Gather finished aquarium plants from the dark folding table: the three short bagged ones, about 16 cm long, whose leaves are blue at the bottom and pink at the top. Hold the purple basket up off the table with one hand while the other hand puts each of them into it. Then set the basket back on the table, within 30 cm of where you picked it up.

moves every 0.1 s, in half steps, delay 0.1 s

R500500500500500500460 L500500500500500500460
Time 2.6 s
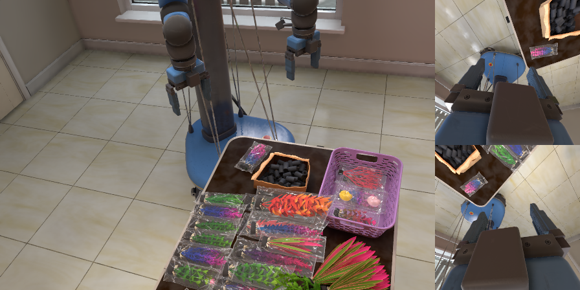C541 R463669490500600500417500445094e453633566 L550679534500600500417500445094e543630614

R503498502500502500460 L502496497500498500460
R510494507498508499460 L507492493499496502460
R519490511496516499500 L513488487496496502500
R529486514494522498500 L518482481496494502460
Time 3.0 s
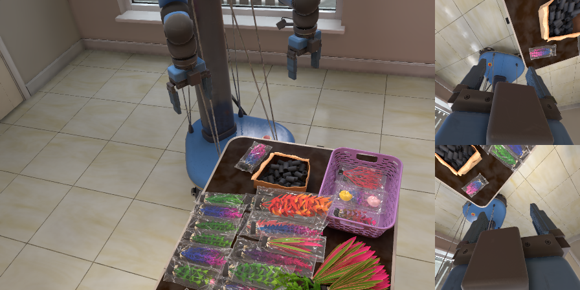C541 R465668491500600499414500448087e453633567 L552678533499600499418499443081e544630613

R534482518492526497460 L524474471495490504462
R539482521492532497460 L532468463492486504500
R543480522492534497473 L538464458492484504500
R543480522492534497500 L540460455492482504500
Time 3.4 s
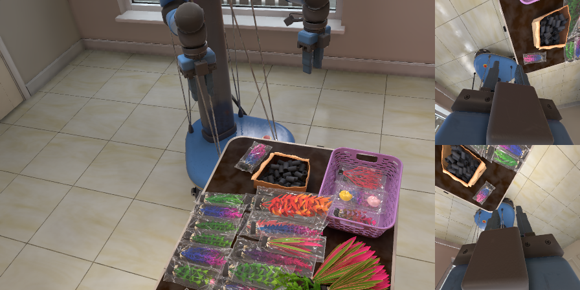C541 R473665495501600493405499469030e454634571 L558672526497600494423494436036e546628608

R542480521492536494500 L541460453492482504500
R541480522492536494500 L539460452491482506500
R541480522492534494500 L540458455491482506500
R540480519492534494500 L540458455489482505500
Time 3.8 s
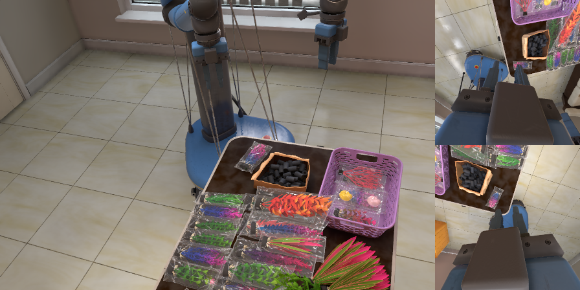C541 R482660500501599486400500495024e454634575 L566664516494599488433487427036e551624600

R540480519492534494500 L541460453489484505500
R541480522492534494500 L541460453491484506500
R541480522491534492500 L541458453491482506500
R542480521489534491500 L541458453492482504500
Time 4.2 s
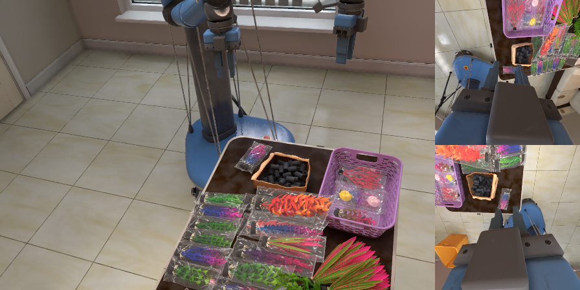C541 R491656504500598479402505521024e454635577 L575655505491598480444478420036e556618592

R542480521489534491500 L540460455491482503500
R543478522491534489500 L538462458489484505500
R542478521492530487500 L532468463492486504500
R536482519492526490500 L527472470495488504500
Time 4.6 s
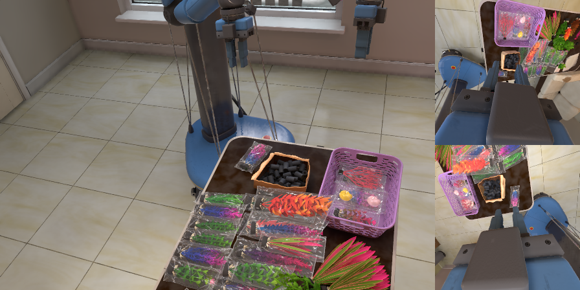C541 R501651509501596471412515544024e454635578 L584646495491596472455471415036e562611585

R529486514494522491500 L519480479496492502500
R519490511497514493500 L513486484497494501500
R510494507498508496500 L506492492
L502494497
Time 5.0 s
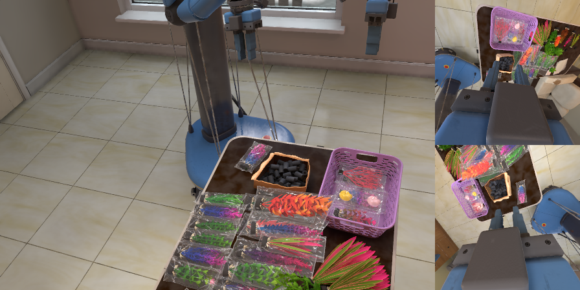C541 R506648512502594467420521556024e455635578 L588642491491595470461469413036e565607581

L500498500
R500500500
hold
R500502500 L500502500
R500506500e500508500 L500508500e501510503
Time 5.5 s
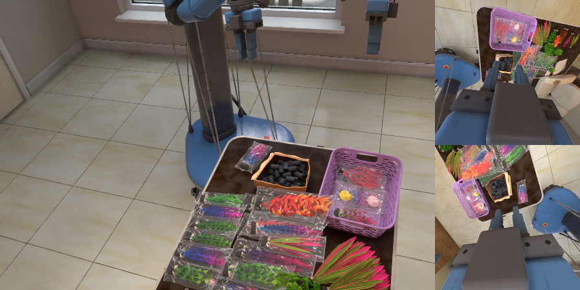C541 R507648512503594467420522556024e455635578 L588642491491595470461469413036e565606581

R500514500e501516498 L500516500e501518503
R500522500e501524498 L500522500e502526501
R500530500e500532500 L500528500e500532500
R500538500e500538500 L500536500e500540500
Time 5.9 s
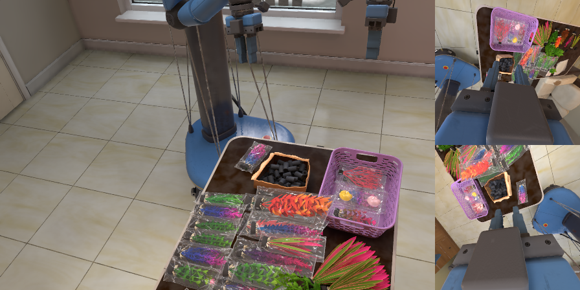C541 R507653512503594467420522556024e455638578 L588646491491595470461469413036e565609581

R500544500e499542502 L500542500e501544503
R500548500e496542502 L500550500499500502500e501546503
R500548500e496542502 L500550500e501544503
R499546502e498540503 L500546500e499542502
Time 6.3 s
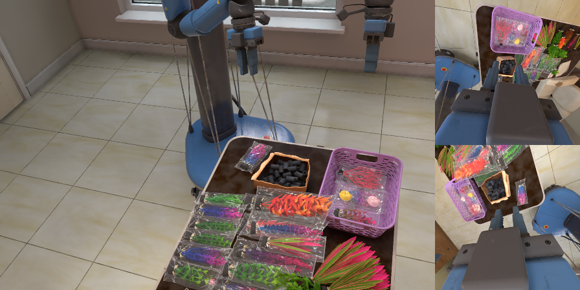C541 R507663512503594467420522556024e455647579 L588657491490595469461468413036e565619581

R499542502e499540502 L500540500e499542502
R500538500e501540498 L499538502e500542500
R500538500e501540498 L499538502e500542500
R500540500e500540500 L500542500e500542500
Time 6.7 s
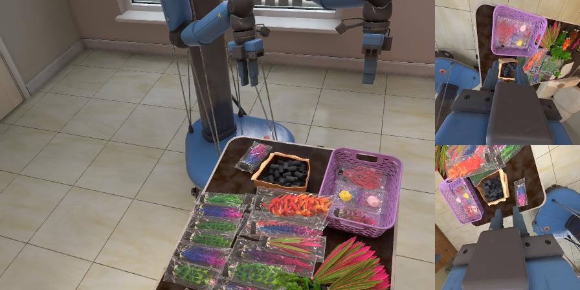C541 R507672512503594467420522556024e455656579 L588666491490595469461468414036e565628581

R500540500e500540500 L500540500e500540500
R500540500e500540500 L500540500e500540500
R500538500e500540500 L500538500e500540500
R500538500e501540498 L500536500e500540500
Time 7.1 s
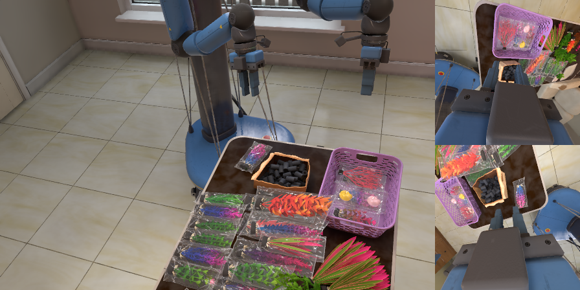C541 R507682512503594467420522556024e455665579 L588675491490595469461468414036e565637581

R500540500e500540500 L500538500e500540500
R499540502e500540500 L500540500e500542500
R499542502e500542500 L499542502e499542502
R500540500e500542500 L500540500e500542500
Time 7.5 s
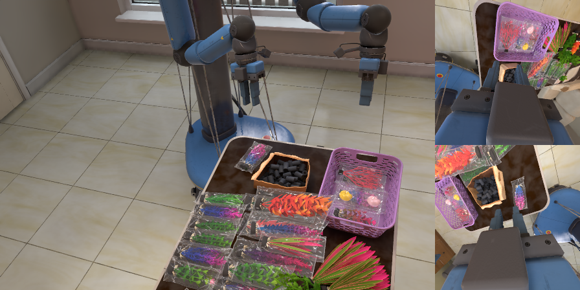C541 R507691512503594467420522556024e455674579 L588684491490595469461468414036e565646581

R500540500e500542500 L500542500e500542500
R500538500e501542498 L500538500e500542500
R500540500e501542498 L499540502e500542500
R500542500e500542500 L500540500e500542500
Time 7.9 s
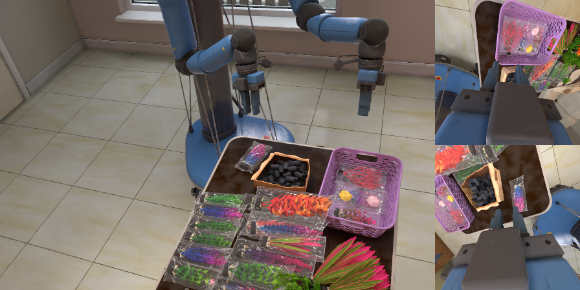C541 R507700512503594467420522556024e455683579 L588693491490595469461468414036e565655581

R500542500e500542500 L500542500e500542500
R500540500e500542500 L500540500e500542500
R500542500e500540500 L500542500e499542502
R500540500e500540500 L500540500e500540500
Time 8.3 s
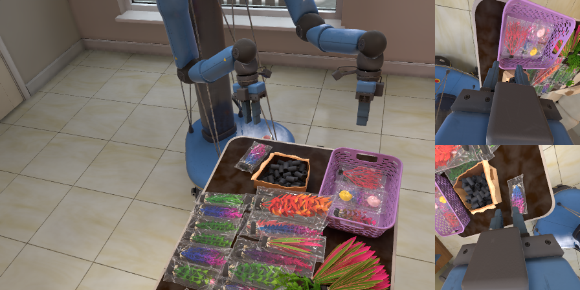C541 R507709512503594467420522556024e455693579 L588703491490595469461468414036e565665581

R499538502e500540500 L500540500e500540500
R499540502e500540500 L500540500e500542500
R500540500e500542500 L500540500e500542500
R500540500e500542500 L499540502e499542502
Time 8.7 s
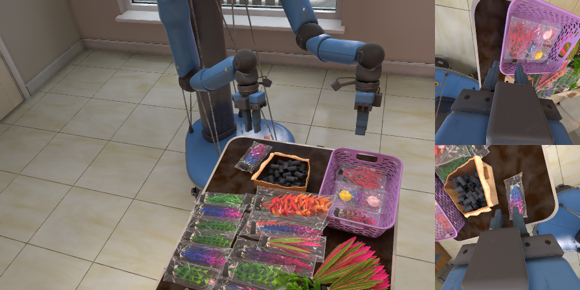C541 R506718512503594467420522556024e455702579 L588712491490595469461468414036e565674581

R500540500e501540498 L500538500e500542500
R500534500e502540497 L500534500e500540500
R500526500e506538494 L500526500e501536498
R500518500e504526498 L500518500e501526498
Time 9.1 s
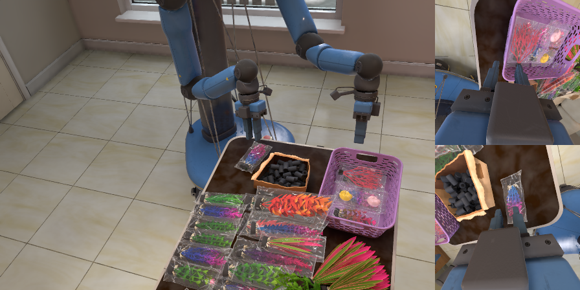C541 R507726512503594467420522556024e455711579 L588720491490595469461468414036e565683581

R500510500e501514498 L500510500e500514500
R499504502
R499502502
hold
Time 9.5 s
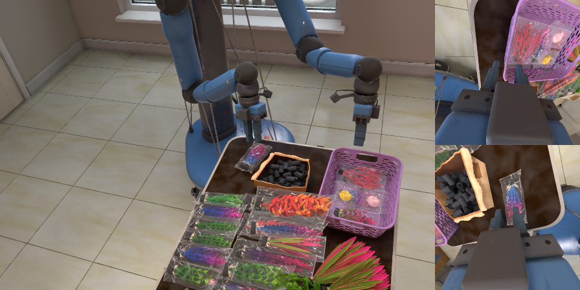C541 R506728512503594467420522556024e455715578 L588722491490595469461468414036e565686581

hold
R497510498503500502500 L498510499
R494522494507500504500 L498520496
R489540488512500511500 L497534491
R485554483516500513500 L494546487
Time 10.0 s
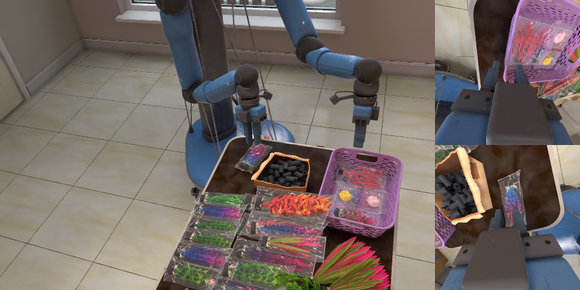C541 R506730511501595469420519557024e456715578 L588724490490595469461468414036e565686581

R485554483515500510500 L493548486
R487548484512500508500 L494544487
R489538488506502506500 L497532491
R494526491 L497522493
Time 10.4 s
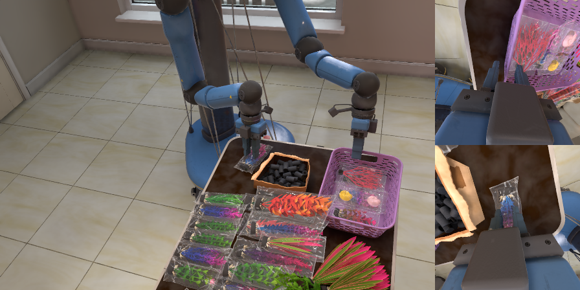C541 R503742507493598480419506558024e457714575 L587734487490595469461468414036e564686580

R498512496500500500500
L500502500
hold
R500502500500500500490 L500502500500500500464
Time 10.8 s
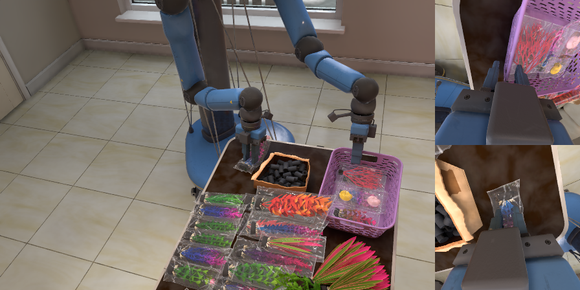C541 R502745506492598481419505559024e457714575 L586737486490595469461468414036e564685579

R500502500500500500490
R500502500500500500490
hold
hold
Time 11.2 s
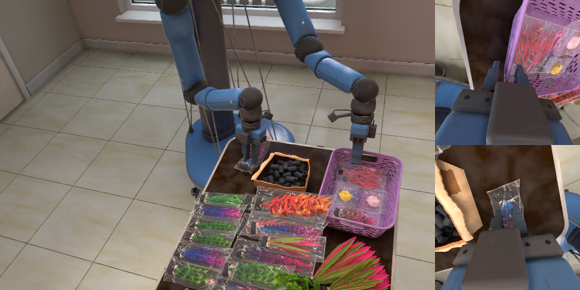C541 R502745506492598481419505559024e457714575 L586737486490595469461468414036e564685579

R500500500500500500493
R500500500500500500493
R500500500500500500495
hold
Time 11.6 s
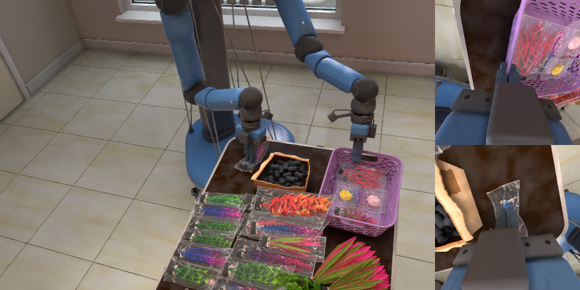C541 R502745506492598481419505559005e457714575 L587737486491595470461468413008e564685579

hold
hold
hold
hold
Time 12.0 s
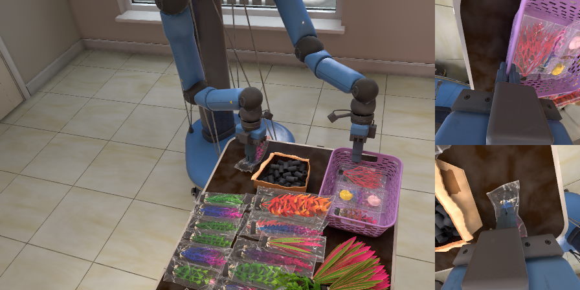C541 R502745506492598481419505559002e457714575 L586737486491595470461469413007e564685579

R498502499
hold
R500502500
hold
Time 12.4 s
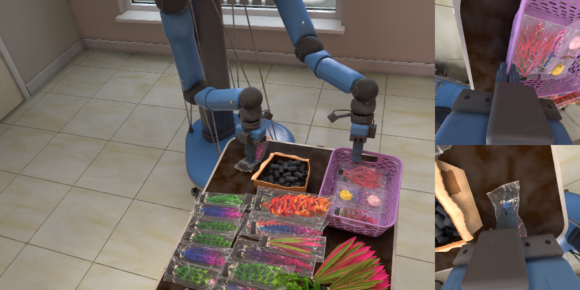C541 R502745506492598481419505559002e457714575 L586737486491595470461469413007e564685579

hold
hold
hold
hold
R500498500 L504498508
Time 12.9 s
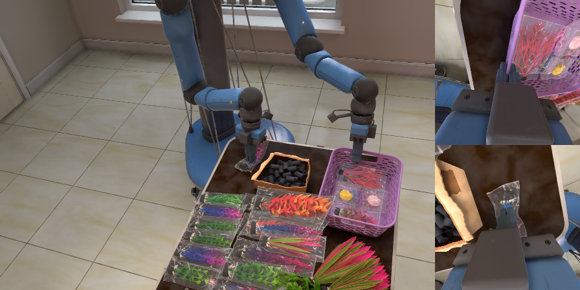C541 R502745506492598481419505559002e457714575 L586737486491595470461469413007e564685579

R500494500 L509496518
R500488500 L518494534497498501500
R500482500498500499500 L526492548
R500474500497500498500 L529488558494500501500
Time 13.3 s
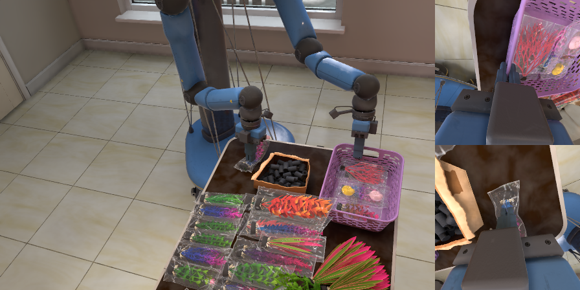C541 R502744506492598481419505559002e458714574 L589737492491595470462469413007e564688582

R501466498495498497500 L528480555
R501462498492498494500 L519452537
R501460498488498492500 L507424514
R501462498488498492500 L502410501
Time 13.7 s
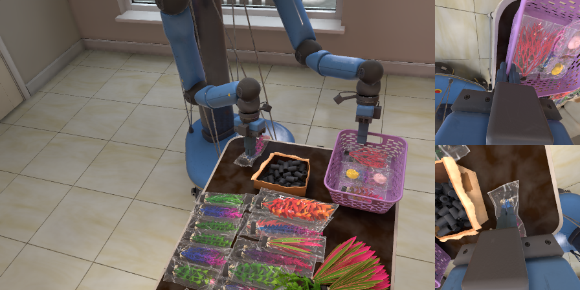C541 R502736506495597476419510557002e458714574 L595730502491594469462467414007e566694590

R502466497490498493500 L499410497
R501474498492498494500 L498418499
R501480498493498496500 L498430499
R500486500 L500450500
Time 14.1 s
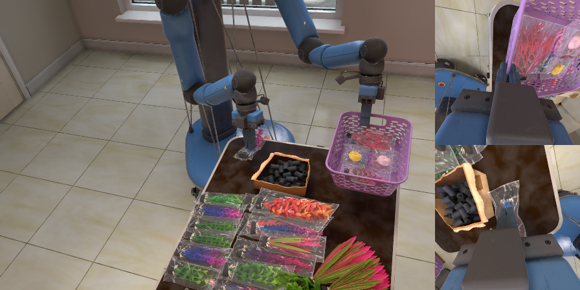C541 R503729505500595469419518555002e457714575 L594712502491595469462468413008e568690586

R500492500497500498500 L500468500
R500496500 L500484500
hold
hold
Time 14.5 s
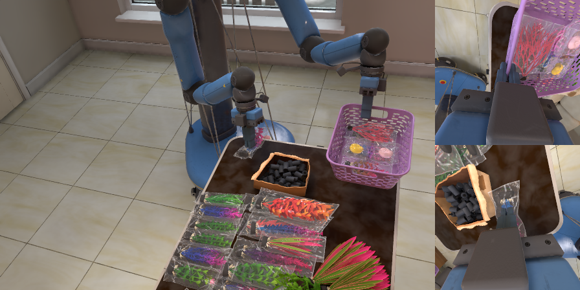C541 R503728505501594467419520555002e457714576 L594706502491595469462468413008e569688584

hold
hold
L500496500494500501500
hold
L500498500497500501500
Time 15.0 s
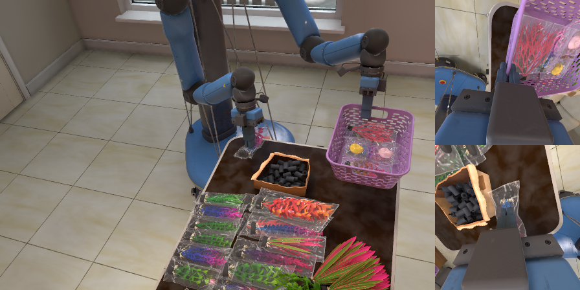C541 R503728505501594467419520555002e457714576 L594706502491594468462467414008e569688584

hold
hold
hold
hold
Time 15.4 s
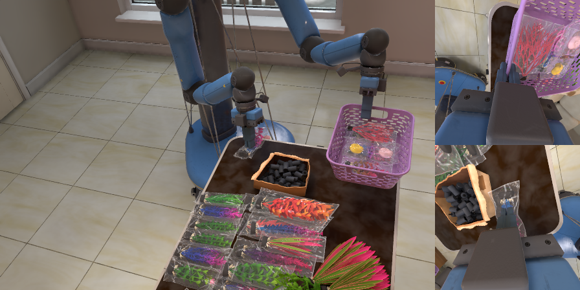C541 R503728505501594467419520555002e457714576 L594706502491594468462467414008e569688584

R506490494498496499500 L500496500
R511482488497490501500
R520470477494482498500
R529458467491474496500
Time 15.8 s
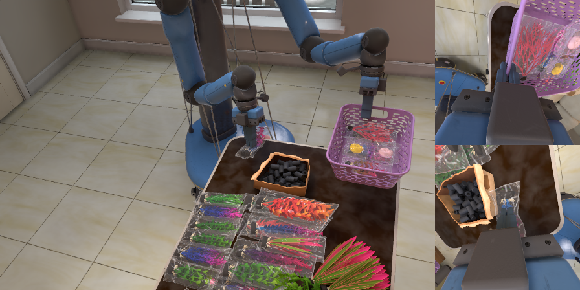C541 R504725503503594466416521550002e458714574 L594706502491594468462467414008e569688584

R535448458489468498500
R537444455489466498500
R540442455488464497500
R540440455487464498500 L498498499
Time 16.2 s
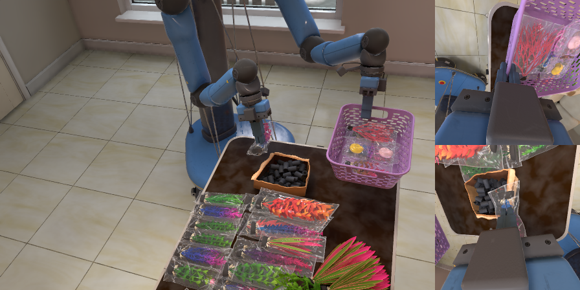C541 R512714494514591461407526527002e464712566 L595706502491594468462467414008e569688584

R540440455487466501500 L492496494497502501500
R541440453487466501500 L484496487497504501500
R541440453488466499500 L473496475497508501500
R541438453487464501500 L461496462497510501500
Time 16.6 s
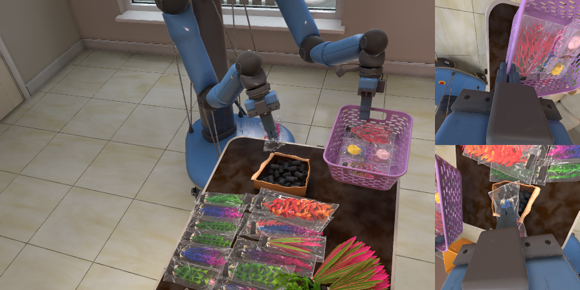C541 R521701483525587458404527499002e472708554 L592706500490594468460467415008e568687583

R544438452487464501500 L447494450497514501500
R545440451489466502500 L440494443497516501500
R544448448493466507500 L435494440496516499500
R547458447496464509500 L435494440494516501500
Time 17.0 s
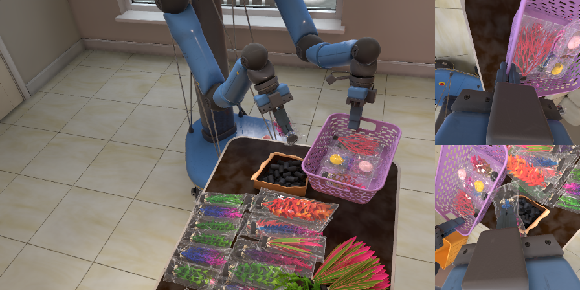C541 R531688472534585459407523471002e480700542 L580706488487594470451467419008e565682577

R547468447499466512500 L435494440496518502500
R544478448503468514500 L438494442497518501500
R541488453508468517500 L445494449497514501500
R537496455512470518500 L454494457496512502500
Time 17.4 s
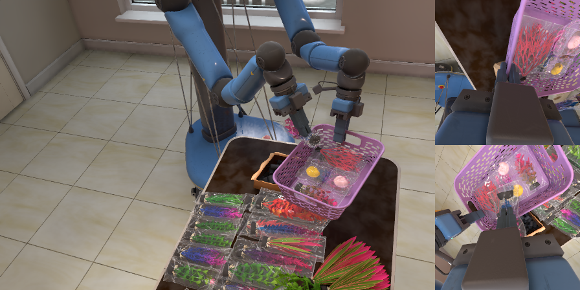C541 R541682460534589469416515449002e488687528 L566705475483594472440467427008e559673568

R534500460515474517500 L469494470496508502500
R530502465517476518500 L482496483497504501500
R532506466515476517500 L493496493
R532514466511476512500
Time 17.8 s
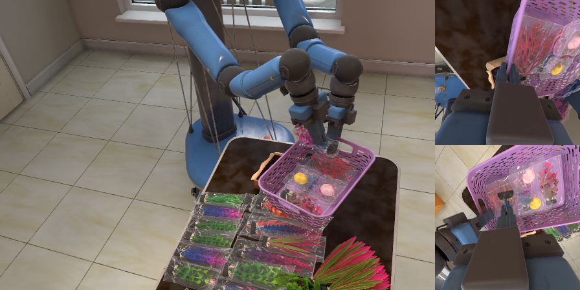C541 R549683451526596487426511434002e495670517 L560705470482594472437467430008e556666563

R526534472504480508500
R516552479501488503500
R507562490500494500500
R501560498
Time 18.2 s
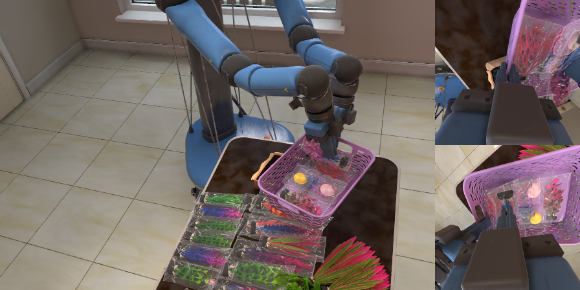C541 R554691446522597494434510425002e498658513 L560705469482594472437467430008e556666563

R499548502
R499534502500500500517
R499516502
hold
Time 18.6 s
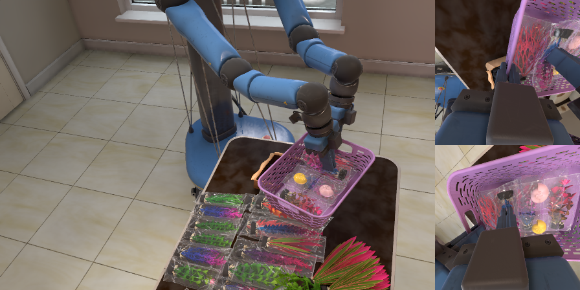C541 R554701446522597494435511425002e497661514 L560705470482594472437467430008e556665563

hold
hold
hold
hold
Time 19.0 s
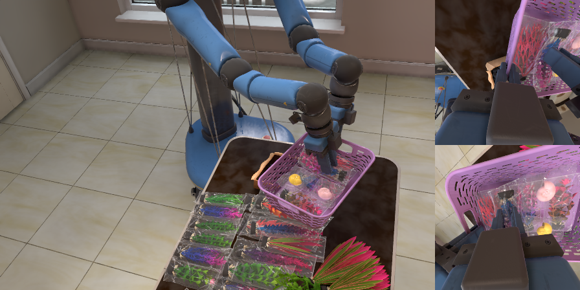C541 R554701446523597494435511425019e497662514 L560705470482594472437467430008e556665563

hold
hold
hold
hold
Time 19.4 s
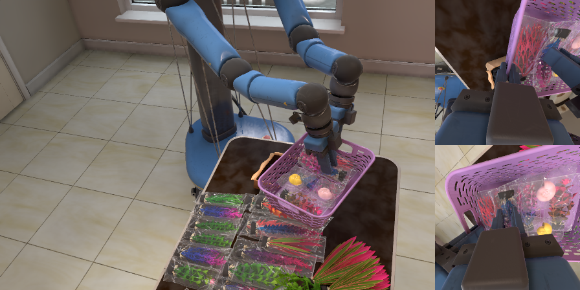C541 R554701446522597494435511425019e497662514 L560705470482594472437467430008e556665563

hold
hold
hold
hold
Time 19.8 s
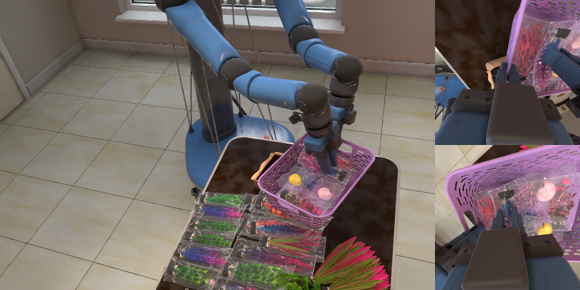C541 R554701446522597494435511425019e497662514 L560705470482594472437467430008e556665563

hold
R499484502
R496468502500500500505
R484448502500498500500
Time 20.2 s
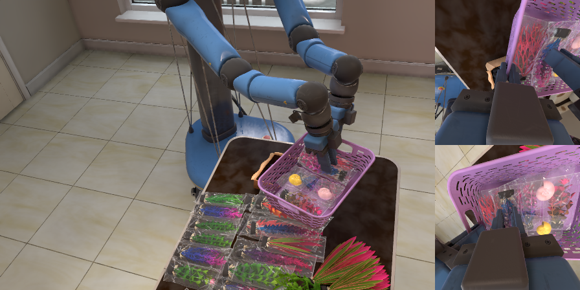C541 R554699446523597494435511425019e497661514 L560705469482594472437467430008e556665563

R466438501499496502500
R434454502497492501500
R407480503496488499500
R402494499484490494500 L498496499
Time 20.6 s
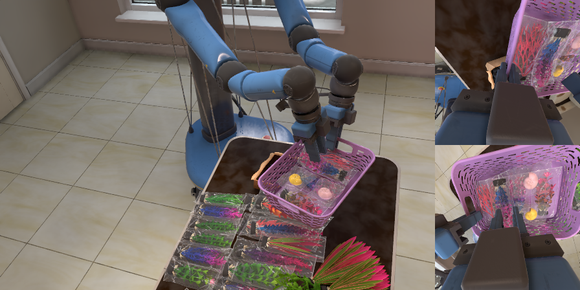C541 R543689446523597494438509422024e494663512 L560705470482594472437467430008e556665563

R406498497474492488500
R402502499472492488500
R396506501474490492500 L500496500496500502500
R395518502479488498500
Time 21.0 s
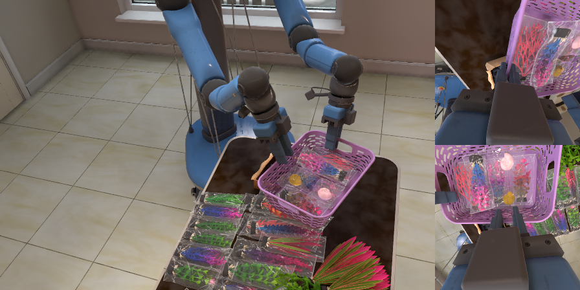C541 R521688446531593478444499417024e480680517 L560705469482594472437467430008e556665563

R398534504487488506500
R403552508493488510500
R411564511499486512500
R417572512506486513500
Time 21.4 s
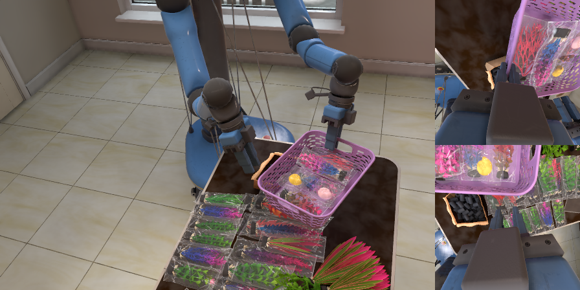C541 R499697447530591473453489413024e467691524 L560705469481594472437467430008e556666563

R421576514508486513500
R422580516511484512500
R424578517514484512500
R428572517515484510500
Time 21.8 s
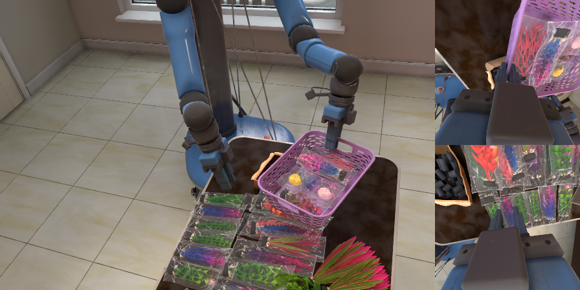C541 R482715450524596482465492407024e459697529 L560705469481594472437467430008e556666563

R437564516514484507500
R455544511511490505500
R472526506507494504500
R486512503
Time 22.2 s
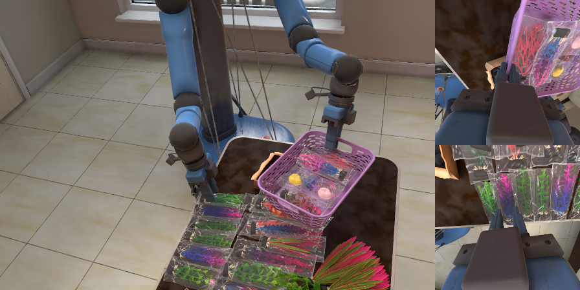C541 R470727453520598494474500403024e454699531 L560705469481594472437467430008e556666563

hold
hold
hold
R502508501
R501520503500502500500
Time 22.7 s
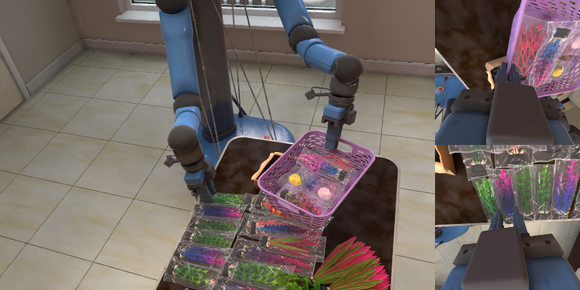C541 R469728453520598495475500403024e453699531 L560705469481594472437467430008e556666563

R499538502500504500500
R500552500
R500556500500502500500
R502550501
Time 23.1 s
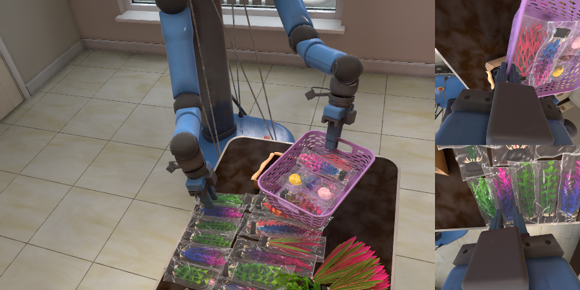C541 R469736453520598494473500404024e453700533 L560705469481594472437467430008e556666563

R502538501
R502526501
R500510500
hold
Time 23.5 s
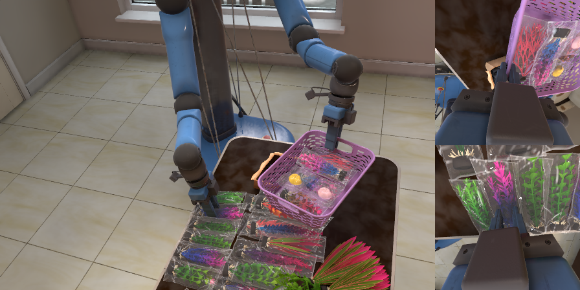C541 R469745453520598495473500404024e453701535 L560705469481594472437467430008e556666563

R499502502500500500490
R499502502500500500490
R500500500500500500490
hold
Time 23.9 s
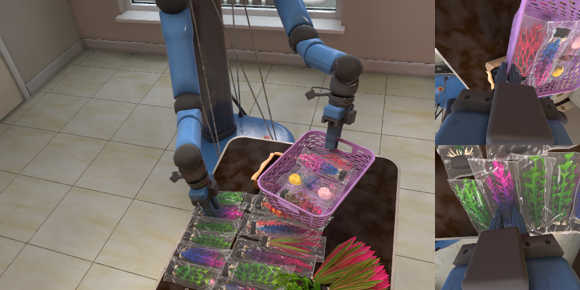C541 R469745453520598494473500404024e453701535 L560705469481594472437467430008e556666563

hold
R499500502500500500493
R499500502500500500493
R499500502500500500495
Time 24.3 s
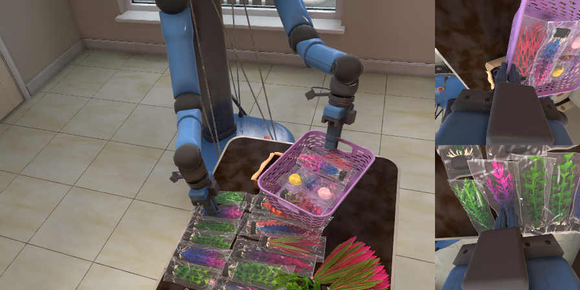C541 R469745453520598494473500404005e453701535 L560705469481594472437467430008e556666563

hold
R500502500
hold
hold
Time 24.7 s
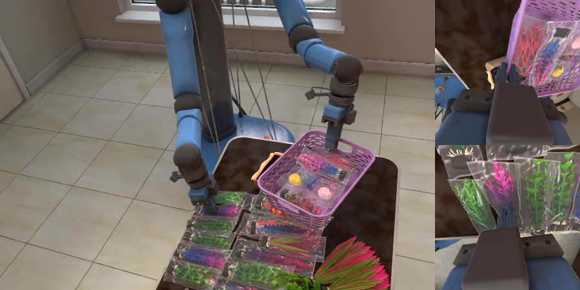C541 R469745453520598494473500404002e453701535 L560705469481594472437466430008e556666563

hold
hold
hold
hold
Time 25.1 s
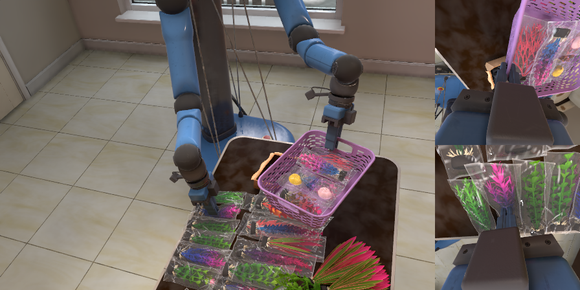C541 R469745453520598494473500404002e453701535 L560705469481594472437466430008e556666563

hold
hold
R500488500
R500472500
R500450500
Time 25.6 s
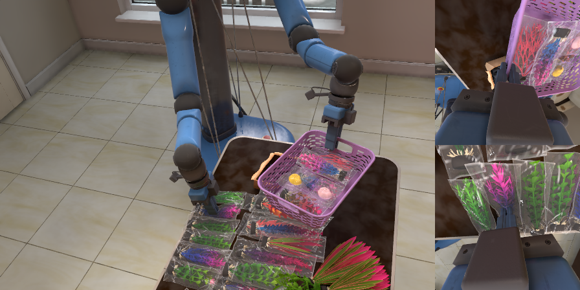C541 R469744453520598494473500404002e453701535 L560705469481594472437467430008e556666563

R500430500498502499500
R504416498494504498500
R508412496489506498500
R513406492482512495500
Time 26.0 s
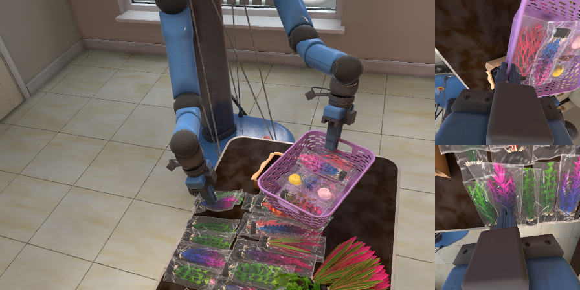C541 R470731452520598492471498404002e454700533 L560705469481594472437467430008e556666563

R516400487474516492500
R518398483471516490500
R521394483472518488500
R527394482476518486500
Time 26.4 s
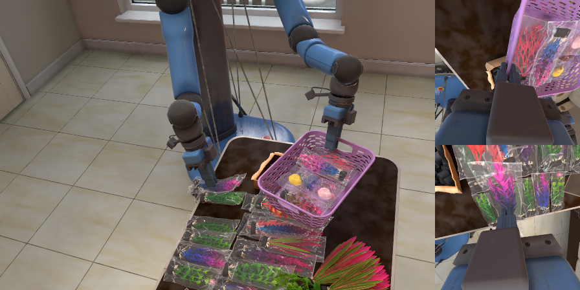C541 R473709450523593473461483410002e455699532 L560705469481594472437467430008e556666563

R535398480478516486500
R551412474487514487500
R569430469498514489500
R584458464507512493500
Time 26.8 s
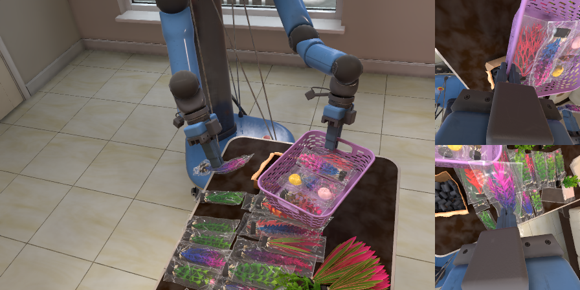C541 R481687445528585456448475418002e458695526 L560705469481594472437467430008e556666563

R592482463517510497500
R595496465525510502500
R592502467530508506500
R581504472532506509500
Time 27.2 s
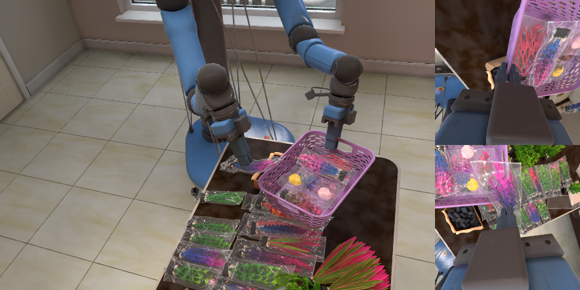C541 R501682437526590464440486421002e470682515 L560705469481594472437467430008e556666563

R572502476531506511500
R567502475522508510500
R568506473514508507500
R558526478506508502500
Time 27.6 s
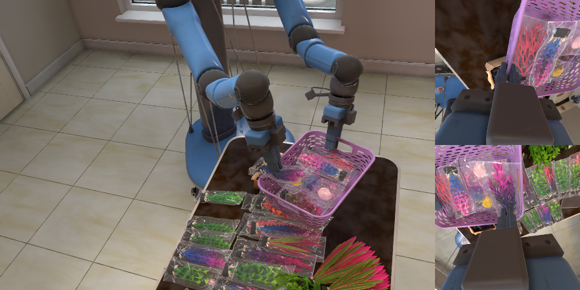C541 R518683430517597484437498423002e481662506 L560705469481594472437467430008e556666563

R542546484501506498500
R519560489
R505558496
R497548501
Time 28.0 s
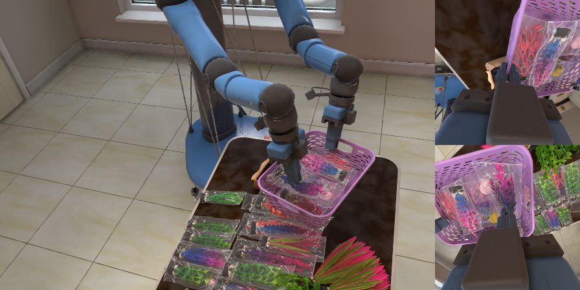C541 R528691426516598486434500425002e486655505 L560705469481594472437467430008e556666563

R499532502500500500517
R499516502
hold
hold
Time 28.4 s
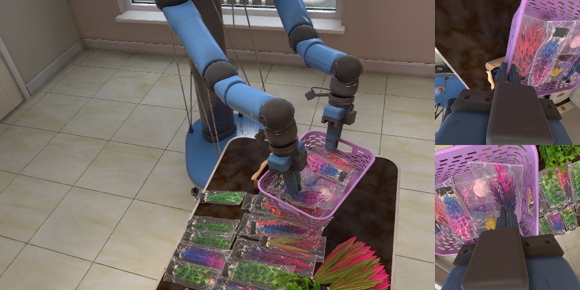C541 R527699426516598486434500425012e486658506 L560705469482594472437467430008e556665563

hold
hold
hold
hold
R499486502
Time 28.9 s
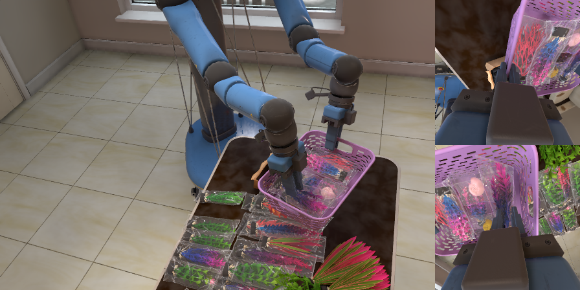C541 R527699426516598486434500425019e486658506 L560705469481594472437467430008e556665563

R497472501500500500505
R481454499497498501500
R459444497497494501500
R430462494497490501500
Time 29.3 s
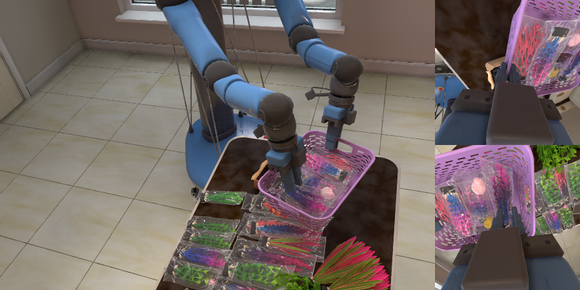C541 R526694426516598486434500425019e485658505 L560705469481594472437467430008e556666563

R405484492496488499500
R394498489494486498500
R392502488493486500500
R396514491493484500500
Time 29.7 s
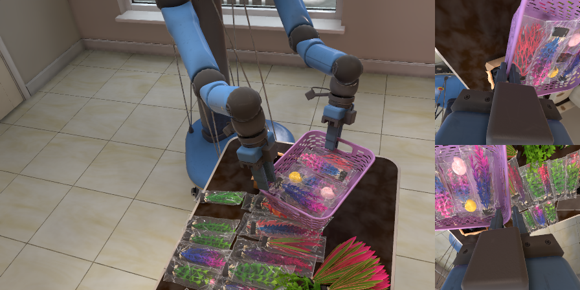C541 R507689424518597483441497419024e475663504 L560705469481594472437467430008e556666563

R403528491493484500500
R409544492493484500500
R415556491493484500500
R423570492494486501500
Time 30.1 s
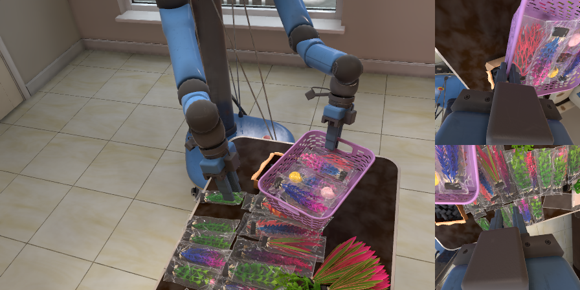C541 R485695422520596480452492413024e462671506 L560705469481594472437467430008e556666563

R431576492494486501500
R434580494493486500500
R434578494494486498500
R438574495494488498500
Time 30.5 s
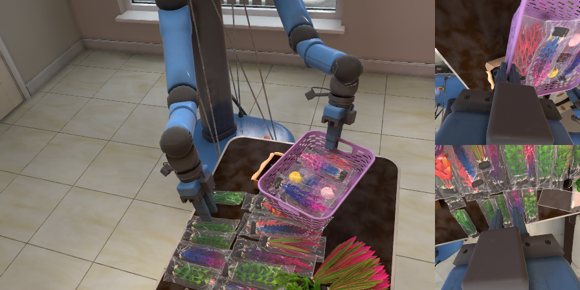C541 R469711420522595478462488408024e453678510 L560705469481594472437467430008e556666563

R446562495493490500500
R462544496494492501500
R477526499497494501500
R490512501
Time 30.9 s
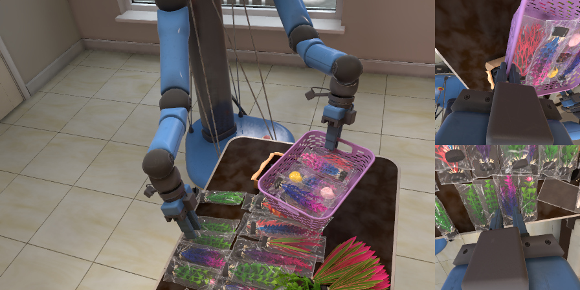C541 R457725419525594477469485406024e447681512 L560705469481594472437467430008e556666563

hold
hold
hold
R498508499
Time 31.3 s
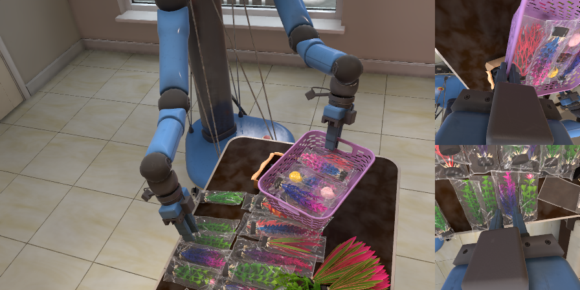C541 R456727419525594477471484406024e446681512 L560705469481594472437467430008e556666563

R498520496500502500500
R496538492500504500500
R493552488500504500500
R496554488
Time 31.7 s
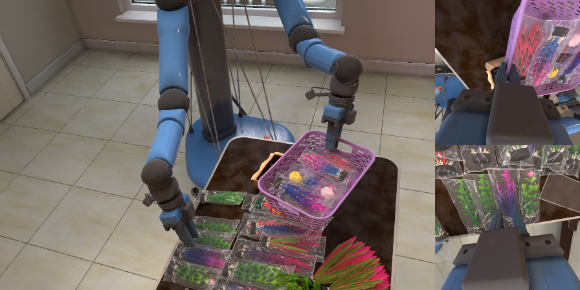C541 R455734417525594476469485406024e446681511 L560705469481594472437467430008e556666563

R499548490
R501536496
R499522497
R501510498
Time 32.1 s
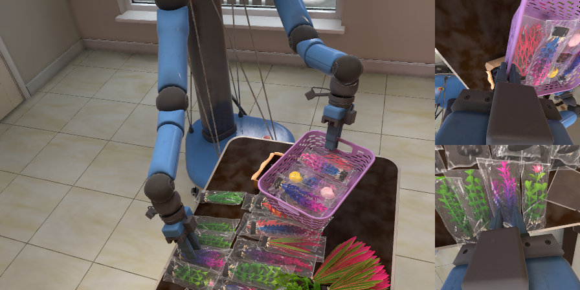C541 R455744415525594476468485406024e446677509 L560705469481594472437467430008e556666563

R500504500
hold
R500500500500502500490
R500498500500502500490
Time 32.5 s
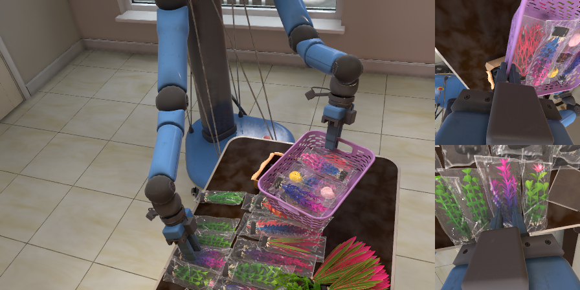C541 R455745415525594476468485406024e446676508 L560705469481594472437467430008e556666563

R500500500500500500490
hold
R500498500500500500491
R499498502500500500493
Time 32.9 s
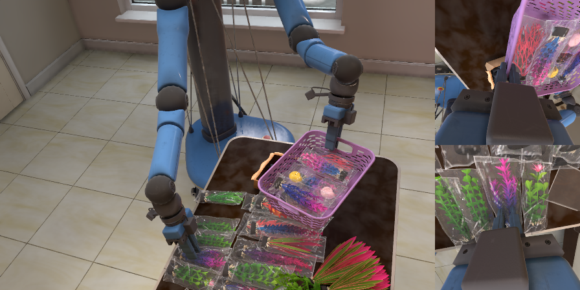C541 R455745415525594476468485407014e446676508 L560705469481594472437467430008e556666563

R499500502500500500493
R500500500500500500493
R500500500499500502495
hold
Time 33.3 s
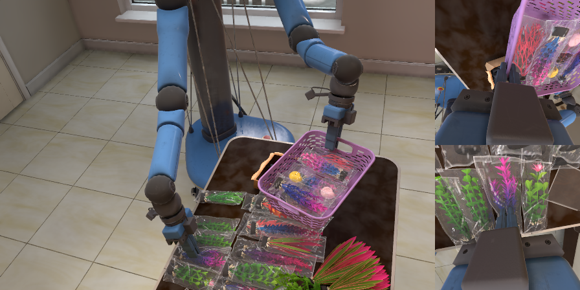C541 R455744415524594476468485407004e446676508 L560705469481594472437467430008e556666563

hold
hold
hold
hold
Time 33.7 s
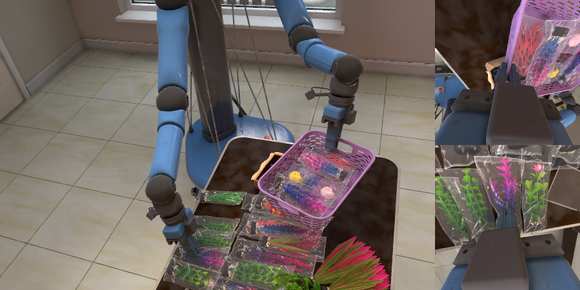C541 R455744415524594476468484407002e446676508 L560705469481594472437467430008e556666563

hold
hold
hold
hold
hold
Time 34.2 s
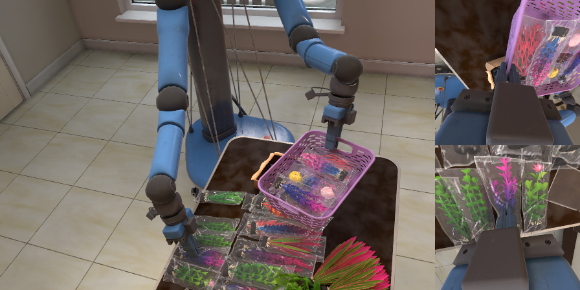C541 R455744415524594476468484407002e446677508 L560705469481594472437467430008e556666563

hold
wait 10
R500486500
R500470500
R502448501
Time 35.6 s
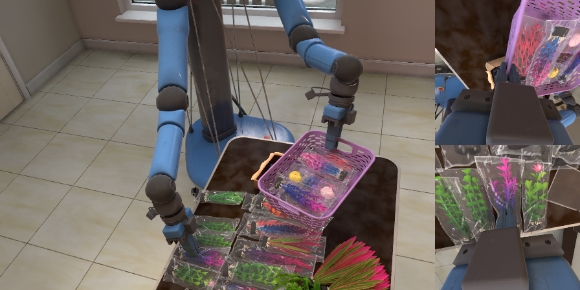C541 R455743415524594476468484407002e446677509 L560705469481594472437467430008e556666563

R503426502
R511412505501502498500
R521408509501504498500
R535406516501508498500
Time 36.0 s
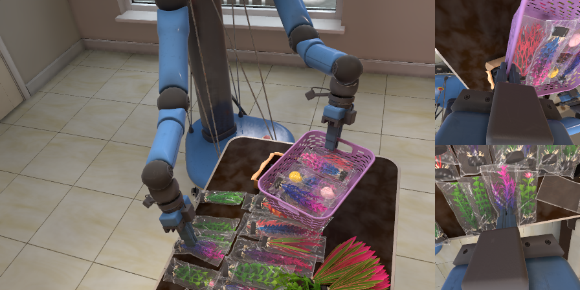C541 R456729416524594476467484407002e447678510 L560705469481594472437467430008e556666563

R546406521501510498500
R550406522501510498500
R552406523503512499500
R554406524503512499500
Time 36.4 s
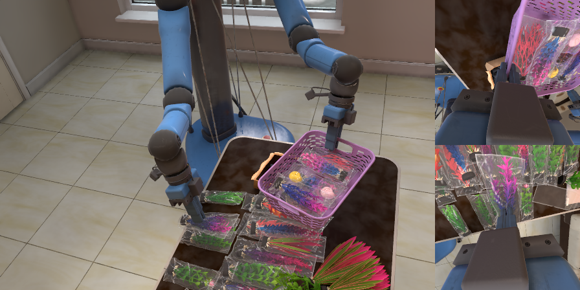C541 R465708420523594474461485409002e451679510 L560705469481594472437467430008e556666563

R557408523501512498500
R567418523499512497500
R577432525499512497500
R592450525499512497500
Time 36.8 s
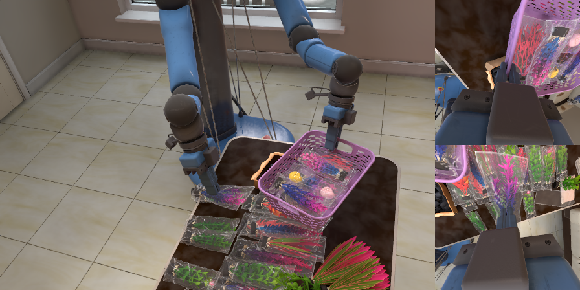C541 R478689425521594473453486413002e459676508 L560705469481594472437467430008e556666563

R600468523498512496500
R604486524501512498500
R605498527506512499500
R606500525506512499500
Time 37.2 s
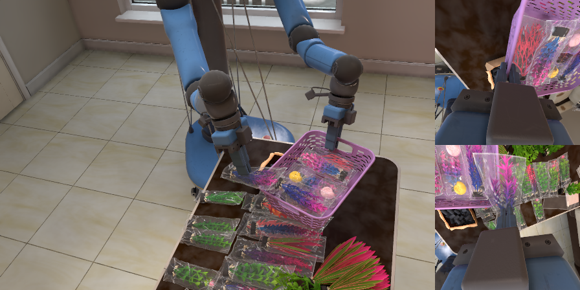C541 R500681430520594471445486418002e471674509 L560705469481594472437467430008e556666563

R606500525504510501500
R606500525503510499500
R603504523501512498500
R586518519501510498500
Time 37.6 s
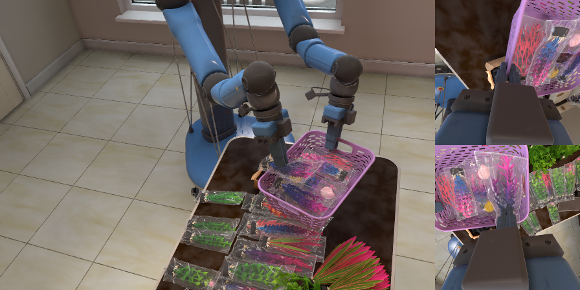C541 R523682435518595473438489422002e484670512 L560705469481594472437467430008e556666563

R564538516500506500500
R533552508498504499500
R511558502
R499548502
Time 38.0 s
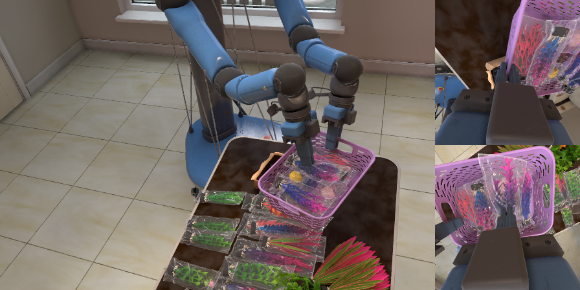C541 R538690438516595472434489426002e491670516 L560705469481594472437467430008e556666563

R499532502500500500517
R499516502
hold
hold
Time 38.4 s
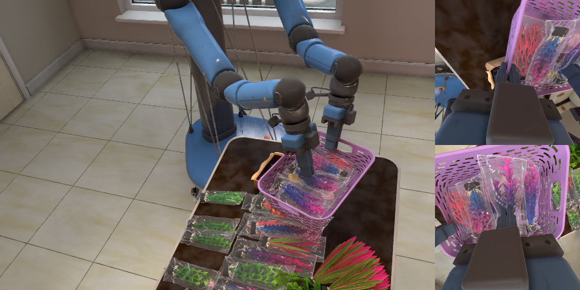C541 R538698438516595472434489426008e490674517 L560705469481594472437467430008e556665563

hold
hold
hold
hold
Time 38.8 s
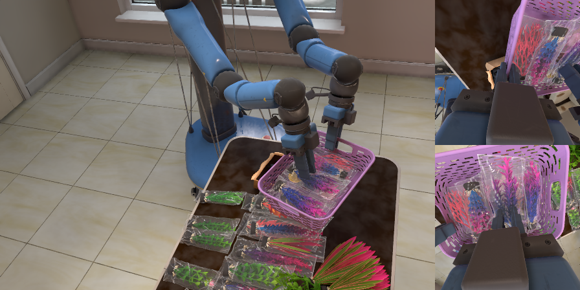C541 R538698438517595472434489426019e490674518 L560705469482594472437467430008e556665563

hold
hold
hold
hold
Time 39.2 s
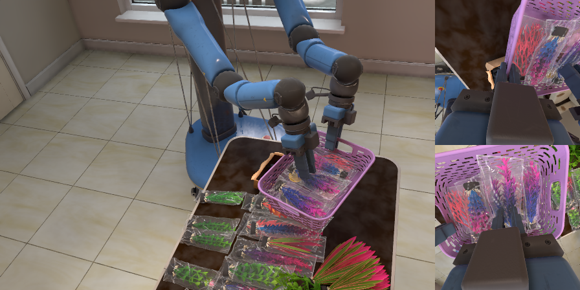C541 R538698438517595472434490426019e490674518 L560705469481594472437467430008e556665563

hold
R500490500
R500478500
R499464502
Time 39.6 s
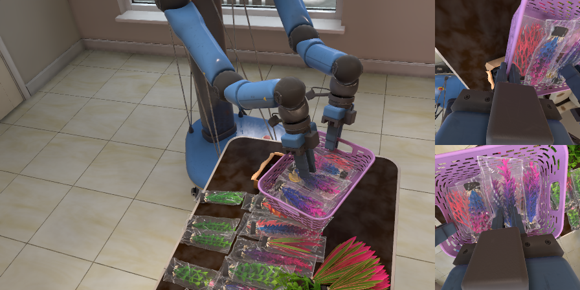C541 R538696438517595472434490426019e490674517 L560705469481594472437467430008e556665563

R499454502
R499460502
R499472502500500500505 L501496503
R493484503501498498500 L507496507
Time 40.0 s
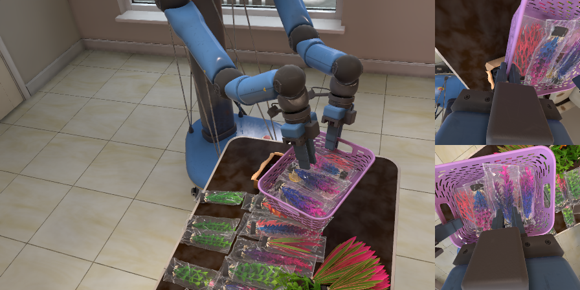C541 R538688438517595472434489426019e491670516 L560705469481594472437467430008e556665563

R483494503503494499500 L514496514498496503500
R467498507504490498500 L527496525498492503500
R451498508504488498500 L539498538497490501500
R440512511505484496500 L552498549497486501500
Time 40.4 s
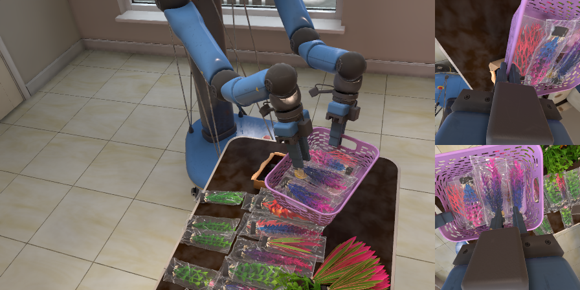C541 R532687439519595475438492422024e489671515 L565705474482594471440466428008e558669565

R439532512508480496500 L560498557499484502500
R458556508505482496500 L564498562498482503500
R482574505504488498500 L566498563496482502500
R497582505504492498500 L566500563497484501500
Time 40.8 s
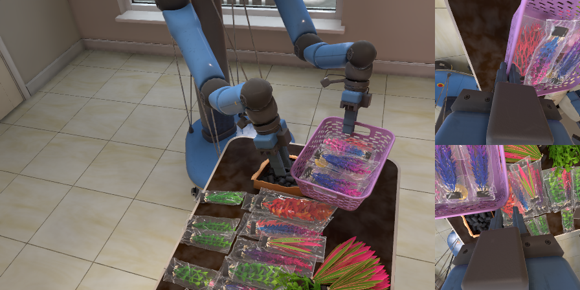C541 R522696441525595482448497414024e480678516 L578705486486594469450466421008e563679573

R501580503504492498500 L565502560499484502500
R499570502501494498500 L560514554499484502500
R499556502501494498500 L548528547497486501500
R501538503 L527548528
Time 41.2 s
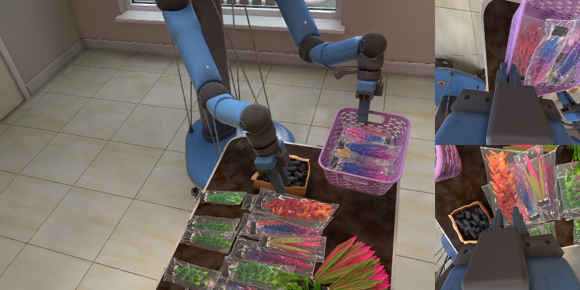C541 R522713441527595485453500412024e477684519 L592708499489594468460466415008e568687582

R502522501 L511564509497498501500
R500510500 L502572501
L498570499
L498564499
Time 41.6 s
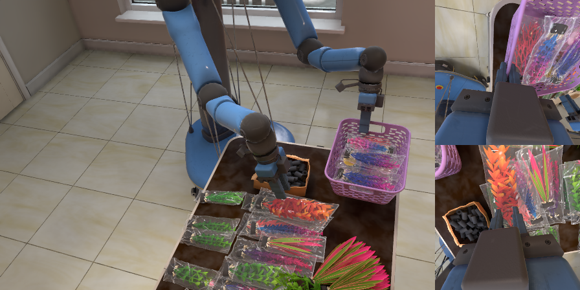C541 R522718441528595486454500411024e477685520 L594722501490594468462466414008e567692588

L500554500
L499538502
L500522500
L500506500
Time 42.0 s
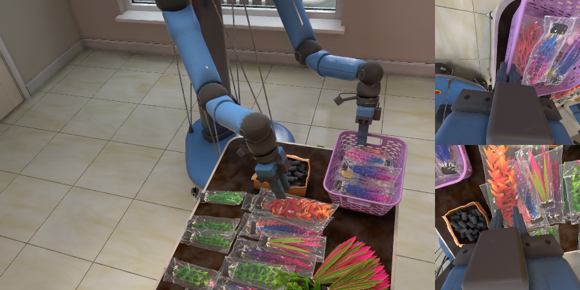C541 R522718441527595486454500411024e477685520 L594734501490594468462466414008e566695591

hold
hold
hold
R500508500
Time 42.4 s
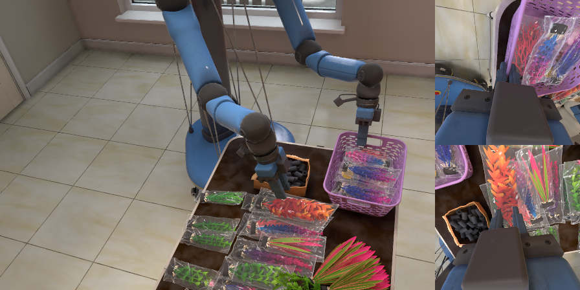C541 R522718441527595486454500411024e477685520 L594734502490594468462466414008e566695591

R502520501
R503540499
R504554498500502500500
R504556498
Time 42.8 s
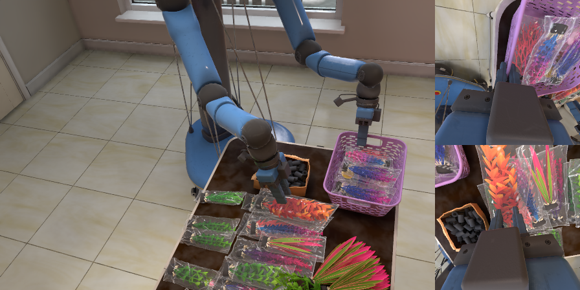C541 R522724441527595486454500411024e476686521 L594734502490594468462466414008e566695591

R503550499
R503536499
R502524501
R500512500
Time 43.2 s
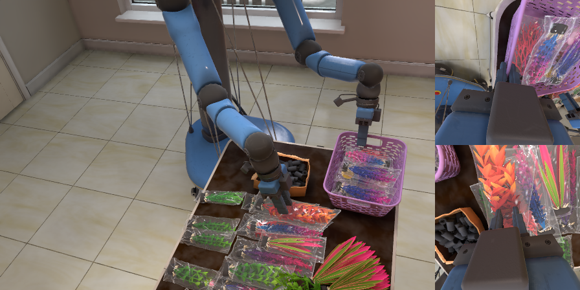C541 R523734441527595486453500412024e476687522 L594734502490594468462466414008e566695591

hold
hold
R499500502500500500490
R499500502500500500490
R499500502500500500490
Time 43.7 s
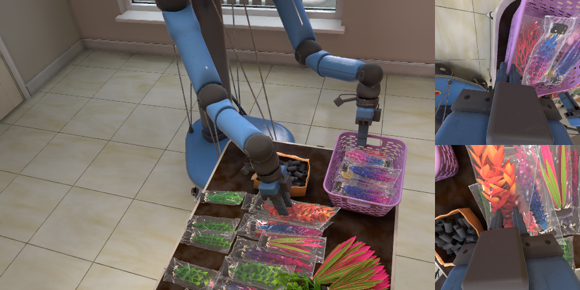C541 R523735441527595485453500412024e476687522 L594734502490594468462466414008e566695591

R500500500
hold
R500500500500500500493
R499500502500500500493
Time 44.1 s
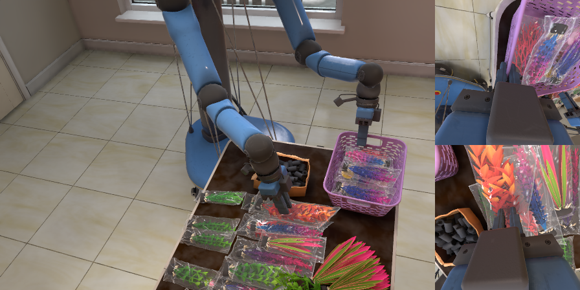C541 R523735441527595485453500412014e476687522 L594734502490594468462466414008e566695591

R499500502500500500493
hold
hold
R500500500500500500495
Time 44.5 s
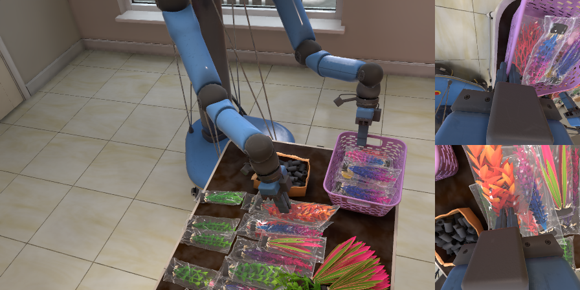C541 R523735441527595485453500412005e476688523 L594734502490594468462466414008e566695591

hold
hold
hold
hold
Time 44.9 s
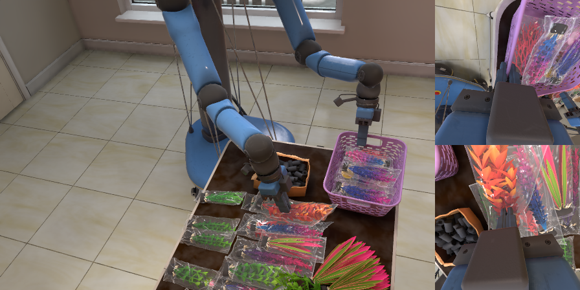C541 R523735441527595486453500412002e476687523 L594734502490594468462466414008e566695591

hold
hold
hold
hold
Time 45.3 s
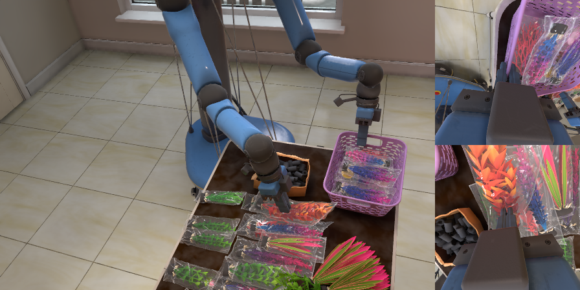C541 R523735441527595486453500412002e476687523 L594734502490594468462466414008e566695591

hold
hold
hold
hold
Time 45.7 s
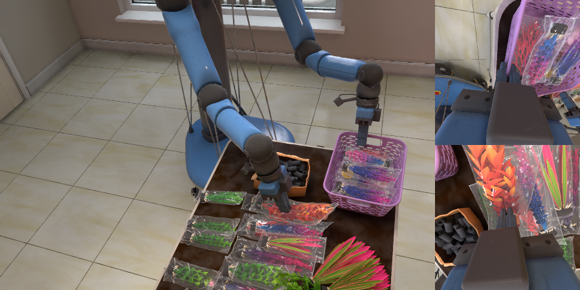C541 R523735441527595486453500412002e476687523 L594734502490594468462466414008e566695591

hold
hold
hold
hold
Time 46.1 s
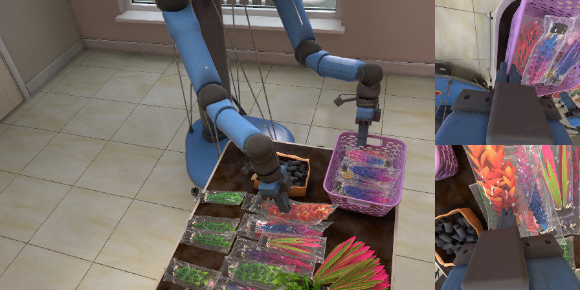C541 R523735441527595486453500412002e476687523 L594734502490594468462466414008e566695591

hold
R500488500498500499500
R500476500494500498500
R498460499489500498500
R498448499486498496500 L498498499
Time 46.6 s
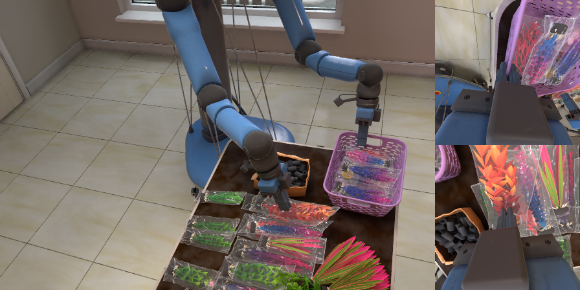C541 R523732441528594483453498412002e476688523 L594734501490594468462466414008e566695591

R500454500488498497500 L494498491
R499470502492500497500 L489498481
R499484502 L483498465
L474500452
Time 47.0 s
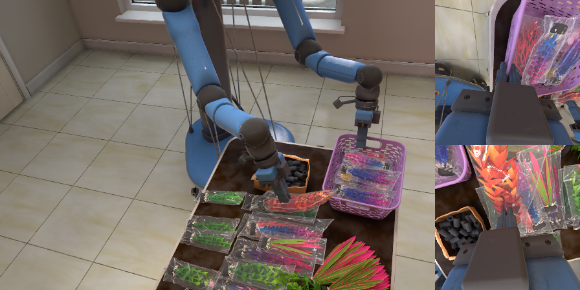C541 R523724441531592476454492412002e475691526 L593735499490594468462467414008e565694590

L471500447496500499500
R500500500 L474500449496500499500
R500506500 L483504465
R500516500 L491506482
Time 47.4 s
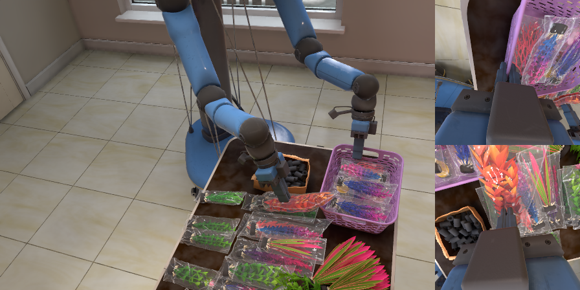C541 R523724440531592476454493412002e475691526 L587736487491594468461467414008e564688582

R499528502 L496504492
R499532502
R500530500
R500524500500500500517
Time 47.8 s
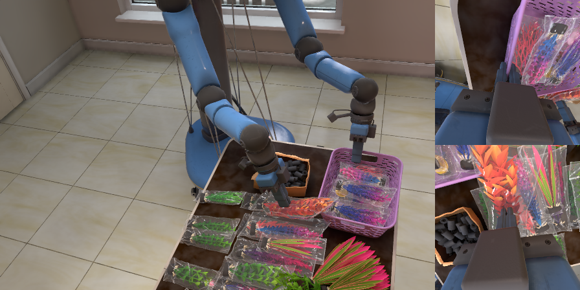C541 R523730440531592476454493412002e474692527 L586737486490594468461466414008e564686580

hold
R499502502
hold
hold
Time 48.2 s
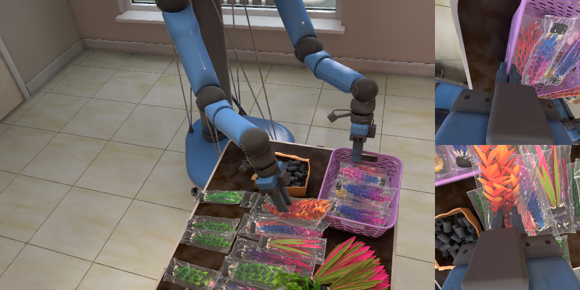C541 R523732440531592476454493412019e474692527 L586737486490594468462466414008e564686580

hold
hold
hold
hold
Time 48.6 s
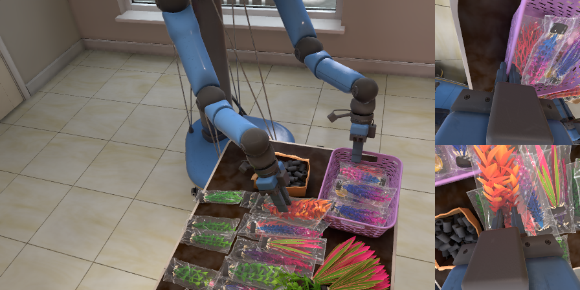C541 R523732440531592476454493412019e474692527 L586737486490594468462466414008e564686580

R499494502 L500500500500500500528
R497486505
R493476507
R490468508
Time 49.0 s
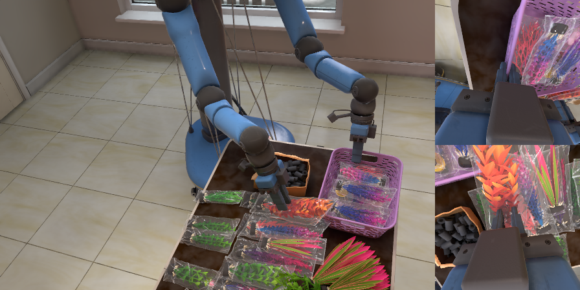C541 R522731441531592476454493412019e474692527 L586737486491595469462468414008e564685579

R487462508
R486456510500500500540 L501498503
R489448509500500500540 L502490504
R490440508500500500540 L503478507
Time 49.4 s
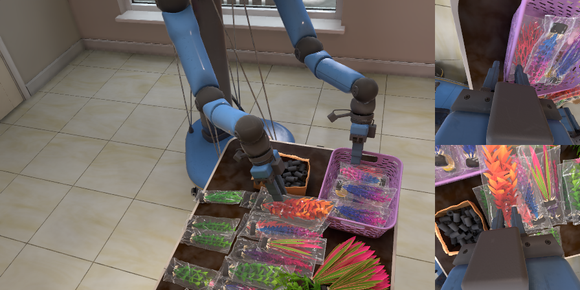C541 R520722443531592476454492412019e473693528 L586737486490594468462467414036e564686580

R494436506500500500540 L503458514
R495438504500500500540 L506440521500500500540
R496446502500500500540 L507426522500500500540
R496458502500500500540 L504420519500500500540
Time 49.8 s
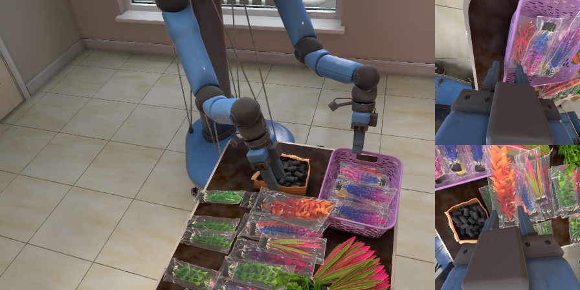C541 R518708444531592476454492412050e474691525 L587726489491594467462466414036e564687581

R499472502502500501537 L503420514500500500540
R499482502 L503428509503500499537
L503448507
L501468506500500500500
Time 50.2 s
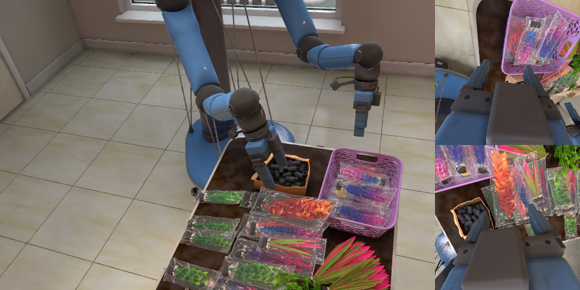C541 R518702445531592476454493412093e475688523 L588710492491594468462467414081e566685580

L501486503
hold
hold
hold
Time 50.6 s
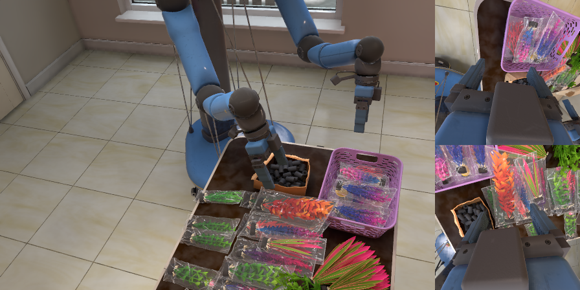C541 R518702445531592476454493412094e475688523 L588707493491594468462467414094e566685579

hold
hold
hold
hold
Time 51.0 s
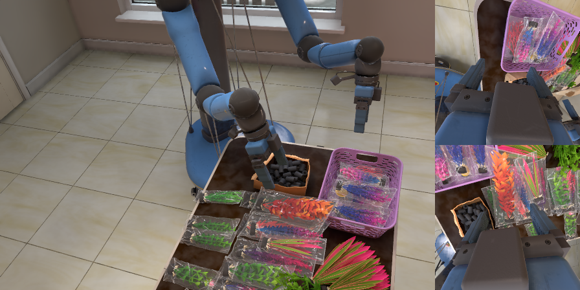C541 R518703445531592476454493412094e475688523 L588707493491594468462467414094e566685579

hold
hold
hold
hold
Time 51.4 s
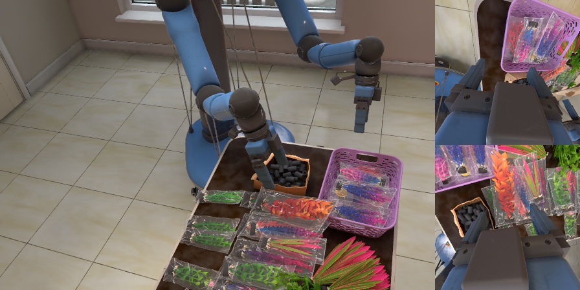C541 R518703445531592476454493412094e475688523 L588707493491594468462467414094e566685579

done
